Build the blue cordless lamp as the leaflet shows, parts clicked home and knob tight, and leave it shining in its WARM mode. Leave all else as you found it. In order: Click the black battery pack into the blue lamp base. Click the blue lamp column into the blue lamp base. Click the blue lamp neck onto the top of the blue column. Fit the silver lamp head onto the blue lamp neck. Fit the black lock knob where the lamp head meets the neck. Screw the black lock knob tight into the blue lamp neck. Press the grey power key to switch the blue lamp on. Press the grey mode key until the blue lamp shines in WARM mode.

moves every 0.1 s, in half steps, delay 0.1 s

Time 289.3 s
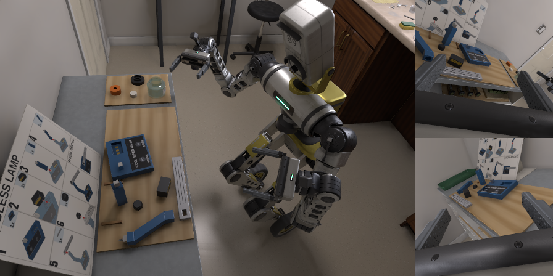C549 R495672484459507409409510541110e553730541 L546663367404507528523463590110e610730364

hold
R500498500 L500498500
R500490500e500490500 L500490500e500490500
R500480500e500480500 L500480500e500480500
R500472500e502472498 L500472500e502472502
R500466500e502464498 L500466500e502464502
R500456500e498456502 L500456500e500456498
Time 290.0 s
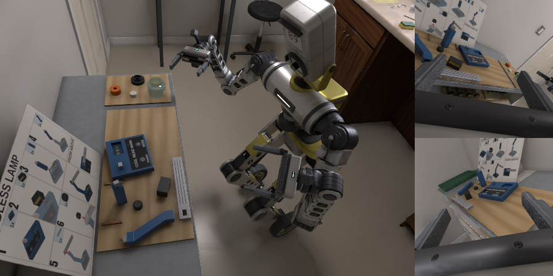C549 R495668484459507409409510541110e553726541 L546659367404507528523463590110e610726364

R500448500e493452505 L500448500e497450492
R500448500e491452505 L500448500e495450491
R500454500e496456502 L500454500e496456496
R500458500e500460500 L500458500e500458500
R500458500e500458500 L500458500e500458500
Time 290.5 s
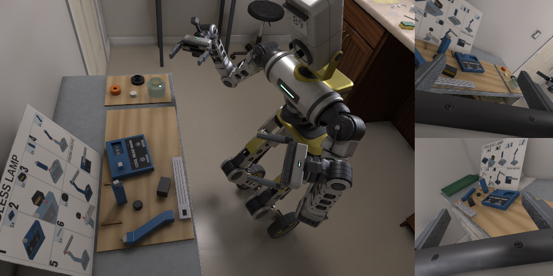C549 R495655484459507409409511541110e552714542 L546646367404507528523463590110e609713363

R500460500e502460498 L500460500e502460502
R500460500e502460498 L500460500e502460502
R500458500e500458500 L500458500e500458500
R500458500e500458500 L500458500e500460500
R500460500e502460498 L500462500e500460502
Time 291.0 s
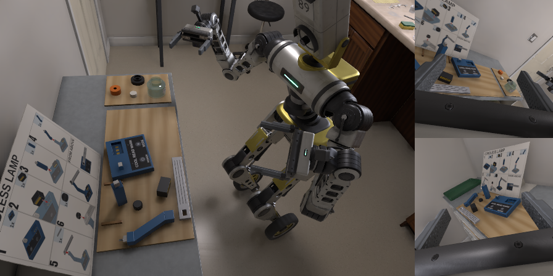C549 R495644484459507409409511541110e552703542 L546635367404507528523463590110e609702363

R500460500e500460500 L500460500e500460502
R500460500e500460500 L500460500e500460500
R500462500e502460500 L500460500e500460500
R500460500e500460500 L500460500e500460500
R500460500e500460498 L500460500e500460502
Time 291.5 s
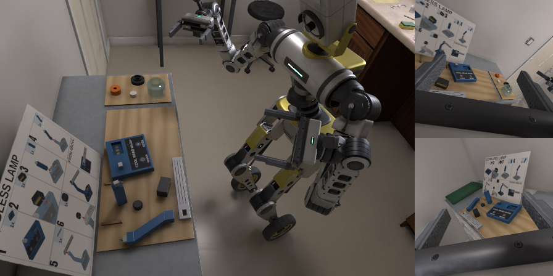C549 R495633484459507409409510541110e552692542 L546624367404507528523463590110e609691363

R500460500e502460498 L500460500e502460502
R500458500e500458500 L500458500e500458500
R500458500e500458500 L500458500e500458500
R500458500e500458500 L500460500e500458500
R500458500e500458500 L500458500e500458500
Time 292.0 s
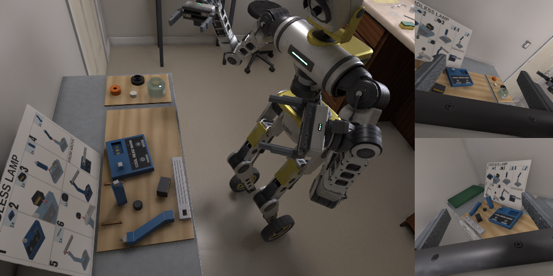C549 R495622484459507409409510541110e552681542 L546613367404507528523463590110e609680363

R500460500e502458500 L500458500e500458500
R500460500e502460500 L500458500e500458500
R500462500e502462498 L500464500e502462504
R500468500e507466495 L500470500e505468511
R500480500e509474493 L500478500e505476511
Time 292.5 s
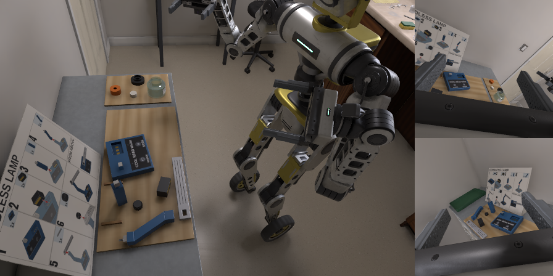C549 R495611484459507409409510541110e552670542 L546602367404507528523463590110e609669363

R500490500e506486497 L500488500e502488504
hold
hold
hold
hold
hold
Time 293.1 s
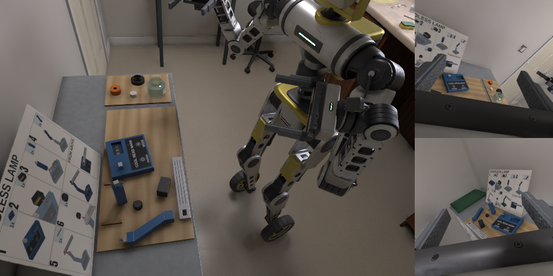C549 R495608484459507409409511541110e554666541 L546599367404507528523463590110e610666364

B504500499
B514500495
B529500489
B543499484
B553499480
B558499478
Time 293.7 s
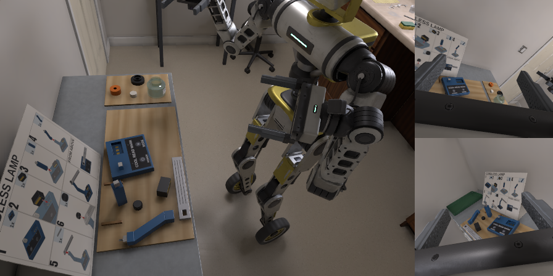C549 R486608483457507410411510544110e546666538 L534599364405507530526463589110e597666360

B558499478
B555499479
B547499482
B535499487
B520500492
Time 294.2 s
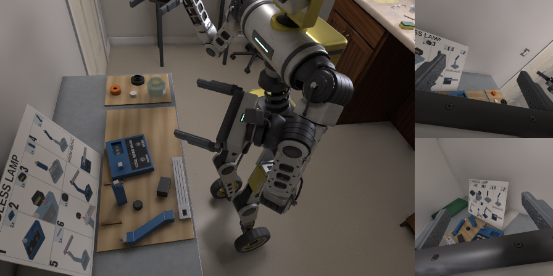C549 R461608480450507414414511551110e525666530 L499599358408507538533463587110e562666349

hold
hold
hold
L500500500
hold
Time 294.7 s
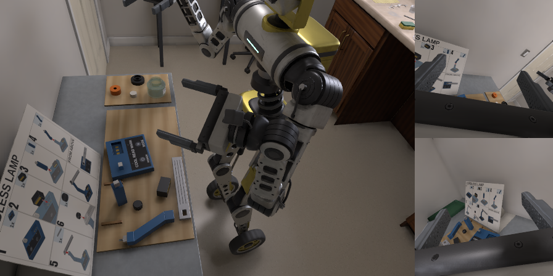C549 R457608480449507414415510552110e522666529 L494599357408507539534463586110e557666347

hold
hold
R498496486502498500460
R496492465506496499460
R495492437512492497460
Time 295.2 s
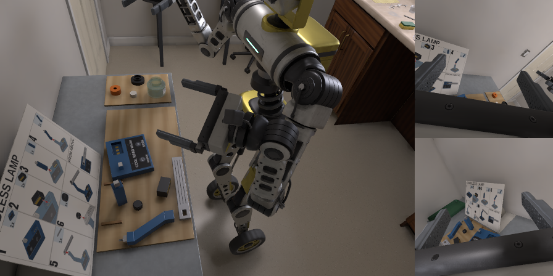C549 R457608478450508414415510551095e521666530 L493599357408507539534463586110e557666347

R496500415519488496482
R499518403521488496500
R503538402521488496500
R509556404521486496500
R511570409521486496500e470496482
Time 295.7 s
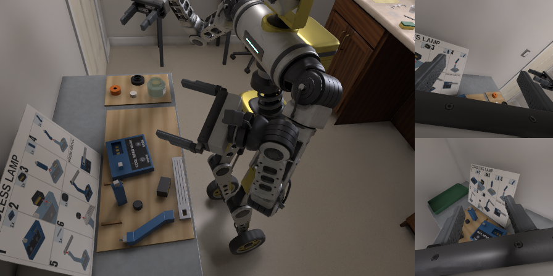C549 R456613454460525412410505543062e510657535 L493599357408507539534463587110e557666347

R514578415521486496500
R517582419521486496500
R519584424521486496500
R521586426521486496500
R523586426521486496500
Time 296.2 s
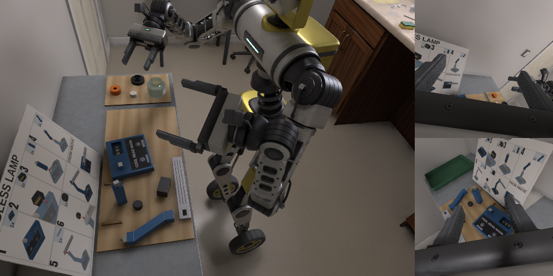C549 R460634432472542414405501531062e502657529 L493599357408507539534463587110e557666347

R526588429521486496500
R528588431521486496500
R530586433521486496500
R532584433519488496500
R532584433516490498500e507528440
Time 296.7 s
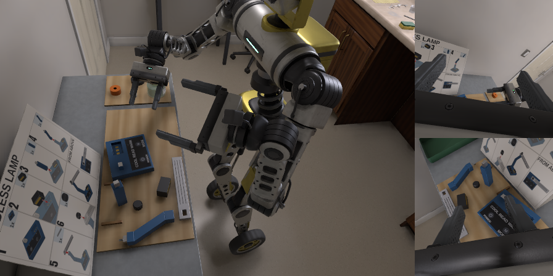C549 R467657413485559421402500519062e498662515 L493599357408507539534463587110e557666347

R534582432510494499500
R538580430504496498500
R540576430
R542574430
R544568433
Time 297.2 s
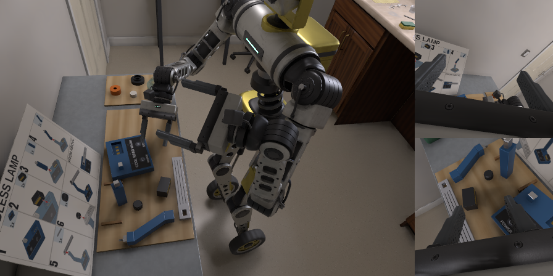C549 R477679394489564424401500514062e503670501 L493599357408507539534463586110e556666347

R546560437
R536542452
R524528469
R510514485
hold
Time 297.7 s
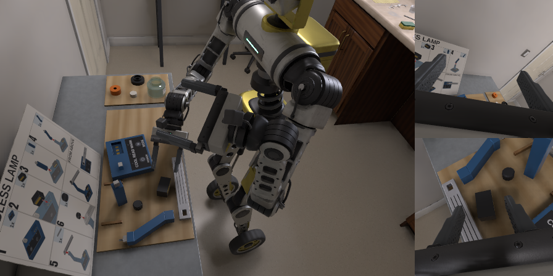C549 R486691381489564424401500514062e511674490 L493599357408507539534463586110e556666347

hold
R500498500
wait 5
R501508494
R499520488502500500500
R499536478
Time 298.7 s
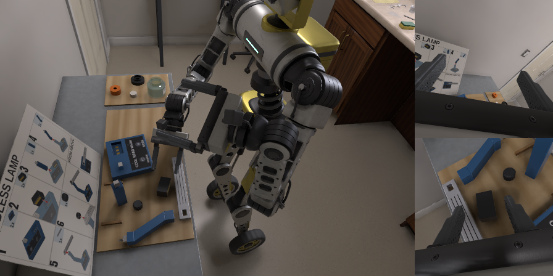C549 R486692380489564424401500514062e511674489 L493599357408507539534463586110e556666347

R497546471
R497544473
R498536480
R500524486
R499514492500502500460
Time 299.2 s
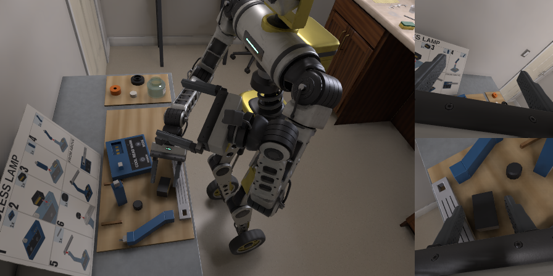C549 R485702374489565424401500514062e513675484 L493599357408507539534463586110e556666347

R500506496500502500460
R500502498500500500460
R500502500500500500467
hold
hold
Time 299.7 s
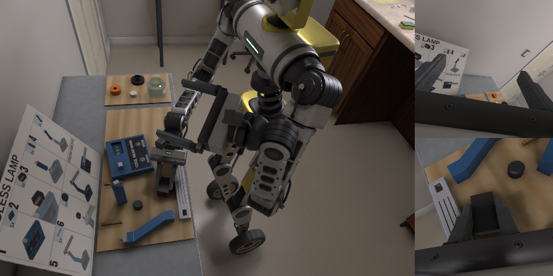C549 R485704373488565424401500515033e513675483 L493599357408507539534463586110e556666347

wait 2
R500494500
R500482500500498500500
R495460505500494500500
R490446517500490500500
R473442537500484500500
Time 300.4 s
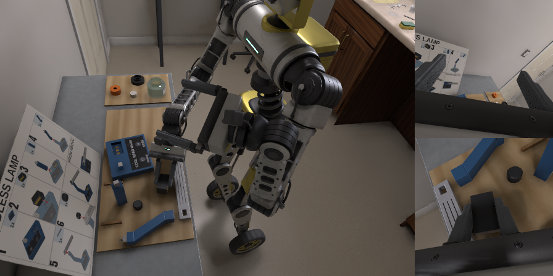C549 R485699374491565424401500512033e511674483 L493599357408507539534463586110e556666347

R457448557500478500500
R441460572500476500500
R433474577500476500500
R425486574498476500500e458466549
R421496569500476500500e466468534
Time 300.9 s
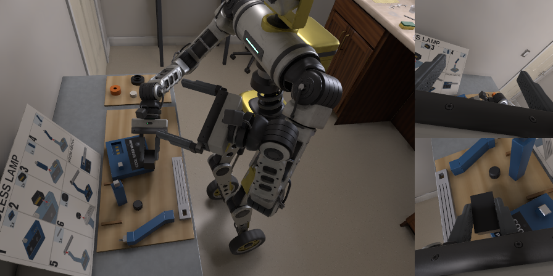C549 R471688391506565424400500492033e497666496 L493599357408507539534463586110e556666347

R418504565500476500500
R415510558500478500500
R414518548500478500500
R417522539500478500500
R439518525500484500500
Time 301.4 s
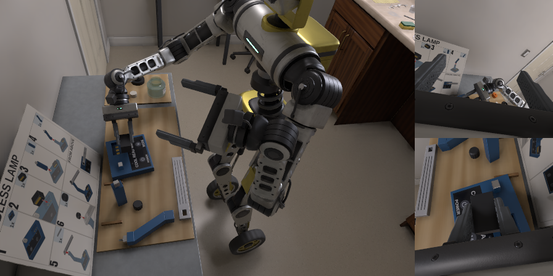C549 R449691407522565427404500471033e488658500 L493599357408507539534463586110e557666347

R460514515500490502500
R481508508
hold
R500500500500500500500
hold
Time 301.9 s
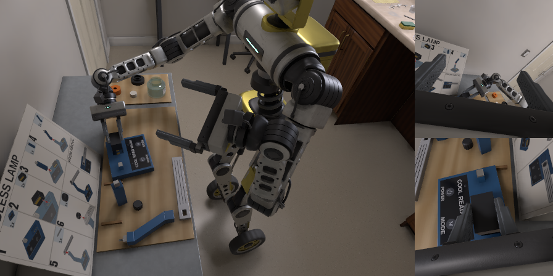C549 R441693409526565428406500465033e483653494 L493599357408507539534463586110e557666347

hold
R500500500
R500506498
R500512498
R500516498
R500518500
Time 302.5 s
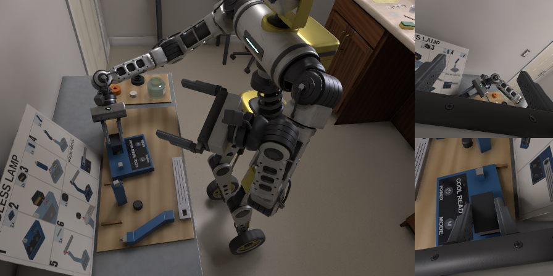C549 R441695409527565428406500465033e483653493 L493599357408507539534463586110e557666347

R500522500
R500526500
R500526500
R500528500
R500526500
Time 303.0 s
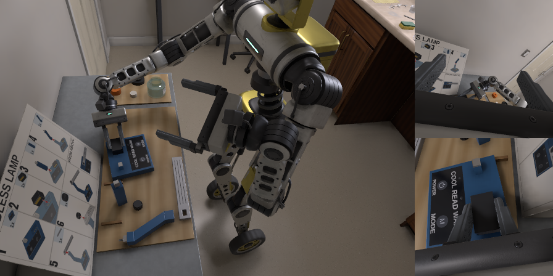C549 R441701409527564428406500465033e484654491 L493599357408507539534463586110e557666347

R500536500502500500500
R500542500
R500544500
R500546500
hold
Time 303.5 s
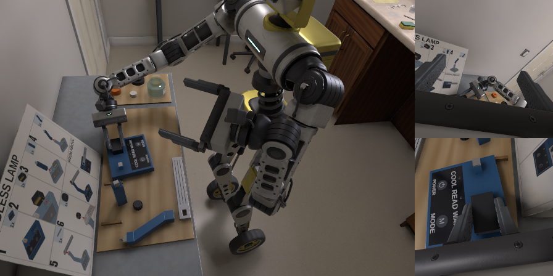C549 R441701409527564428406500465033e483654490 L495599358408507539534463587110e557666347

R500544500
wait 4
R498502500502500500500
R500500500
hold
R502500500502500500523
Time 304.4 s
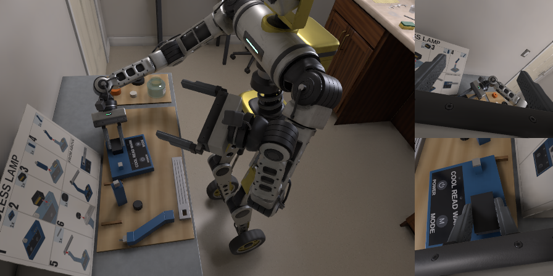C549 R441701409527564428406500465033e483655491 L493599357408507539534463586110e556666347

hold
R502500500
hold
hold
hold
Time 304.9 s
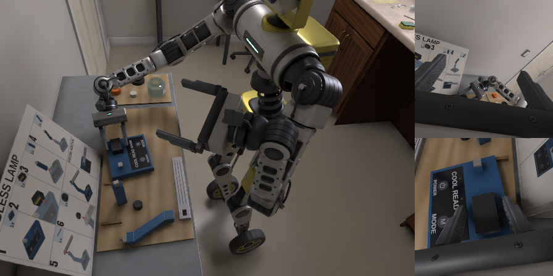C549 R441701409527564428406500465056e483654491 L493599357408507539534463586110e556665347

hold
hold
R498502502
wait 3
R497492508 L492516501496504500460
R494480517 L484536502492508497460
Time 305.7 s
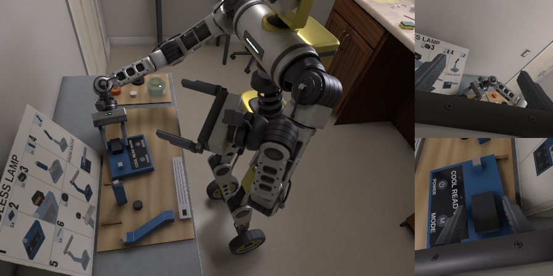C549 R441701409527564429406500465056e483654491 L493599357408507539534463586110e557665347

R488462531 L471562505487514494460
R485450539 L461584506481520492478
R486456535 L453598505477524491500e516514520
R491472523 L451604504475526491500e509510513
R497488512 L451606504475526491500e505504505
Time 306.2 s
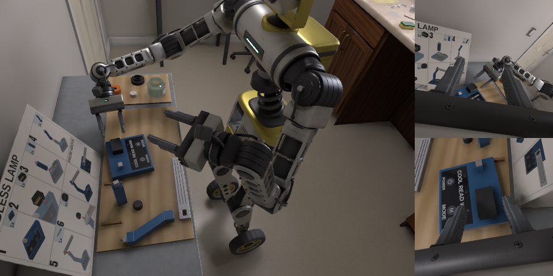C549 R438691417527565429406500465056e482651498 L485617358416518551545473585058e561669352

R500496502 L451604504475524491500e500500498
L451604504475524491500e495494493
L453604503475526491500e487492490
L453604503475526491500e479488489
R500500500 L453604503475524491500e473486489
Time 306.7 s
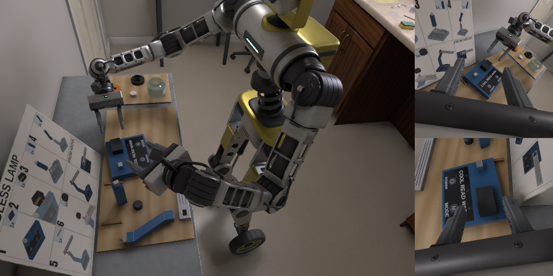C549 R438690418527564429406500465056e482651499 L472645360432537563564487576058e560669351

L453604503475524491500e467482490
L454604501475524491500e459480491
L454600501477524491500e454478495
L458592501477522491500e452476498
L468570500483516494500
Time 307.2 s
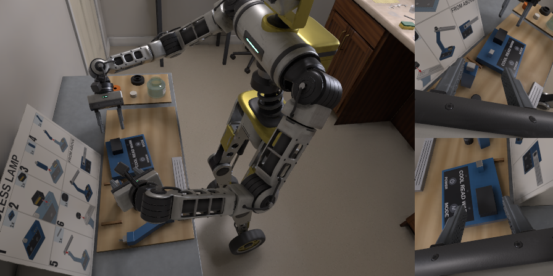C549 R438690418527564429406500465056e482651499 L459673361451557566579497561058e550664349

L480546498488510497500
L490524499
hold
L500500500
hold
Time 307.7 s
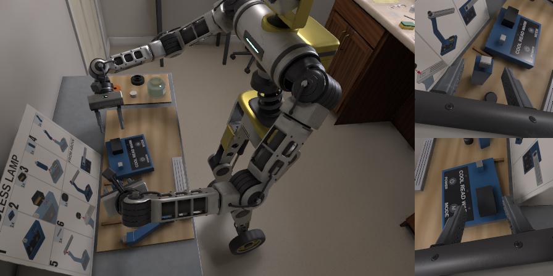C549 R438690418527564429406500465056e482651499 L454684361459564565584500554058e544661349

L500502500
L497510506
L493520511
L488534517498502500500
L485544522
L485546522
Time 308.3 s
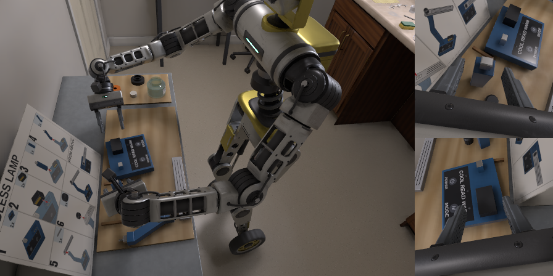C549 R438690418527564429406500465056e482651499 L453688363459564565585500553058e543661351

L490538519
L493524511
L495514505500500500460
L498506504500500500460
L500502502500500500460
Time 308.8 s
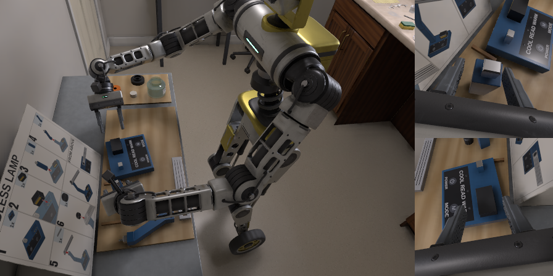C549 R438690418527564429406500465056e482651499 L450697367459565565585500553058e541662354

L500500500500500500471
L500500500
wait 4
L500494500
L500486502500498500500
L498474504500490500500
L495468505500484500500e515514510
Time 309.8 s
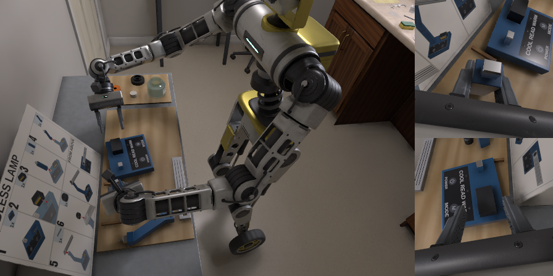C549 R438690418527564429406500465056e482651499 L450696367459565564585500553029e541662354

L493468507500474500500
L493470511500468500500
L492472513500464500500
L490472515502462500500
L490474517502462500500
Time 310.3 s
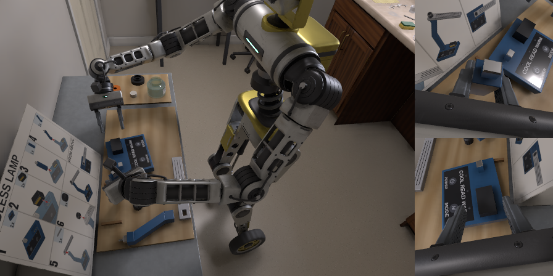C549 R438690418527564429406500465056e482651499 L448688370445565552569500573029e548667357

L492474517500462500500e514520536
L492476517500462500500e509520543
L492478519500462500500
L491482521500462500500
L491486521500464500500
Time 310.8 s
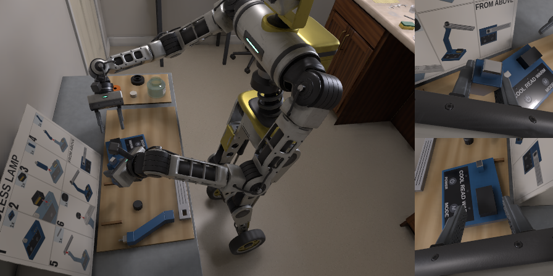C549 R438690418527564429406500465056e482651499 L446681374430565530539500592029e551672367

L494490519500468500500
L494492519500472500500e501498494
L492490519500474500500e497474409
L494494517500478500500e485444357
L498502516502480500500e469416353
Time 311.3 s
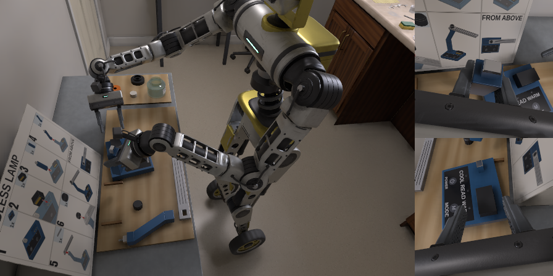C549 R438690418527564428406500465056e482651499 L444678380424564508511501599029e551672366

L498506514502480498500e452396376
L499508512502480498500e437382406
L499508508502478498500e431382440
L501510506500476498500e435402474
L501510510500474496500e439430503
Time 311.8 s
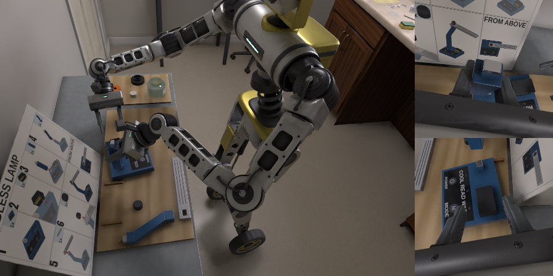C549 R438690418527564429406500465056e482651499 L443679384423564494492500600029e537645338

L498512516500470498500e443454525
L496512518500470500500e449474538
L498510516500476500500e466490534
L501506510500484500500e479500526
L500502504500492500500
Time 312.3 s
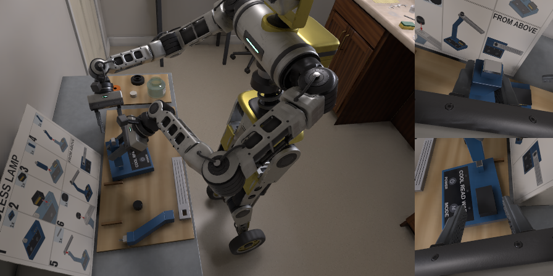C549 R438690418527564429406500465056e482651499 L443681388428564475468500595029e524634343

L500500502
hold
hold
L500502500
L502506502
L502512502
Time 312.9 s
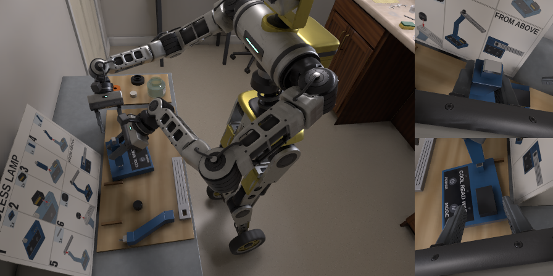C549 R438690418527564429406500465056e482651499 L443682388428564473465500594029e523634345

L502516502
L500520502
L500526502
L500528500
L500530500
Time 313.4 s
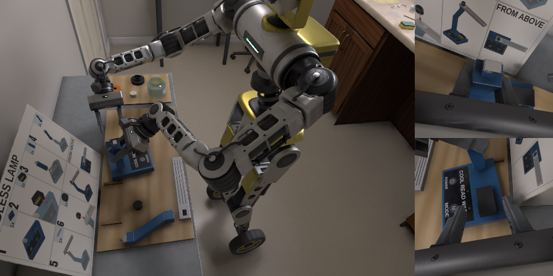C549 R438690418527564429406500465056e482651499 L443687389428564473465500594029e522635346

L500530500
L502530500
L502536500502500498500
L500540500
L502540500
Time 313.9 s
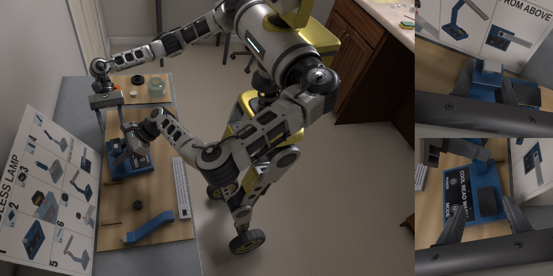C549 R438689418527564428406500465056e482651499 L443691389428564473465500594029e520632347

L502542500
hold
hold
hold
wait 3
L498500500
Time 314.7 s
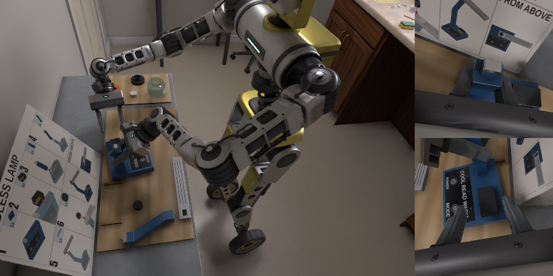C549 R438689418527564428406500465056e482651499 L443691389428564473465500593029e520632347

L500498500
L502498502
L502498502500500498523
hold
L500496500
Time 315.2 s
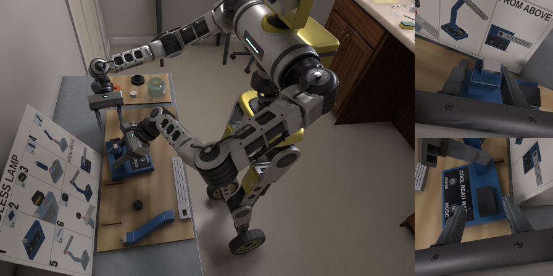C549 R438689418527564429406500465056e482651500 L443690389428564473465500594052e520632347

hold
hold
hold
L508492503
L517482506
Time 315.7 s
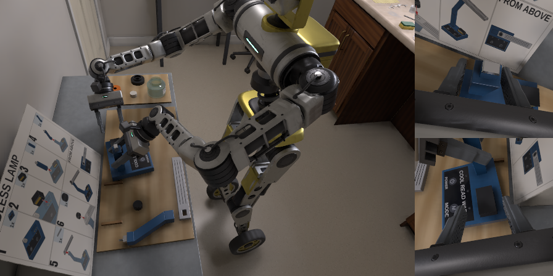C549 R438690418527564429406500465056e482651500 L443690389429565473465500594052e520631347

L531464512
L541450515
L544444517
L545446515
L538464500500498498500e506480483
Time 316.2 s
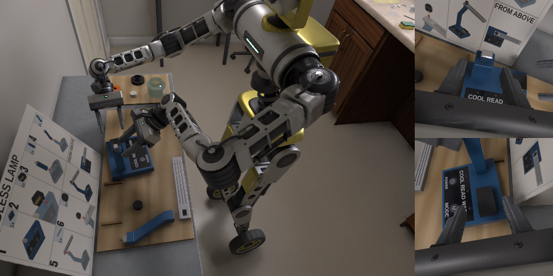C549 R438690418527564429406500465056e482651499 L453678393429565473465500594052e521628343

L533484480502496496500e513484477
L530508451505490495500e528494465
L531526427505486491503
L532536413505486489500
L535538409507484489500
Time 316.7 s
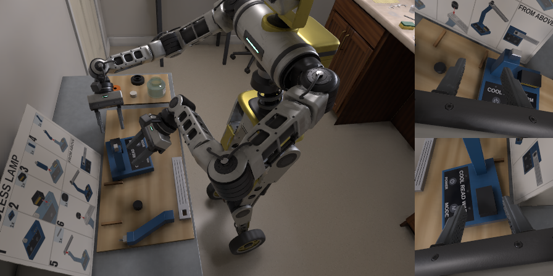C549 R438690418527564429406500465056e482651499 L461678381434569470458499591055e527625335

L535538407507484489500
L535536407505484489500e557492456
L535536405505484489500e557488460
L535536407507482491500e556490466
L535536411505484491500
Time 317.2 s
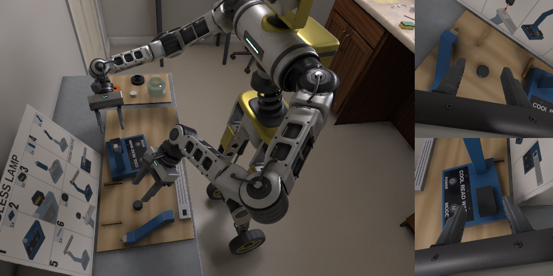C549 R438690418527564429406500465056e482651499 L470688356447577466445499583055e542624323

L532532419505486491500
L523524440505490493500
L515514461503492494500
L508506483
hold
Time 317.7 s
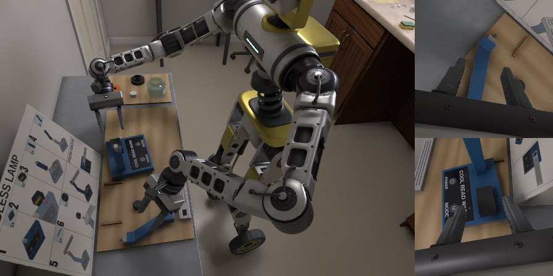C549 R438690418527564429406500465056e482651499 L477694339456582464436500577055e553623317

L500502500
hold
hold
L496510498
L493524495
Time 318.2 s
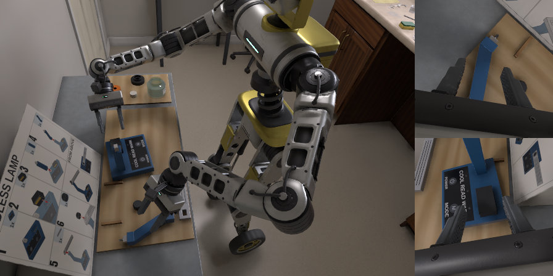C549 R438690418527564429406500465056e482651499 L477695339456582463436500577055e554623317

L487540490
L483550488
L483548488
L487540488e485512510
L493526493
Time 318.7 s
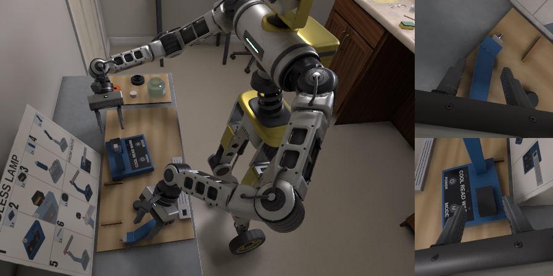C549 R438690418527564429406500465056e482651499 L473706336456582463436500577055e551628320

L494512497500500500460
L498506500500500500460
L498502500500500500460
L500502498500500500475
hold
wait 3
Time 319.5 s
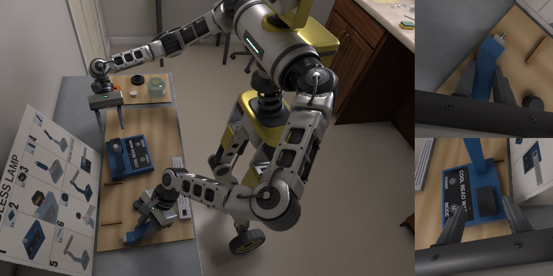C549 R438690418527564429406500465056e482651499 L472708336456582463436500577025e549629321

L500494500
L500484502500502500500
L500466514504508502500
L502452530509516505500
L506444549513524508500
L509444563515530508500
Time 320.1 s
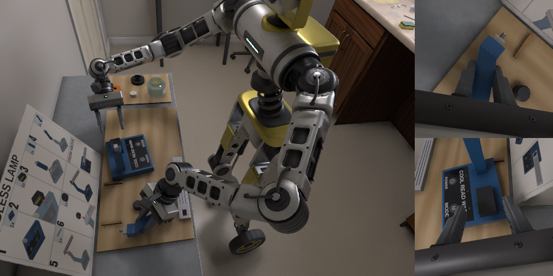C549 R438690418527564429406500465056e482651499 L473701340451582471443495582025e552626319

L510446572517532508500
R502500500500500500496 L509448574519532508500e524472487
R510494501498500496500 L511448576519534510500
R522486505495502491500 L513448576519534510500
R539474509490504485500 L513448578519532508500
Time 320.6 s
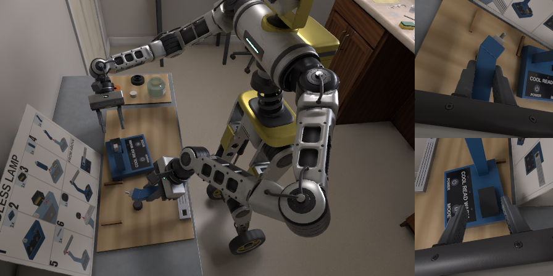C549 R439689418529563428406502465052e482651500 L476686360440580501471477593025e560619315

R555464512487504476500 L513448578519532508500
R567456514485504472500 L513448578519534508500
R571452512483504470500 L515448576519534510500e504478496
R571452514481506470500 L515448576517534510500
R571454514481506470500 L517450577517534508500
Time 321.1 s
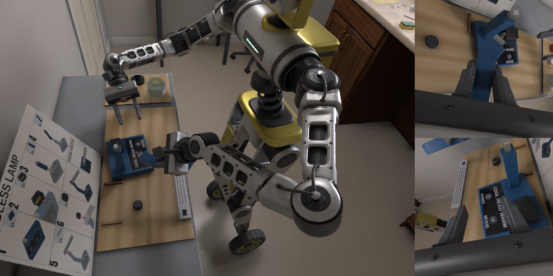C549 R455678422537545419407519468052e489656511 L480672380439572533502460592025e563615313

R571452514482504468500 L517450579519534508500
R571452514482504468500 L517448579519532508500
R571452516481504470500 L517448577519532508500
R569452516481504470500 L519448577519534510500e473480507
R569452514481504470500 L519448577519534510500e467476508
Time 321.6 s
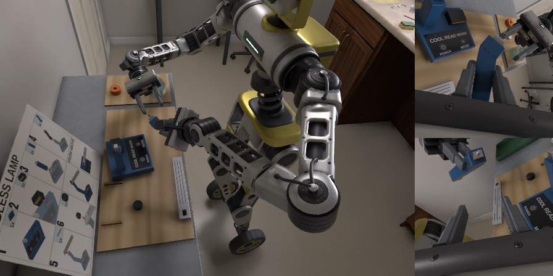C549 R474665426542519411414539467052e502661523 L485658401449559562532447578025e560611313

R569452514481504470500 L519448577517532508500
R569452516481506470500 L519450575517532508500
R567452516483506470500e569508528 L521448575519534510500
R565456516483504470500 L522450573519532510500
R559460515483502474500 L520454567517530508500
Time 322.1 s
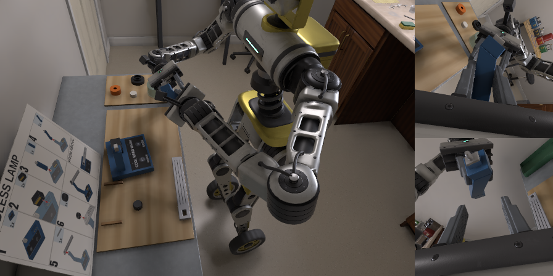C549 R493652429539493408425556464052e518663532 L490644421467543584558439554025e550609316

R543470511488502480500 L514466550513524506500
R527480507493502487500 L510476533510516503500
R512490503 L506488515
R504496500498500498500 L502496504
L500500500
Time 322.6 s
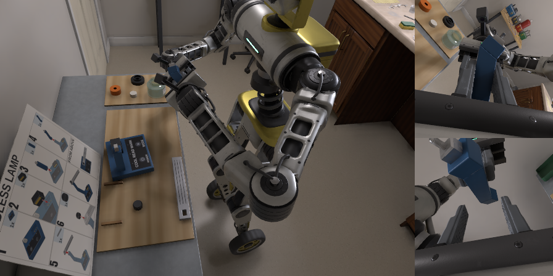C549 R501646432536481409432562461052e529663536 L493638431479535591567437539025e544616320

hold
R500500498
R503498490
R508496481
R514494465500500502500
R517492456
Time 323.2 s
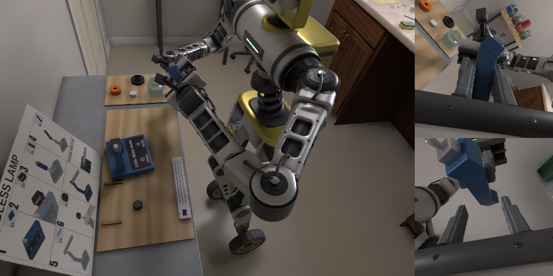C549 R502646430536480409433563460052e529664534 L493638431479535591567437540025e544616320

R517492458
R514492465
R509494479
R503498488500500500460
R501500494500500500460
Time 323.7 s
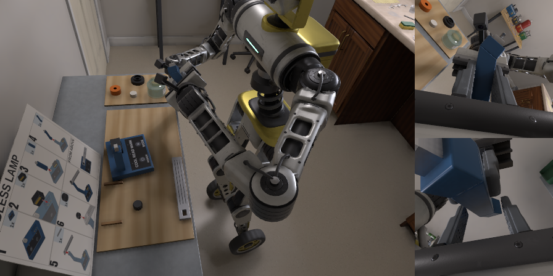C549 R506644420536480409432562460052e526667529 L493638431479535591567437540025e544616320

R500500498500500500460
R502500500500500500490 L500500500500502502500
R502500500500500500490
R500500500500498498490
hold
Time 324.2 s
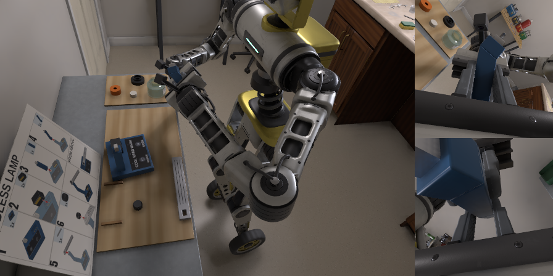C549 R506644419535481408432562461026e526668528 L493638431479535591567437540025e544616320

hold
hold
L502498502500500502525
hold
hold
L500502500500502500500
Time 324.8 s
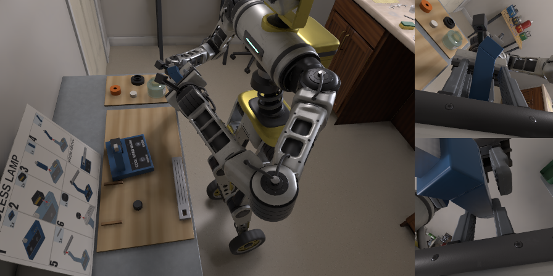C549 R506644419536480409433562460026e525668528 L493638431478535591567438540050e544615320

L501498492
L504494480
L511486461
L515478441
R496500498502504500500 L514474433498498502500
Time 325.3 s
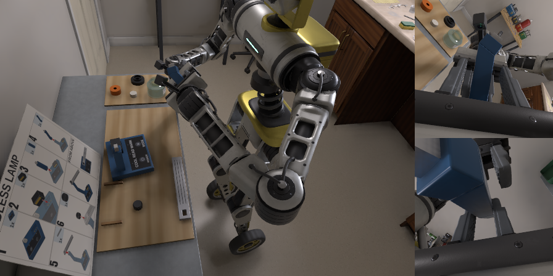C549 R506644419536480409433562460026e525668528 L494636427479535591568438540050e548616318

R487498494506508501500 L509478437494494503500
R471500491512512499500 L503482442487490505500
R453502486518520498500 L493484439479482506500
R442506483523526497500 L488484434475478507500
R438510481525528495500 L486482432473476509500
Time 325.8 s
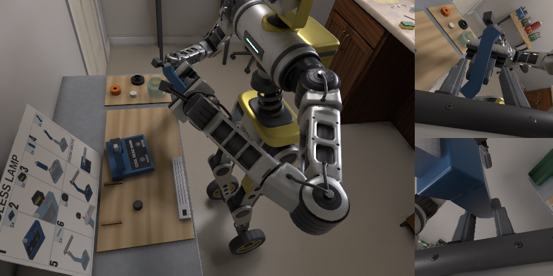C549 R500644417527488405430566472026e521665530 L496631410470542586566444551050e564611312

R436512478527528495500 L486482430473476511500
R436514478527530497500 L486482428473474511500
R438516477527530497500e446472496 L487480426473474509500
R441518475525528495500 L487480426473474509500
R441520473525530495500 L487480426473476509500
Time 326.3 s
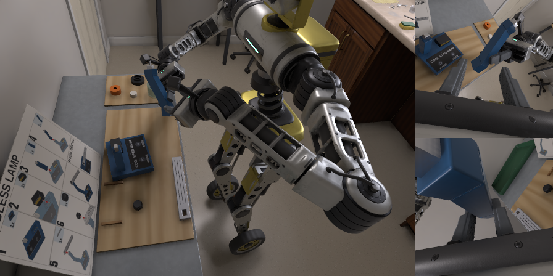C549 R483647411501511401430571507026e506657532 L492626390448557563555466576050e576604311

R441522471527530495500 L489478426473476509500
R441522471527530497500 L489478426473476511500
R441522471527530497500 L490480430473476511500
R443522471527532495500 L491484441477480507500
R447522472527532495500 L495486459483486504500
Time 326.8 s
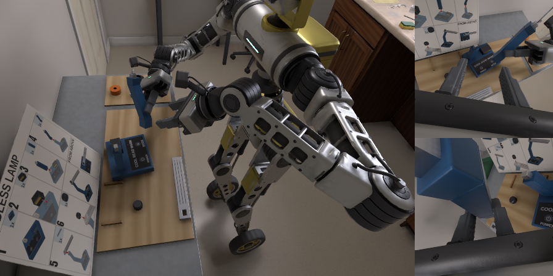C549 R467653404477534409439568541026e502664516 L488620371431564534538492592050e584601311

R449522470527530497500 L497492475492490503500
R449522470527528497500
R451522470527528497500 L500500498
R453522472525528497500
R463516475521524496500
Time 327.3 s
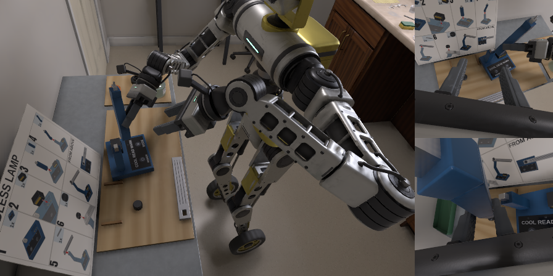C549 R453659396456556429457556571026e496665494 L488618365427564523530500595050e585601311

R474510483514516498500e479482459
R485506490508508499500e484486482
R494502499504504500500e493494495
R500500500
hold
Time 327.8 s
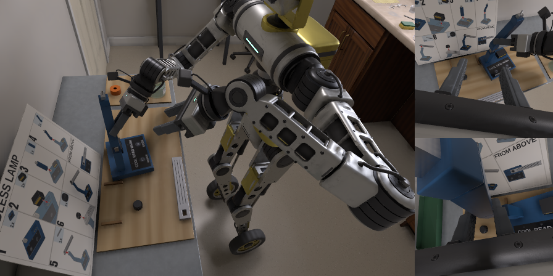C549 R447662392449564443469548582026e491662484 L488618365427564523530500595050e585601311

hold
R500502500
R500508500
R500514500
R502518502
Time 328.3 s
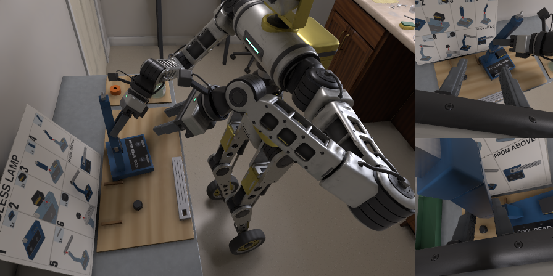C549 R447663392449564443469548582026e492662484 L488618365427564523530500595050e585601311

R502520502
R500524500500500502500
R500528500
R500528500
R500528500
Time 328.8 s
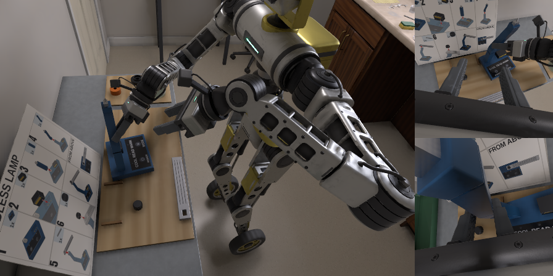C549 R447669392448564443468547582026e492663487 L488618365427564523530500595050e585601311

R498532500
R498538500
R498544500
R498546500
R498548500
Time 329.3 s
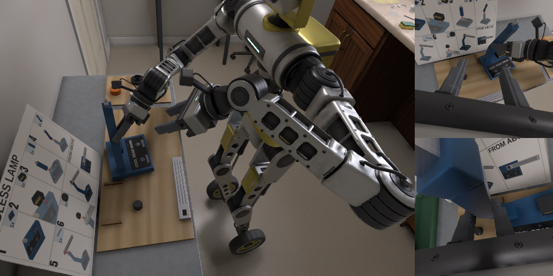C549 R447669392447562442468548581026e489660490 L488618365427564523530500595050e585601311

R498550500
hold
hold
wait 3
R498528500e487486509
R498510500
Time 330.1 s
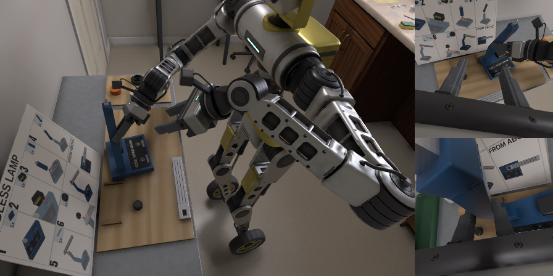C549 R447669392447562442468548581026e488659490 L488618365427564523530500595050e585601311

R498506500
R500506500502498496523 L498500500
hold
R498502500500500498500
hold
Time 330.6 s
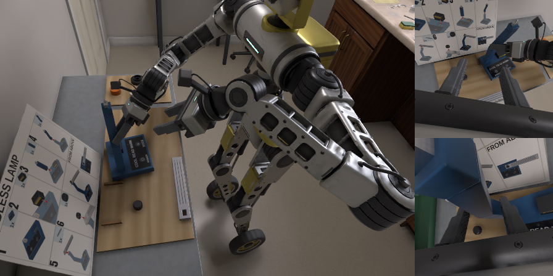C549 R447670392448564443468547582049e486657491 L488618365427564523530500595050e585601311

hold
hold
R505492505 L501506490498496500500
R513482512 L501514476498490500500
R520468520 L503524456500480500500
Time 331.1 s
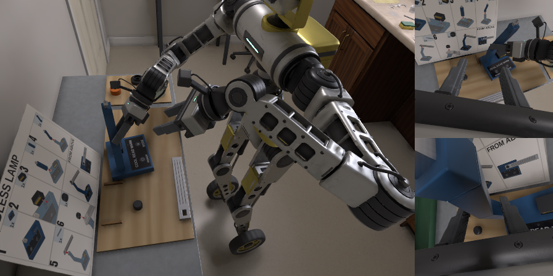C549 R447669392448564443468547582049e486657491 L488618364427564522529500596050e585601311

R525456527 L503532440500472500500
R529450532 L504538428500468500500
R531452532500498500500 L505540424500466500500
R530462522502494502500 L505538426500466500500
R531476508502490504500 L504534432500468500500
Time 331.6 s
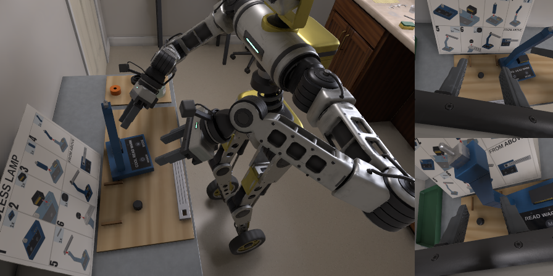C549 R454658399449564443468547582049e484655495 L488627348424564504505500600050e593604312

R538494488503482506500 L504528448500476500500
R543506473503474510515 L504518468500486500500
R545514459503468512500 L502508484500492500500
R546522453503466512500
R542526451505466513500
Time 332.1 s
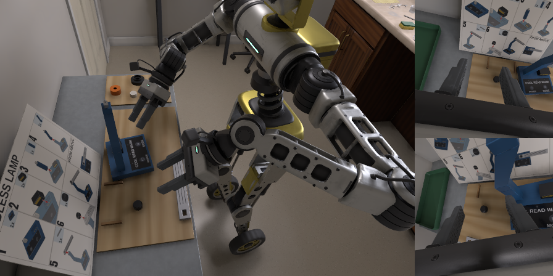C549 R465656395455562435449542575064e484655495 L489633336424564489486500599050e597605313

R540528450505466513500
R540530450503466512500
R540532450503466512500
R538532452504466515500e492492481
R538534454504466515500
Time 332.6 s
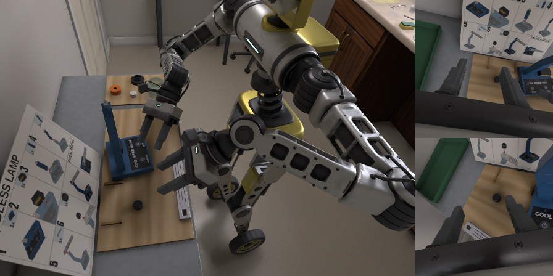C549 R476664382470560426424532556064e484655490 L489633336424564489486500599050e596605313

R539538456503466512500
R539538458503466512500
R539540462505466513500
R538542464505466513500
R538546466505466513500
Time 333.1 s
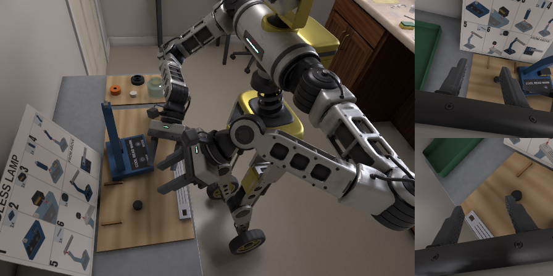C549 R486674370487560421407520530064e483653484 L489633336424564489486500599050e596605313

R540548468503466512500
R539548472503466512500
R539550478505466513500e492482469
R538550482505468513500e492480469
R534546488503470512500
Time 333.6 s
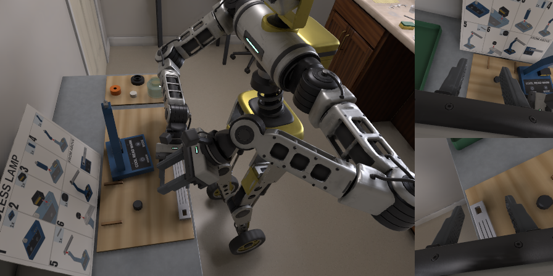C549 R497687362505562422400507499064e482650476 L489633336424564489486500599050e596605313

R527534493503476508500
R517522496501486506500
R508510499
R502506500500498500500
R500500500
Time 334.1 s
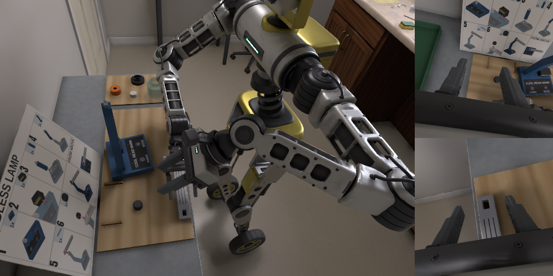C549 R503695360514564425402500482064e481648471 L489633336424564489486500599050e596605313

hold
hold
hold
R501510494
R503522488
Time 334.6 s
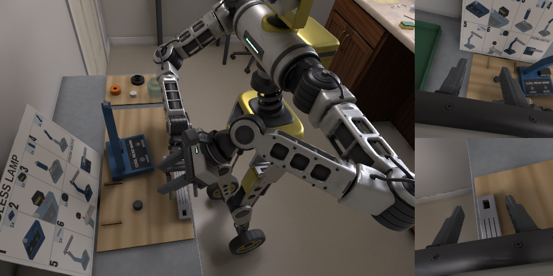C549 R502695360514564425402500482064e481647471 L489633336424564489486500599050e596605313

R507536479
R505546472
R505546472
R505538478
R502524486
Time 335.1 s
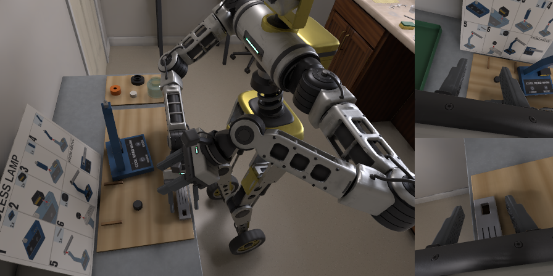C549 R504705353514564425402500481064e486650464 L489633336424564489486500599050e596605313

R501514494500500502460
R500506496500500500460
R500502498500500500460
R500502500500500500490
R500502500502500500490
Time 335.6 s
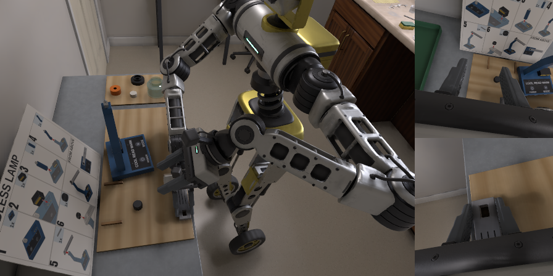C549 R504708352514564425402500481035e488651462 L489633336424564489486500599050e596605313

R500502500502500500490
hold
L500500500
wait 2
R500494500
R500482502
R499456506
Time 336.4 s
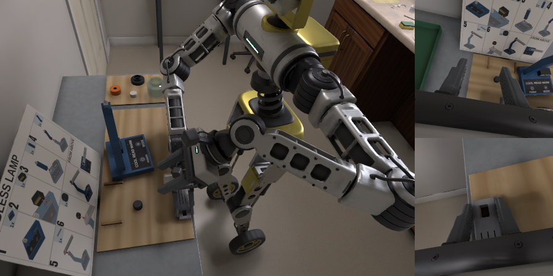C549 R504708352514565425402500481035e488651462 L489633336424564489486500599050e596605313

R498434514500498500500
R495412524498496500500e459462527
R490402533500496500500
R483400538500496500500
R479402542500494498500
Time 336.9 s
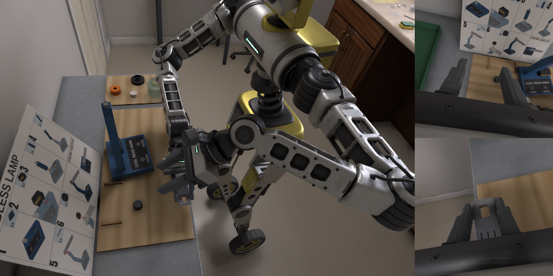C549 R503689357515564425402499480035e480644468 L489633336424564489486500599050e596605313

R470404547500494498500
R464406548500494500500
R458410549500494500500
R454414551500494500500
R446420552500494500500
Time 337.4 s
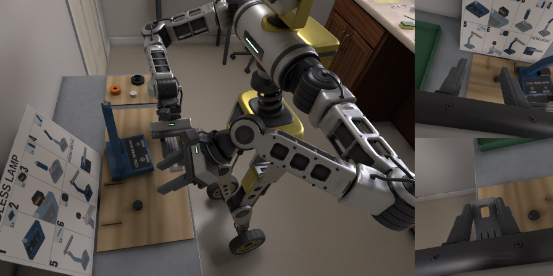C549 R495664370519564426403500475035e470630481 L489633336424564489486500599050e596605313

R441424554
R437428555500496500500
R433432555502494500500
R425438552502494500500
R420444549500496500500
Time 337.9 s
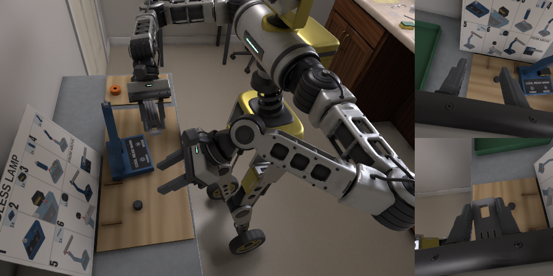C549 R479644384522565427404500471035e467620496 L489633336424564489486500599050e596605313

R414454548500496498500
R410464546500496500500
R407476539500496500500
R410486532500496500500
R431496520500496500500
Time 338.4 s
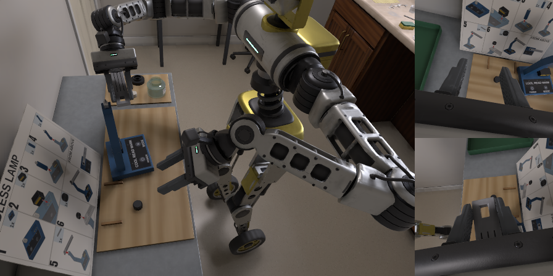C549 R455633397525564428406500467035e467616502 L489633336424564489486500599050e596605313

R456500511
R479502504
hold
hold
R500500500502500500500
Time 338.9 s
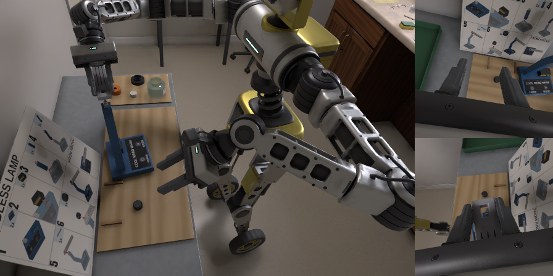C549 R445632400527564428406500465035e467615500 L489633336424564489486500599050e596605313

hold
hold
R500502500
R498506500
R498512500
R500516502
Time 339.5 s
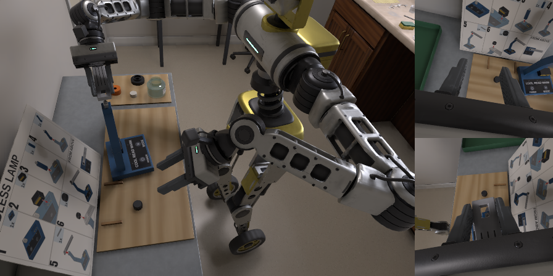C549 R445633400527565428406500465035e466615499 L489633336424564489486500599050e596605313

R500520502500500502500
R498526500
R498530500
R500532500
R500534502
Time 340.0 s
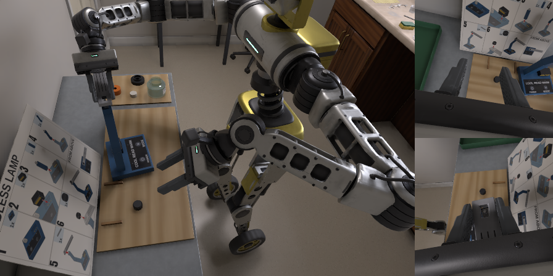C549 R444639400526564428406499465035e467618500 L489633336424564489486500599050e596605313

R500538502
R500542500
R500544500
R500542500
R500544500
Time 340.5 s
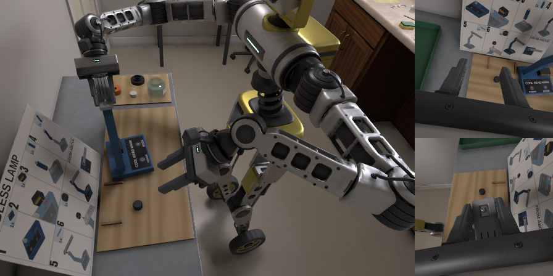C549 R444642401526563427406498465035e468621501 L489633336424564489486500599050e596605313

R500546500
R500550500
hold
R500552500
hold
hold
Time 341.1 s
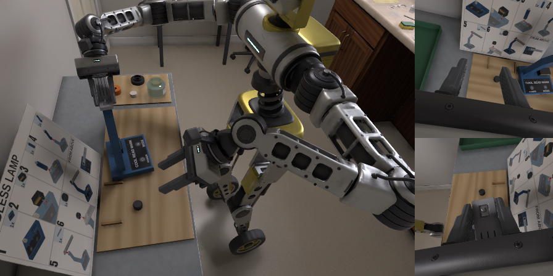C549 R444642401526562426406498465035e468621501 L490633336424564489486500599050e596605313

R500530500
R500512500
R500508500
R500508500506500501523
hold
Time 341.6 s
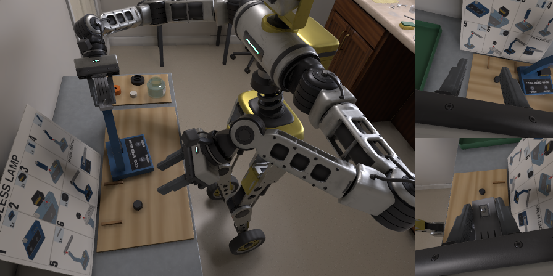C549 R444642400526563427406499465035e468621501 L489633336424564489486500599050e596605313

R500504500
hold
hold
hold
R499494506 L495514505501498494506
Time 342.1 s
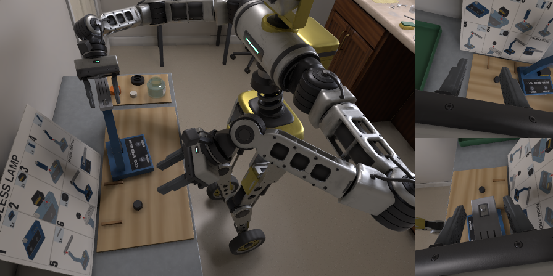C549 R444643401526564428406499465058e467620500 L489633336424564489486500599050e596605313

R497484512 L489530511503496488500
R491474521e499494508 L480554518506494481500e441496489
R491468527e500486516 L473572523509490473500e421494491
R495470530500504500500e503484529 L468582529510488469500
R500474532500512500500 L468588532510488465500
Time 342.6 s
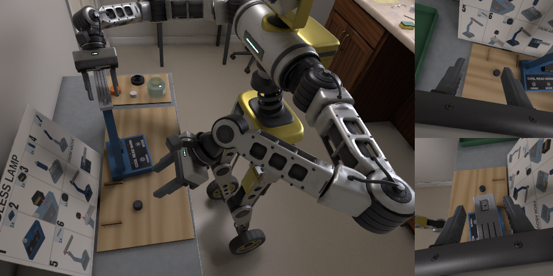C549 R443638405526565428406499465058e467618503 L485643340434575489481498598056e584604311

R509476539500522498500 L468590532512488465500
R515476548500530498500 L468588532512488465500
R520478553500534500500 L468586532510488467500
R522478555500536500500 L468584534510488467500
R522476557500536500500 L470586535512486467500
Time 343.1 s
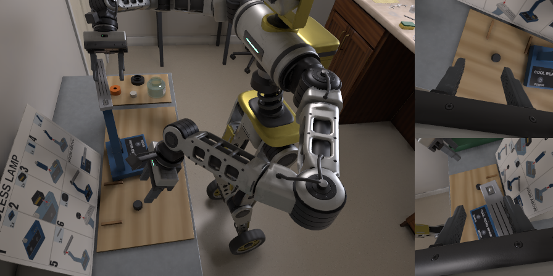C549 R446631416510565424401500486058e472615519 L476667348463592491469497595056e557608314

R521476559500536500500 L470584533512486467500
R521476559498538500500 L470580531510488467500
R521476559498538498500 L472574531510490469500
R521476559500536498500 L479556524507492479500
R522476557500536498500 L486536513504494486500
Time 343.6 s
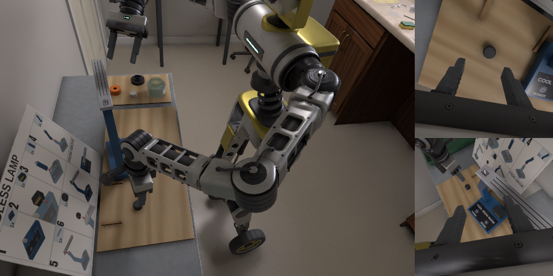C549 R452624432483564425402500521058e483610538 L468689357494600498458499591056e534617326

R522476557500536500500 L493516505
R520480553500534500500
R513484540500526498500
R509490525500516498500
R503496512
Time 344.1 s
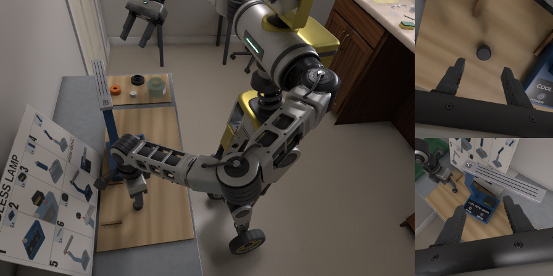C549 R457618446462564433413500550058e495605549 L467694359500600500455500590056e530620331

hold
hold
hold
hold
L500512498502498500500
L500526498502494500500e498508504
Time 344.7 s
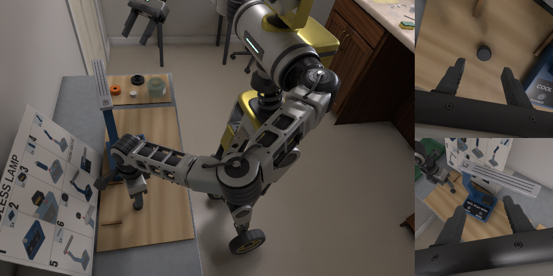C549 R457618447460564435415500552058e496605550 L467694359500600500455500589056e530620330

L500542500500488500500e493514509
L498552502500486500500
L498554500500488500500
L500544500500492500500
L500528500
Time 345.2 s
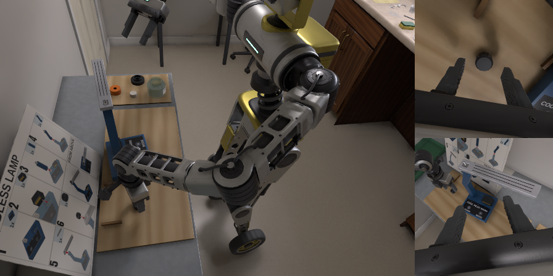C549 R457618447460564435415500552058e496605550 L466705359500600500447500585056e529625333

L500516500500498500460
L500508500500500500460
L500504500500500500462
hold
hold
L500494500
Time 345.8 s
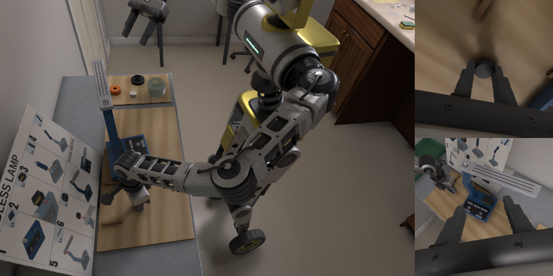C549 R458618447460564435415500552058e496605550 L466709359500600500445500584027e528627334

L498482502
L495458505
L492436513500502500500
L485414522
L482402530500504500500
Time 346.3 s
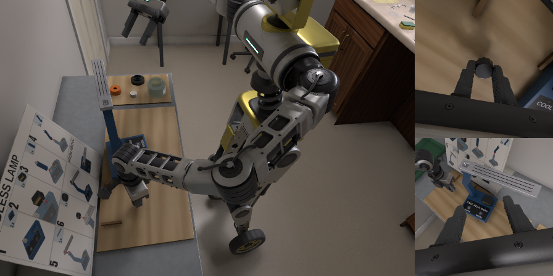C549 R457618447460564435415500552058e496605550 L465701360500600500446500584027e528623333

L480398536500504500500
L479398538500504500500
L479398540500504498500
L477398542500504498500
L477402544500504500500
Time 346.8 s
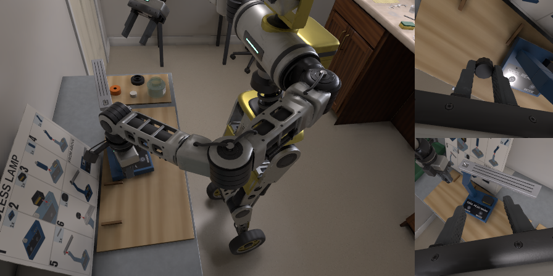C549 R457618447460564435415500552058e496605550 L460674370500600500449500586027e523611335

L476404548500504500500
L474406551500504500500
L471408555500504500500
L471414561
L468422565500504500500
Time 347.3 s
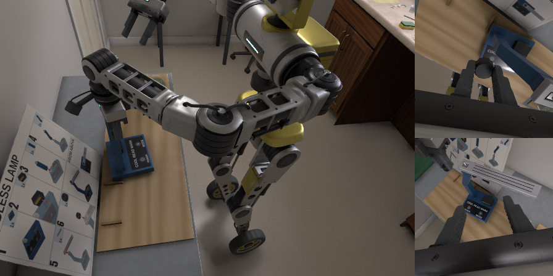C549 R457618447460564435415500552058e496605550 L454648383500600500452500588027e515599346

L464436568
L462456568500504500500
L467478555
L478496536
L488502515
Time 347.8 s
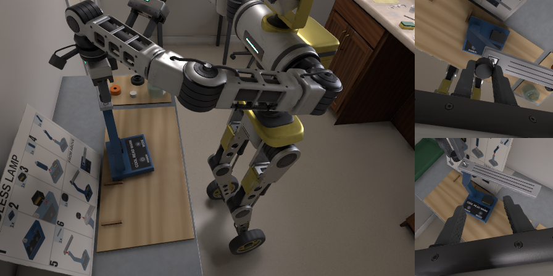C549 R457618447460564435415500552058e496605550 L445633400501600500455500589027e507591367

hold
hold
hold
L500502500500468500500
L500502500500434500500
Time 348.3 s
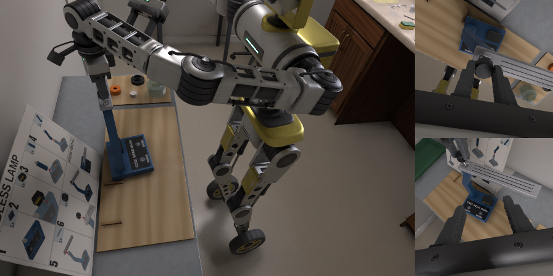C549 R457618447460564435415500552058e496605550 L443633402500600500453500588027e507591370

L500504500500420500500
L500502500500420500500
L500502500498420500500
L500502500498424500500
L500504500500452500500
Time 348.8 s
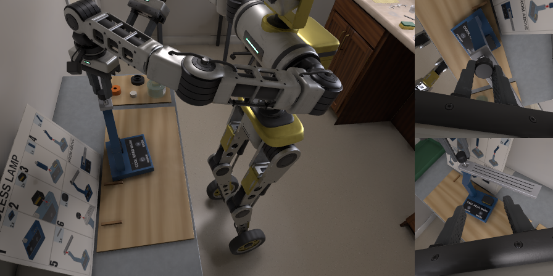C549 R457618447460564435415500552058e496605550 L443634402500600500406500534027e507591370

L500504500
L500508500500498500500
L500510500
L500512500
L500514500500500502500
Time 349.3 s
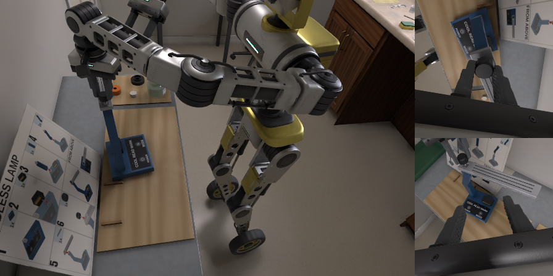C549 R457618447460564435415500552058e496605550 L443636402500600500402500520027e507592370

L500512500
L500510500500508500500
L500506500500544500500
L500502500500584500500
L500500500500604500500
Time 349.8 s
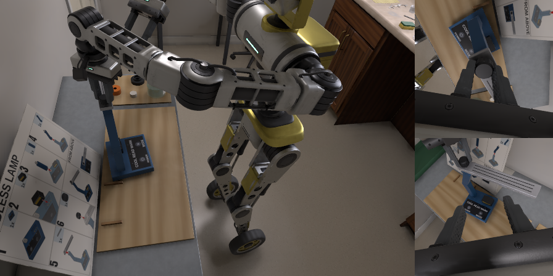C549 R457618447460564435415500552058e496605550 L443638402500600500409500541026e507593369

L500500500500608500500
L500500500500608500500
L500500500500608500500
L500500500500608500500
L500500500500608500500
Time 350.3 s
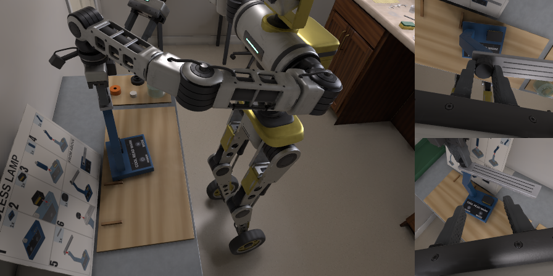C549 R457618447460564435415500552058e496605550 L443638402500600500485500599026e506594368

L500500500500608500500
L500500500502608500500
L500500500502608500500
L500500502500608500500
L500500502500608500500
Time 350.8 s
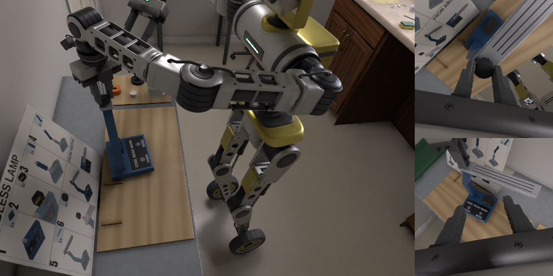C549 R457618447460564435415500552058e496605550 L443638402500600500575500567026e506594368

L500500500502610500500
L500500500502610500500
L500500502500608500500
L500500502500608500500
L500500500500608500500
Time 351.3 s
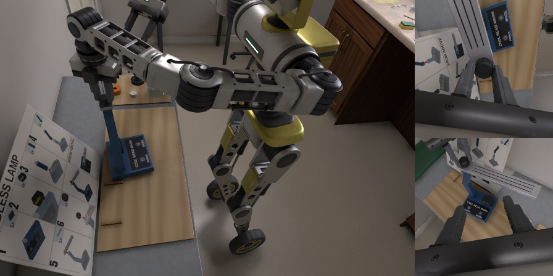C549 R457618447460564435415500552058e496605550 L443638402500600500596500473026e506595369

L502500500500608500500
L502500500500608500500
L500500500500610500500
L500500500500610500500
L500500500500608500500
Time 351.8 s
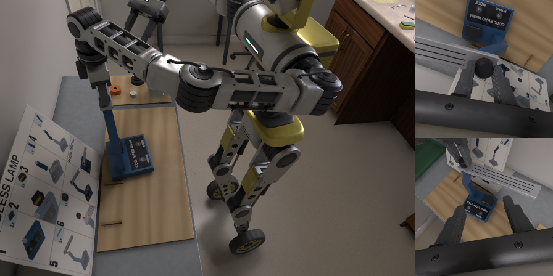C549 R457618447460564435415500552058e496605550 L443638402500600500529500404026e506595369

L500500500500600500500
L500500500500564500500
L500500500500524500500
hold
hold
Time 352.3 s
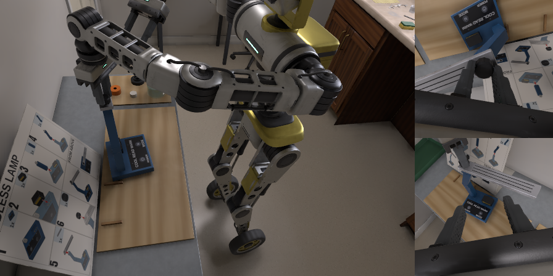C549 R457618447460564435415500552058e496605550 L443638402500600500471500404026e506595369

L502500500500496500514
L502500500500484500500
L500500500500448500500
L498500500500414500500
L500500500500396500500
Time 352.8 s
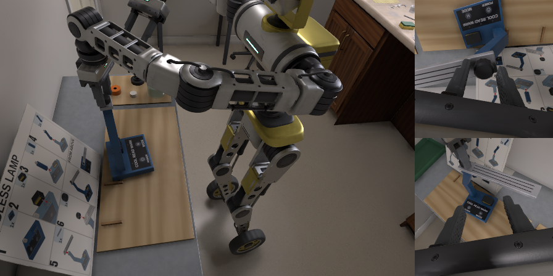C549 R457618447460564435415500552058e496605550 L444638402500600500497500400040e506595369

L500500500500392500500
L500500500500392500500
L500500500500392500500
L500500500500390500500
L500500500500390500500
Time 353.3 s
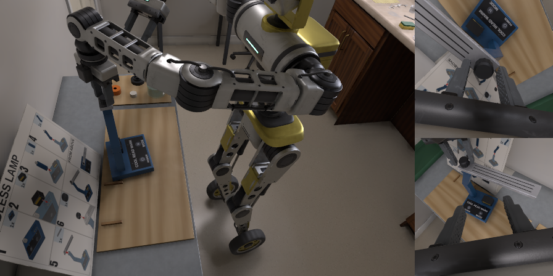C549 R457618447460564435415500552058e496605550 L443638402500600500582500443040e506595369

L500500500500392500500
L500500500500392500500
L500500500500392500500
L500500500500392500500
L500500500500392500500
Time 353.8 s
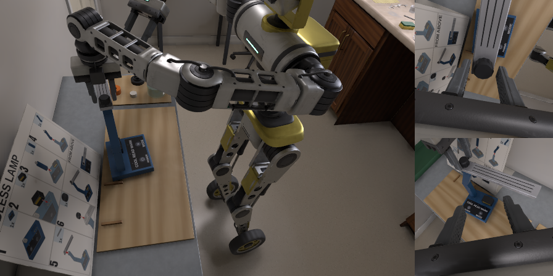C549 R457618447460564435415500552058e496605550 L444639402500600500592499539040e506594369

L500500500500390500500
L500500500500390500500
L500500500500392500500
L500500500500392500500
L500500500500392500500
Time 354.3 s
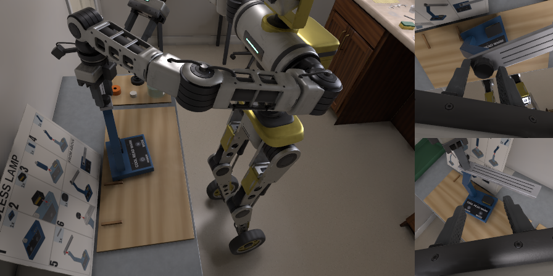C549 R457618447460564435415500552058e496605550 L444639402500600501517499599040e507594368

L500500500500392500500
L500500500500392500500
L500500500500390500500
L500500500500390500500
L500500498500392500500
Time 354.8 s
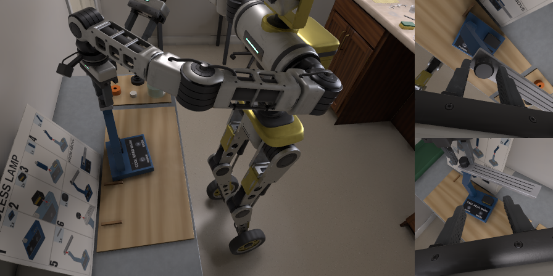C549 R457618447460564435415500552058e496605550 L443639402499600500426499567040e507593368

L500500498500392500500
L500500500500392498500
L500500502500392498500
L500500502500392500500
L500500500500398500460
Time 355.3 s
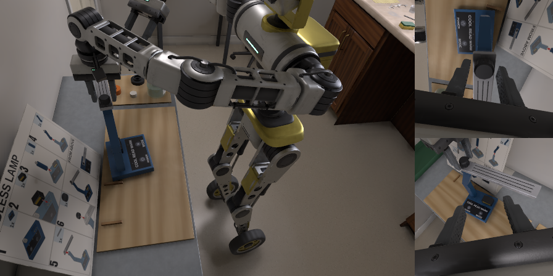C549 R457618447460564435415500552058e496605550 L443639402500600500404500474040e507592369

L500500498500430500500
L500500500500476500500
L500500500500536500500
L500500500500584500500
L500500500500606500500
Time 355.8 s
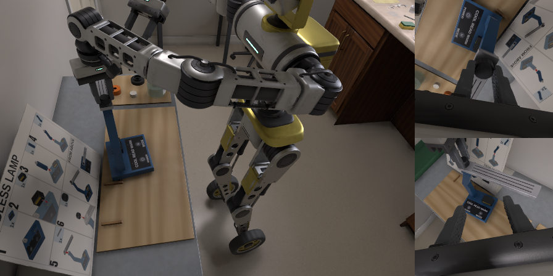C549 R457618447460564435415500552058e496605550 L443639402500600500411500454026e507592369

L500500500500610500500
L500500500500610500500
L500500500500610500500
L500500500500610500500
L500500500500610500500
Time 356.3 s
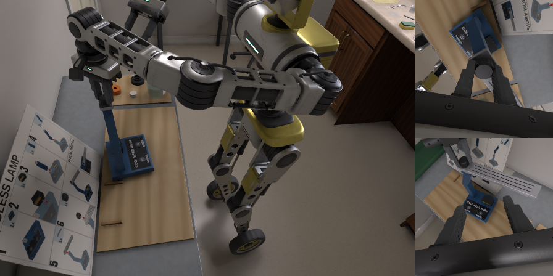C549 R457618447460564435415500552058e496605550 L443639402500600500414500551026e507593369

L500500500500610500500
L500500500500612500500
L500500500500612500500
L500500500502610500500
L500500500502610500500
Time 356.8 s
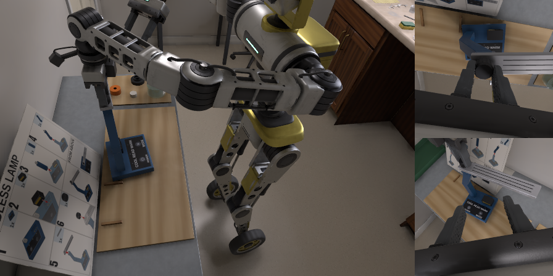C549 R457618447460564435415500552058e496605550 L443639402500600500499500600026e506593369

L500500500500610500500
L500500502500610500500
L500500500502610500500
L502500500502610500500
L502500500500610500500
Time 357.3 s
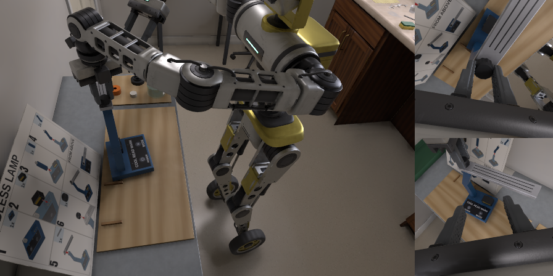C549 R457618447460564435415500552058e496605550 L443639402500600500584500554026e506594369

L500500500500610500500
L500500500500610498500
L500500500500612498500
L500500500500612500500
L502500500500610500500
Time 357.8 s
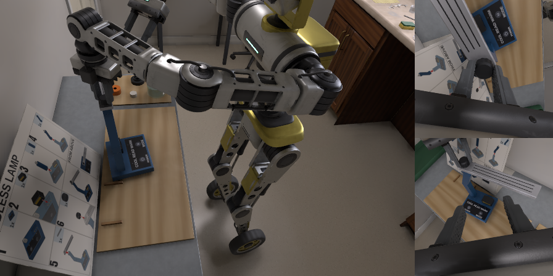C549 R457618447460564435415500552058e496605550 L443639402500600500590500456026e506594369

L502500500500610500500
L500500500500610500500
L500500500500610498500
L500500500500610500500
L500500500500604500500
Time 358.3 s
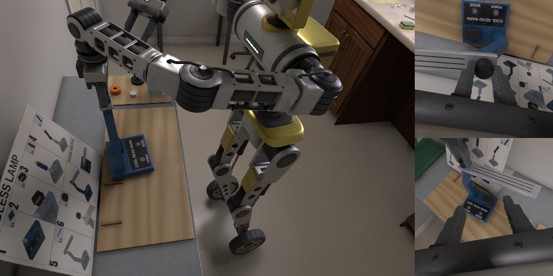C549 R457618447460564435415500552058e496605550 L443639402500600500510500401026e506595369

L500500500500566500500
hold
L500500500500504500500
hold
hold
L500500500500496500515
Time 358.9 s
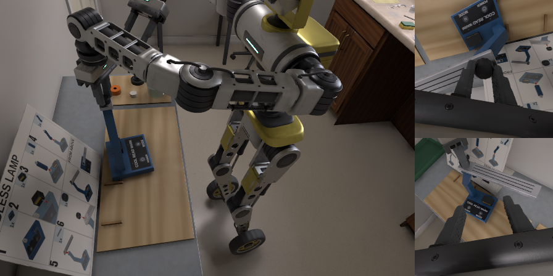C549 R457618447460564435415500552058e496605550 L443639402500600500471500404026e506595369

L500500500500484500500
L500500500500448500500
L500500500500412500500
L500500500500396500500
L500500500500392500500
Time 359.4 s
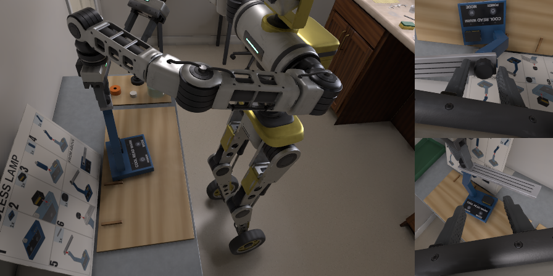C549 R457618447460564435415500552058e496605550 L443639402500600500517500401041e506595369

L500500500500392500500
L500500500500392500500
L500500500500392500500
L500500500500390500500
L500500500500390500500
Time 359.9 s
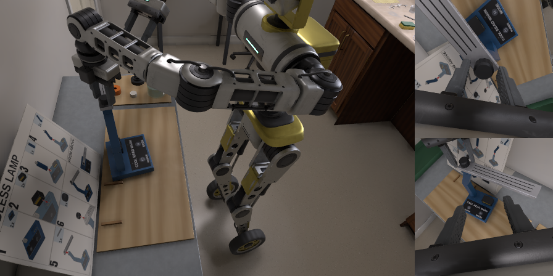C549 R457618447460564435415500552058e496605550 L443639402500600500592500461041e506595369

L500500500500392500500
L500500500500392500500
L500500500500392500500
L500500500500392500500
L500500500500392500500
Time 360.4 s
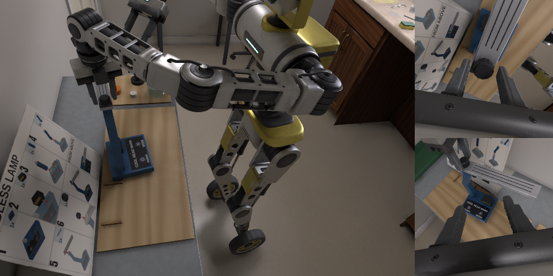C549 R457618447460564435415500552058e496605550 L443639402500600501583500556041e506594369

L500500500500390500500
L500500500500390500500
L500500500500392500500
L500500500500392500500
L500500500500392500500
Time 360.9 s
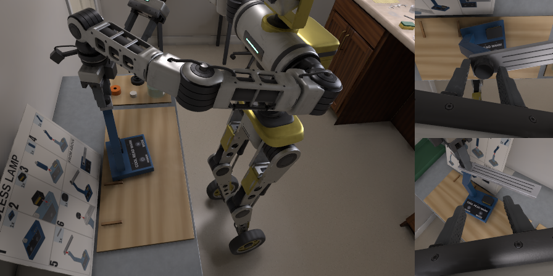C549 R457618447460564435415500552058e496605550 L443639402500600501497499600041e507594368

L500500500500392500500
L500500500500392500500
L500500498500390500500
L500500498500390500500
L500500500500392500500
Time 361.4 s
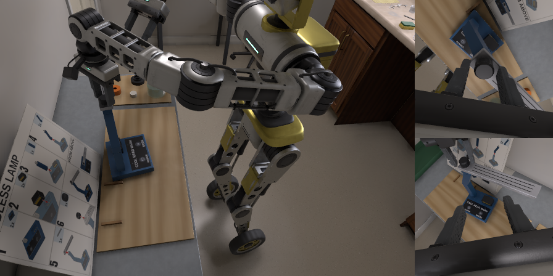C549 R457618447460564435415500552058e496605550 L443639402499600500414499551041e507593368

L500500502500392500500
L500500500500392500500
L500500500500392500500
L500500500500398500460
L500500500500430500500
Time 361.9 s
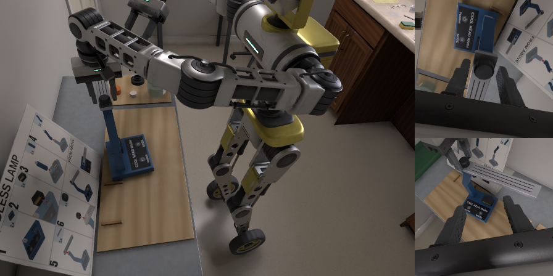C549 R457618447460564435415500552058e496605550 L443639402499600499410499455041e507592368

L500500500500476500500
L500500500500536498500
L500500500500584498500
L500500500500606500500
L502500500500610500500
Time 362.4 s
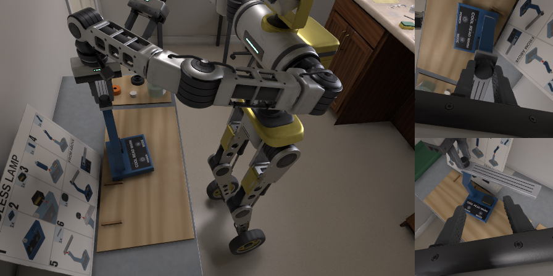C549 R457618447460564435415500552058e496605550 L443639402500600499404500473027e507592369

L500500500500610500500
L500500500500610500500
L500500500500610500500
L500500500500610500500
L500500500500610500500
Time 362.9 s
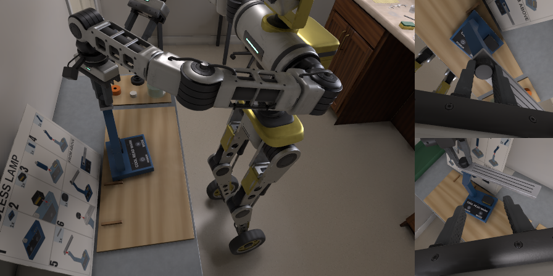C549 R457618447460564435415500552058e496605550 L443639402499600500426500568027e507593368

L500500500500610500500
L500500500500612500500
L500500500500612500500
L500500500500610500500
L500500500500610500500
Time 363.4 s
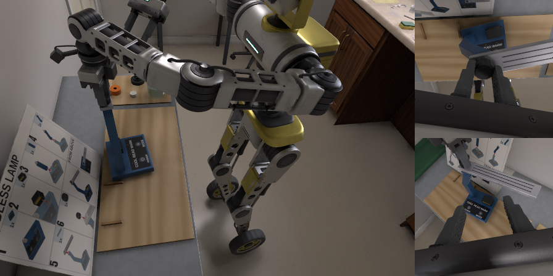C549 R457618447460564435415500552058e496605550 L443639402499600500519500598027e507594368

L500500500500610500500
L502500500500610500500
L502500500500610500500
L500500500500610500500
L500500500500610500500
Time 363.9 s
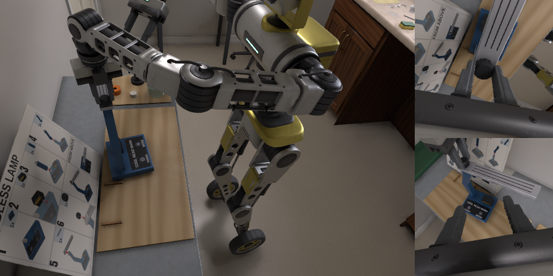C549 R457618447460564435415500552058e496605550 L443639402500600501593500536027e506594368

L500500500500612500500
L500500500500612500500
L500500500500610500500
L500500500500610500500
L500500500500610500500
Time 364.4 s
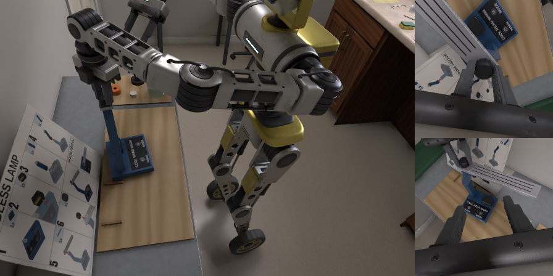C549 R457618447460564435415500552058e496605550 L443639402501600500579500439027e506595369

L500500500500610500500
L500500500500610500500
L500500500500610500500
L500500500500604500500
L500500500500566500500
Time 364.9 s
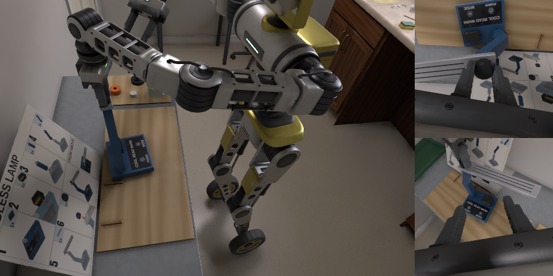C549 R457618447460564435415500552058e496605550 L443639402500600499491499400027e506595369

L500500500500524500500
hold
hold
L500500500500496500514
L500500500500484500500
L500500500500448500500
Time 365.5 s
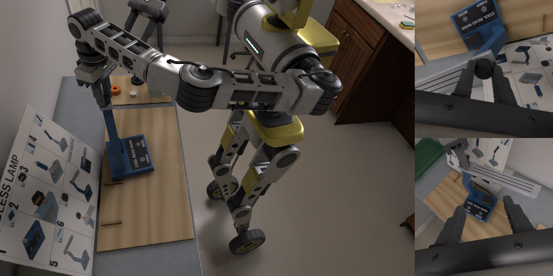C549 R457618447460564435415500552058e496605550 L443639402500600499472499404029e506595369

L500500500500414500500
L500500500500396500500
L500500500500392500500
L500500500500392500500
L500500500500392500500
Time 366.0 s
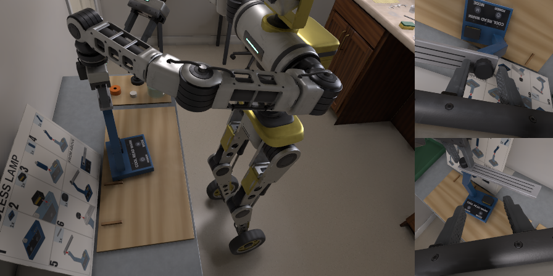C549 R457618447460564435415500552058e496605550 L443639402501600500545499411041e506595369

L500500500500390500500
L500500500500390502500
L500500500500392502500
L500500500500392500500
L500500500500392500500
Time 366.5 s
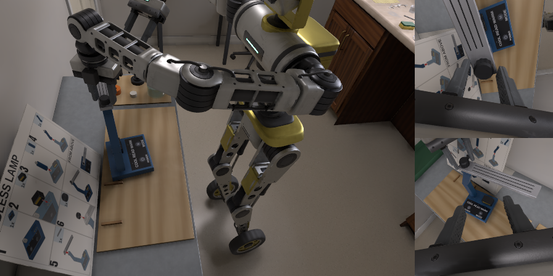C549 R457618447460564435415500552058e496605550 L444639402500600500599500490041e506594369

L500500500500392500500
L500500500500390500500
L500500500500390500500
L500500500500392500500
L500500500500392500500
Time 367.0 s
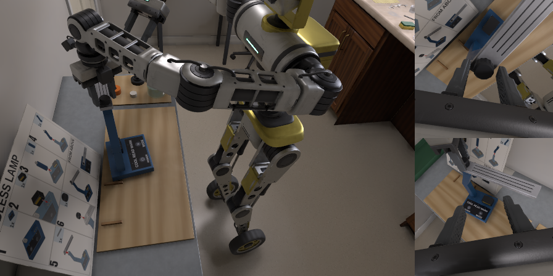C549 R457618447460564435415500552058e496605550 L443639402500600500562500579041e506594368

L500500500500392500500
L500500500500392500500
L500500500500392500500
L500500500500390500500
L500500500500390500500
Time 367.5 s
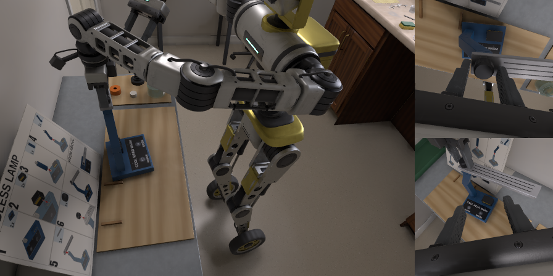C549 R457618447460564435415500552058e496605550 L443639402500600500468500595041e507593368

L500500500500392500500
L500500500500392500500
L500500500500392500500
L500500500500392500500
L500500500500392500500
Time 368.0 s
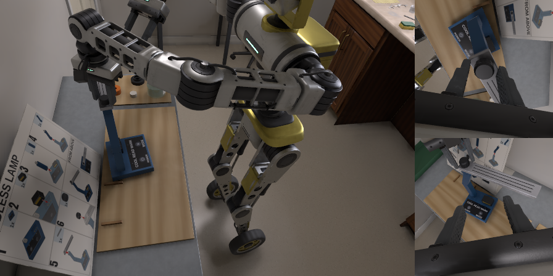C549 R457618447460564435415500552058e496605550 L443639402499600500403499523041e507593368

L500500500500390500500
L500500500500398500460
L500498500500432500500
L500500500500476500500
L500500500500534500500
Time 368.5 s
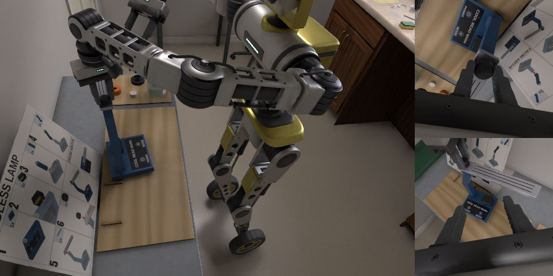C549 R457618447460564435415500552058e496605550 L443639402500600499420499439027e507592369

L500500500500584500500
L500500500500606500500
L500500500500610500500
L500500500500610500500
L500500500500610500500
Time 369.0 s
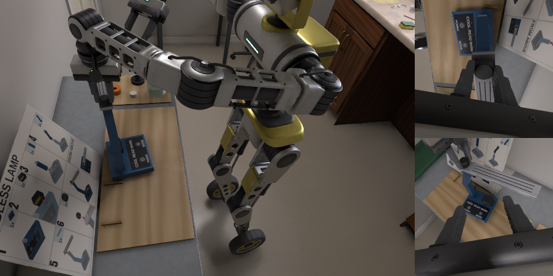C549 R457618447460564435415500552058e496605550 L443639402499600500400499503027e507592368

L500500500500610500500
L500500500500612500500
L500500500500612500500
L500500500500610500500
L500500500500610500500
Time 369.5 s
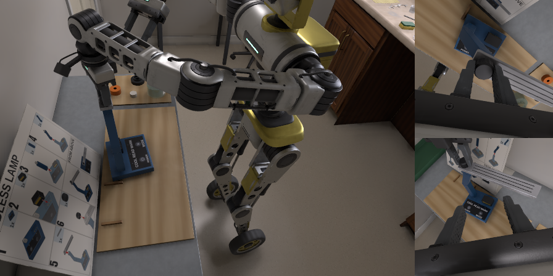C549 R457618447460564435415500552058e496605550 L443639402500600500450500587027e507593368

L500500500500610500500
L500500500500610500500
L500500500500610500500
L500500500500610500500
L500500500500610500500
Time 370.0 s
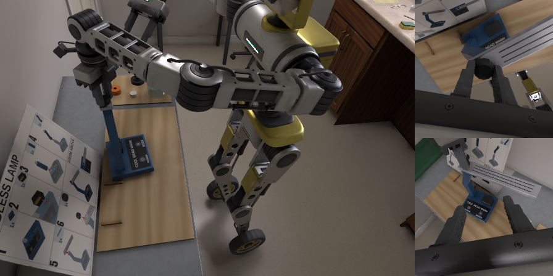C549 R457618447460564435415500552058e496605550 L443639402500600500547500588027e506594368

L500500500500612500500
L500500500500612500500
L500500500500610500500
L500500500500610500500
L500500500500610500500
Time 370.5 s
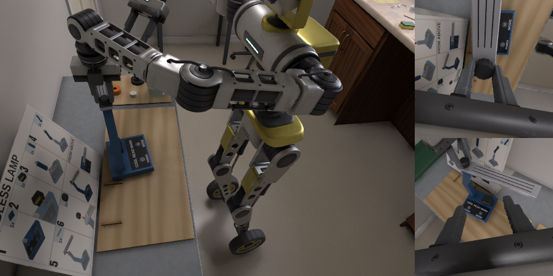C549 R457618447460564435415500552058e496605550 L443639402500600500600500506027e506594369

L500500500500610500500
L500500500500610500500
L500500500500610500500
L500500500500610500500
L500500500500610500500
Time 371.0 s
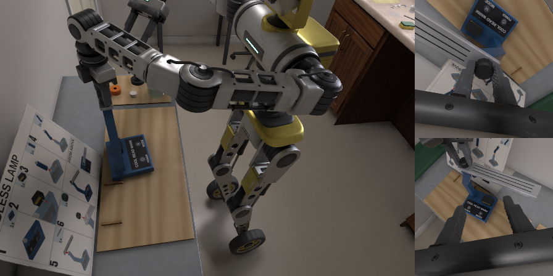C549 R457618447460564435415500552058e496605550 L443639402500600500557500418027e506595369

L500500500500612500500
L500500500500604500500
L500500500500566500500
hold
hold
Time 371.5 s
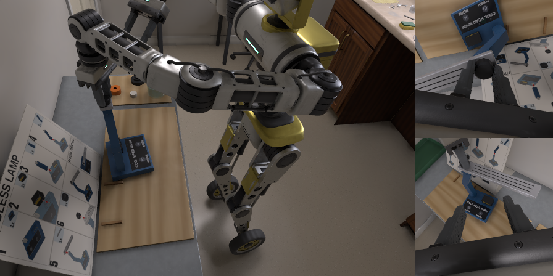C549 R457618447460564435415500552058e496605550 L443640402500600499473499404027e506595369

hold
L500500500500496500514
L500500500500484500500
L500500500500448500500
L500500500500414500500
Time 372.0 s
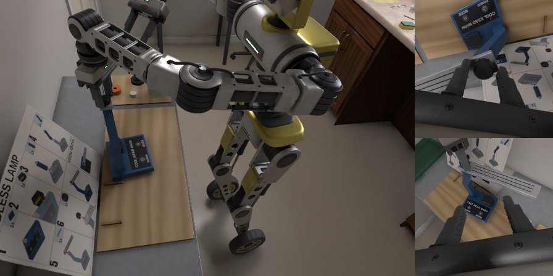C549 R457618447460564435415500552058e496605550 L443640402500600499476499403041e506595369

L500500500500396500500
L500500500500392500500
L500500500500392500500
L500500500500392500500
L500500500500390500500
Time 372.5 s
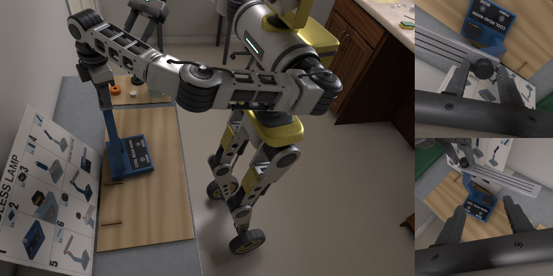C549 R457618447460564435415500552058e496605550 L443640402500600499561499421041e506595369

L500500502502390500500
L500500500500392500500
L500500500500392500500
L500500500500392500500
L500500500500392500500
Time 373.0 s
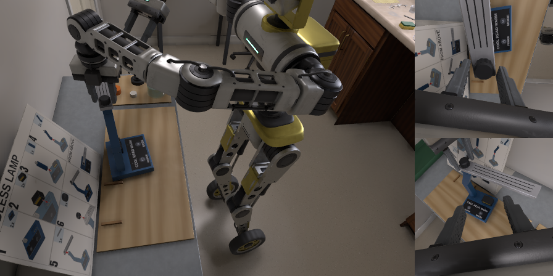C549 R457618447460564435415500552058e496605550 L443640402501600500600499510041e506594369

L500500500500390500500
L500500500500390500500
L500500500500392500500
L500500500500392500500
L500500500500392500500
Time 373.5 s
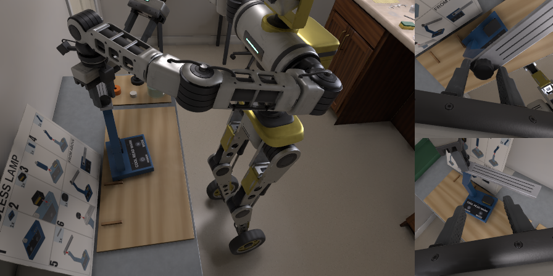C549 R457618447460564435415500552058e496605550 L443640402500600501545499589041e506594368

L500500498500392500500
L500500498500392500500
L500500500500390500500
L500500500500390500500
L500500500500392500500
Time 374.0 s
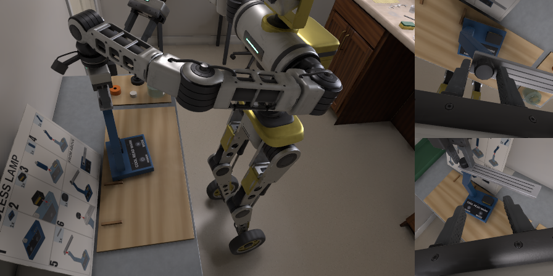C549 R457618447460564435415500552058e496605550 L443640402499600500449499586041e507593368

L500500500500392500500
L500500500500392500500
L500500500500392498500
L500500500500392498500
L500500500500390500500
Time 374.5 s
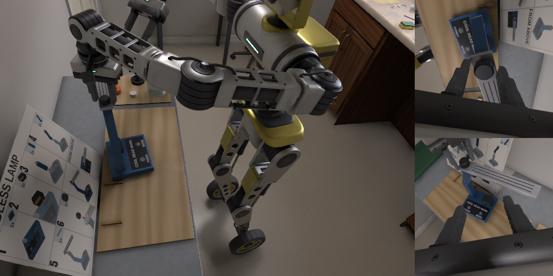C549 R457618447460564435415500552058e496605550 L443640402500600500400500504041e507593368

L500498500500398500460
L502498500500432500500
L500500500500476500500
L500500500500532500500
L500500500500576500500
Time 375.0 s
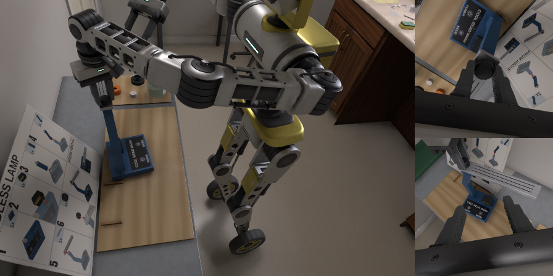C549 R457618447460564435415500552058e496605550 L443640402500600500421499438027e507592368

L500500500500598500500
L500500500500602500500
L500500500500602500500
L500500500500602500500
L500500500500602500500
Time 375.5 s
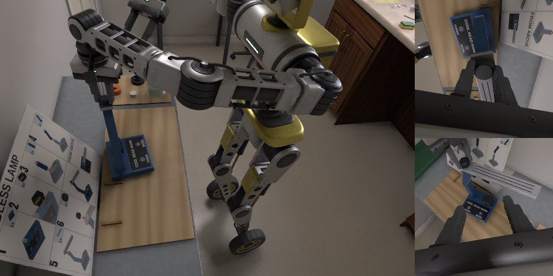C549 R457618447460564435415500552058e496605550 L443640402500600500401500517027e507593368

L500500500500602500500
L500500500500602500500
L500500500500602500500
L500500500500602500500
L500500500500600500500
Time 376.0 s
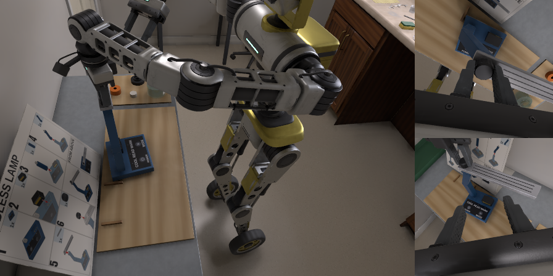C549 R457618447460564435415500552058e496605550 L443640402500600500455500589027e507593368

L500500500500600500500
L500500500500596500500
L502500500500562500500
hold
L500500500
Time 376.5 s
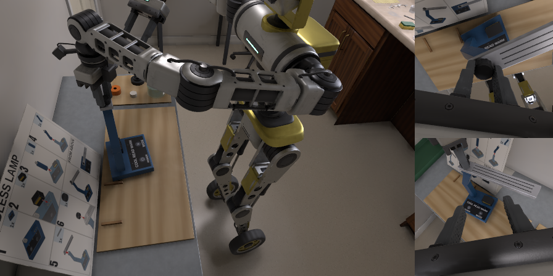C549 R457618447460564435415500552058e496605550 L443640402500600500535500594027e506594368

hold
hold
L500510500
L500518500500504500500
L500520500500526500500
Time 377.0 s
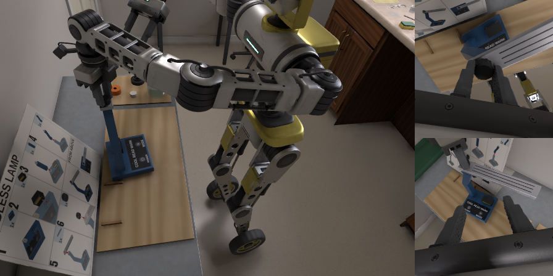C549 R458618447460564435415500552058e496605550 L443640402500600500536500593027e506594368

L500520500500550500500
L500520500500562498500
L500520500500566498500
L500520500500566498500
L500520498500566498500
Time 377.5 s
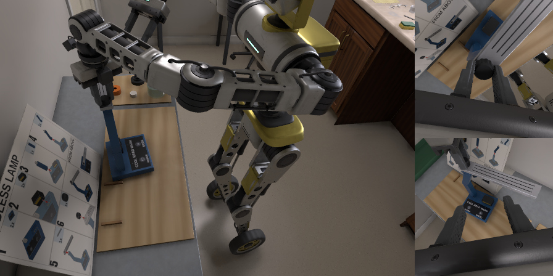C549 R458618447460564435415500552058e496605550 L443640403499600500575500566027e506594368

L500520500500564498500
L500520500500564498500
L500520498500566498500
L500520498498566498500
L500520498498566500500
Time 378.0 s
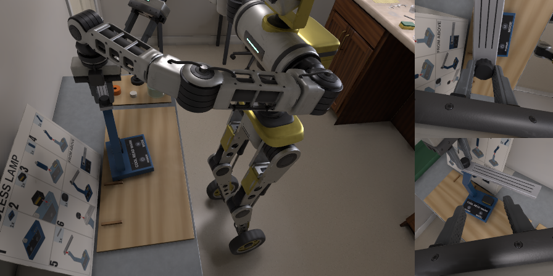C549 R458618447460564435415500552058e496605550 L443640402500600501599500514027e506595368

L500520500500564498500
L500518500500550498500
L498500500500480500500
hold
hold
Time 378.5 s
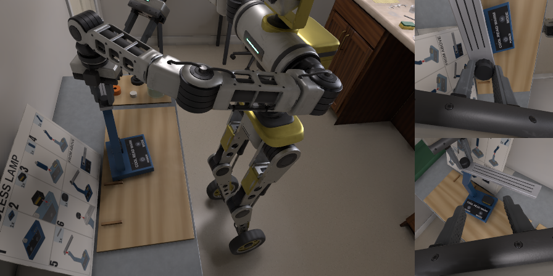C549 R457618447460564435415500552058e496605550 L443640402500600500600500493027e506595368

hold
hold
L498510500500508500500
L498518500500518502500
L498520500500524502500
L498520498500526500500
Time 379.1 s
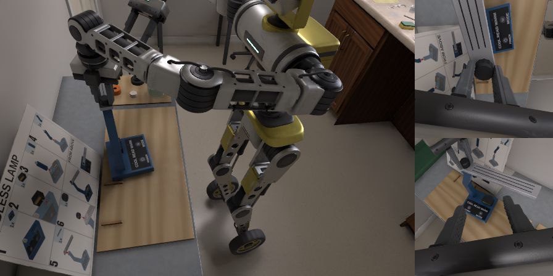C549 R458618447460564435415500552058e496605550 L443640402499600500599501489026e506595368

L498520500500526500500
L498520500500524500500
L498520500500518500500
hold
hold
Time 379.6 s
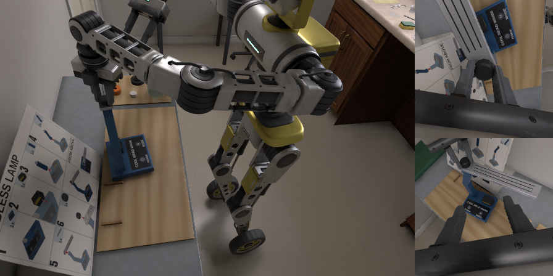C549 R458618447460564435415500552058e496605550 L443640402499600501596501471027e506595368

L498510500
L498502500
L498500500
L500500500500504500523
hold
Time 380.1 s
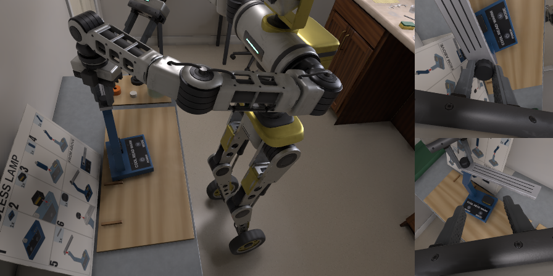C549 R457618447460564435415500552058e496605550 L443640402499600501595501470027e506595368

L500498500
hold
hold
hold
L500490500
L500476498
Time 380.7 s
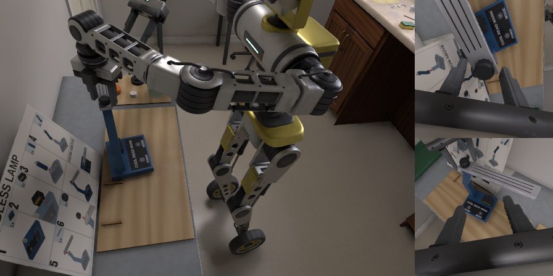C549 R457618447460564435415500552058e496605550 L443640402499600501595501469050e506595368

L500458498
L500446500
L510450503502498500500
L522464503508494503500
L535482492513486506500
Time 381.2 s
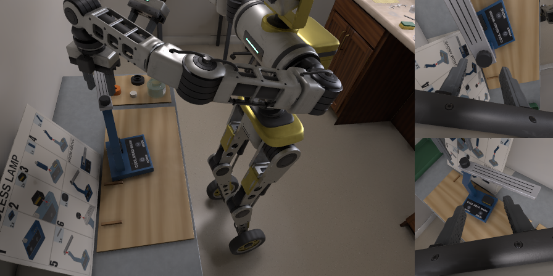C549 R457618447460564435415500552058e496605550 L444629403499600501595501469050e507589369

L546498481519480508460
L550522472523476509460
L544540467525476509468
L536558472525476509500
L527568479525476511500
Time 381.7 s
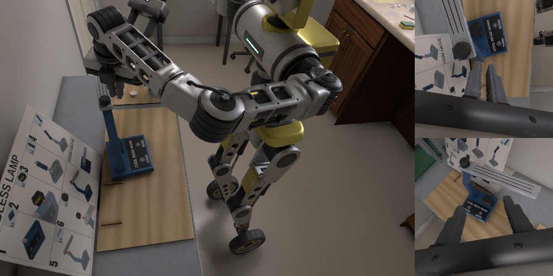C549 R457618447460564435415500552058e496605550 L455631397490598518598513488000e516595345

L522574486525476511500
L519576490525476509500
L517578496525476509500
L514578500525476509500
L514578502525476511500
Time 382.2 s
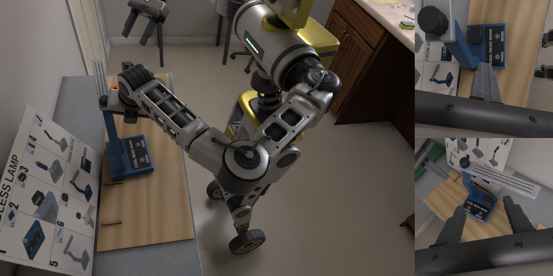C549 R457618447460564435415500552058e496605550 L461651393474590536597522515000e530611329

L512578503525474511500
L509578505525474511500
L509578507525476511500
L509578507525476511500
L507578509525476511500
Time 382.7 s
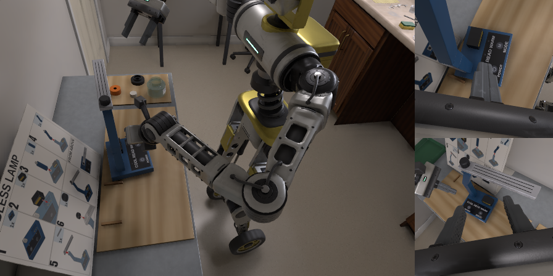C549 R457618447460564435415500552058e496605550 L464672394457577547588524542000e544627323

L507574509523476511500
L507566507521478509500
L505550505517484506500
L502532504511490505500
L500514504
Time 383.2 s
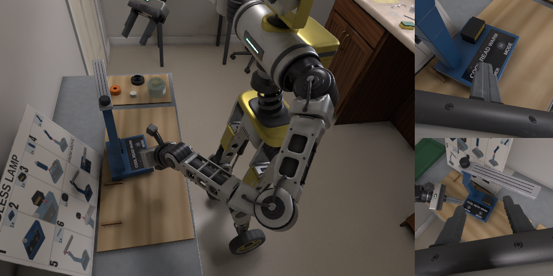C549 R457618447460564435415500552058e496605550 L466690396441563551575520563000e554641325

hold
hold
hold
L496508504
L489518509500498500500e487508511
L484528514
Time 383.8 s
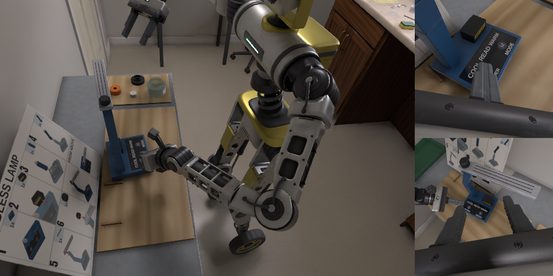C549 R458618447460564435415500552058e496605550 L465693397439561551574519565000e554643326

L482530516
L489524511
L496516504
L498510500
L500510500
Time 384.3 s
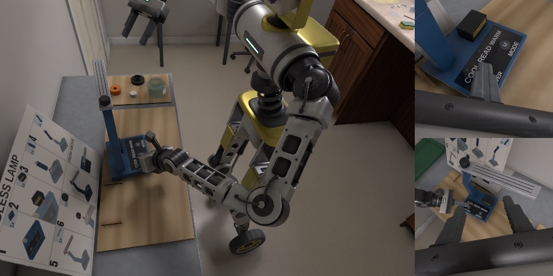C549 R457618447460564435415500552058e496605550 L462699400439560551573519565000e551646329

L500510500
L500512500
L500510500
L500510500
L500510500
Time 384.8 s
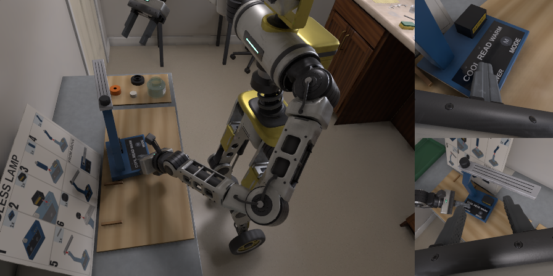C549 R457618447460564435415500552058e496605550 L462702400439560551573519565000e551647330

L500510500
R500502500
hold
L502504498
L502496498
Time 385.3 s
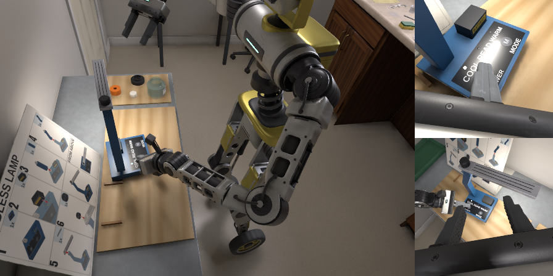C549 R458618447460564435415500552058e496605550 L462702400438560551573520565000e551648331

L500488498
L500482500
L500482500
L500484500
L498484500
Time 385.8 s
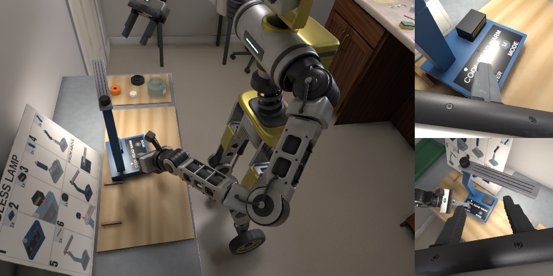C549 R458618447460564435415500552058e496605550 L462699400439561551573519565000e551647330

L500486500
hold
hold
hold
L494500513
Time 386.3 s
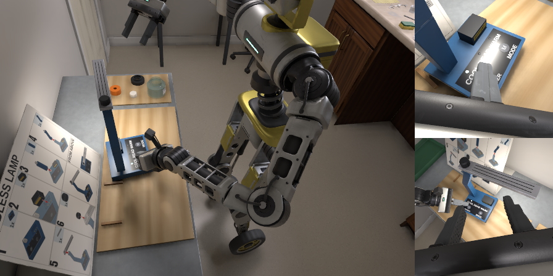C549 R458618447460564435415500552058e496605550 L462696400439561551573519565000e551646329

L488502531
L480502548
L477504560
L477504562e467524542
L480508552e472518537
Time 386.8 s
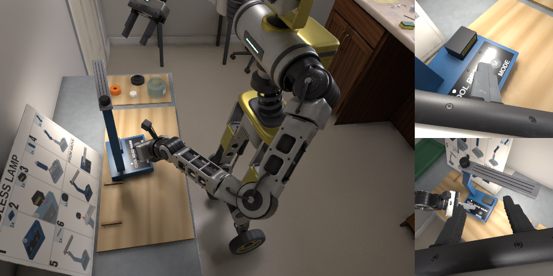C549 R458618447460564435415500552058e496605550 L458697411439561551573519565000e546651335

L486508531
L496510514
L500510504
L500510502
L500510500
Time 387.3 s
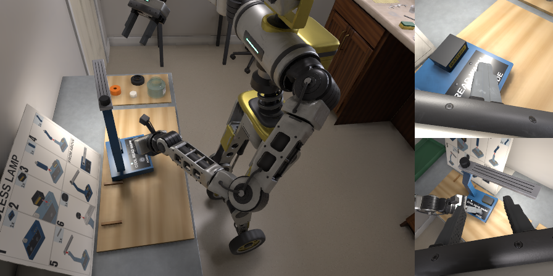C549 R458618447460564435415500552058e496605550 L456699417439560551573519565000e542654342

L500512498
L500512498
L500510500
L500508502
L500510500
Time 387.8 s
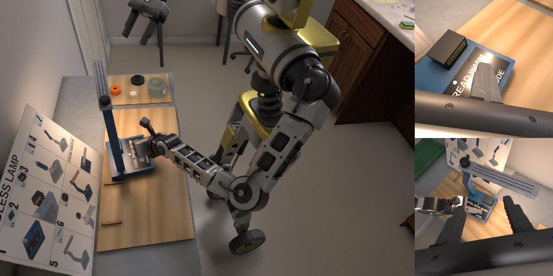C549 R458618447460564435415500552058e496605550 L456702417439560551573519565000e543655342

hold
L502508498
L502502498
L502496498
L500488498
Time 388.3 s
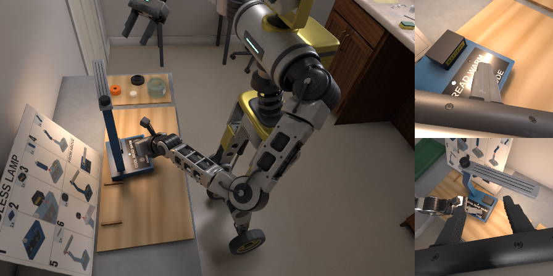C549 R458618447460564435415500552058e496605550 L456702417439560551573519565000e543655342

L498482498500500500500
L498480500
L500484500
L500486500
L500488500
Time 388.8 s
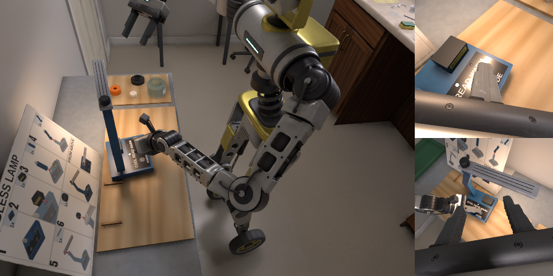C549 R458618447460564435415500552058e496605550 L456698417439560551573519565000e543654341

L500492500
hold
hold
hold
L500504502
L500510502
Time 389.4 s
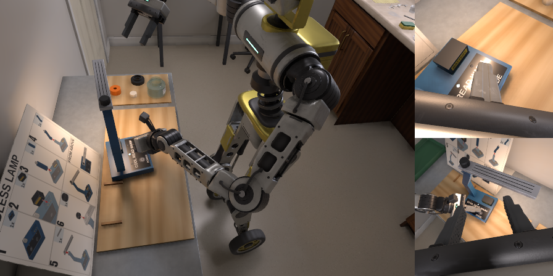C549 R458618447460564435415500552058e496605550 L456696417439560551573519565000e542653341

L500512500
L500512500
L500512500
L502512500
L502512500
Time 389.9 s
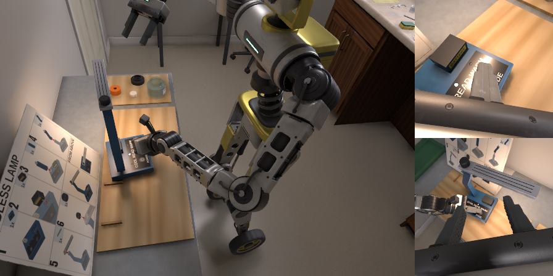C549 R458618447460564435415500552058e496605550 L456699417439560551573519565000e543654342

L500510500
L500510500
L500510500
L500510500
L500510500
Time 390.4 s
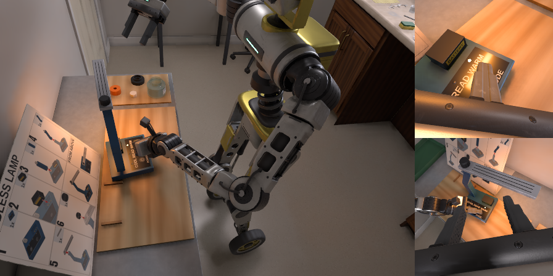C549 R458618447460564435415500552058e496605550 L456702417439560551573519565000e543655342

hold
hold
L500502496
L500496496
L500488498
L500482500
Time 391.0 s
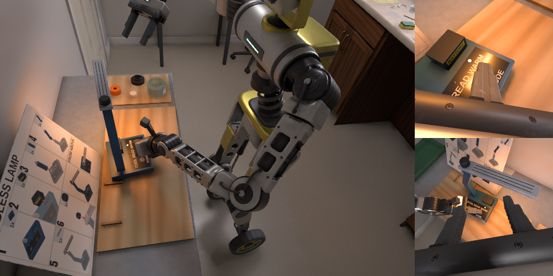C549 R458618447460564435415500552058e496605550 L456702417439560551573519565000e543655342

L500480500e495490493
L500484500e495490493
L500490500
hold
hold
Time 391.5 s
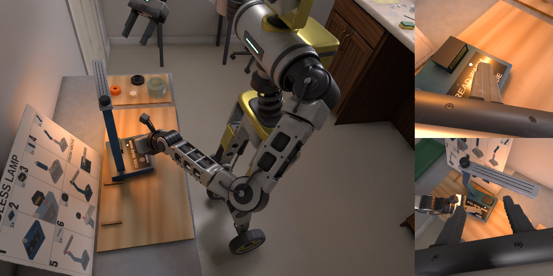C549 R458618447460564435415500552058e496605550 L456698417439560551573519565000e542653341

hold
L507492495
L518482486
L531466473
L542454467
L544444465
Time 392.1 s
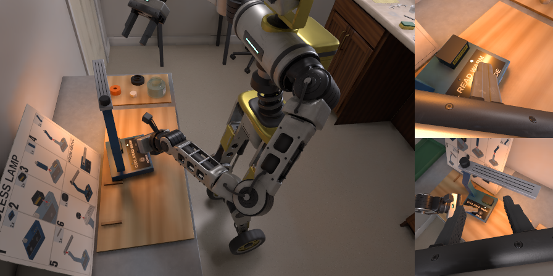C549 R458618447460564435415500552058e496605550 L460694414439560551573519565000e546652337

L540442466
L529452475
L520470486
L509488493
hold
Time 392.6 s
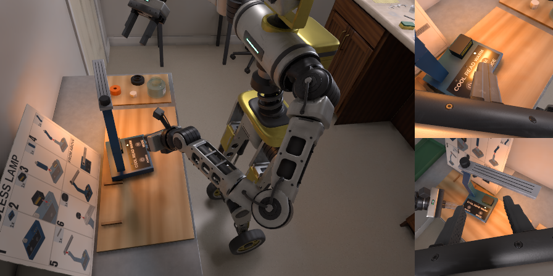C549 R458618447460564435415500552058e496605550 L469681407439560551573519565000e554645328

hold
L508498497500500500540
L521494494500500500540
L538492486500500500540
L550490482500500500540e545480473
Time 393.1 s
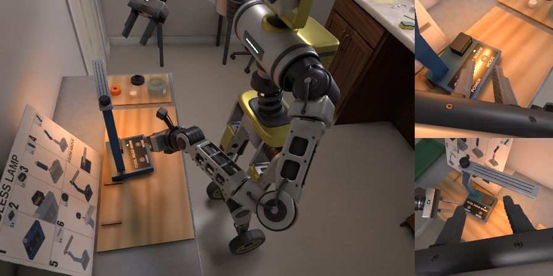C549 R458618447460564435415500552058e496605550 L472680405439560551573519565040e556645326

L559488479500500500540e550474472
L559488481500500500522
L544492485
L527494489
L513498495
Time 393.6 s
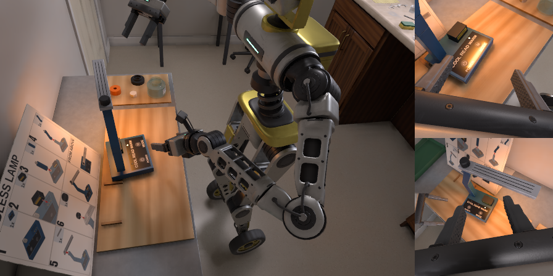C549 R458618447460564435415500552058e496605550 L485677400438560551573520565090e568639320

hold
hold
hold
hold
hold
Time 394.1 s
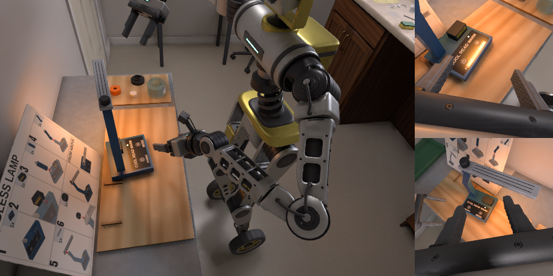C549 R458618447460564435415500552058e496605550 L486677400439560551573519565090e569639319

hold
hold
hold
hold
hold
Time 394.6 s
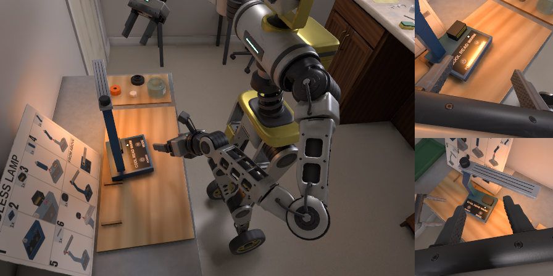C549 R458618447460564435415500552058e496605550 L486677400439560551573519565090e569639319

done
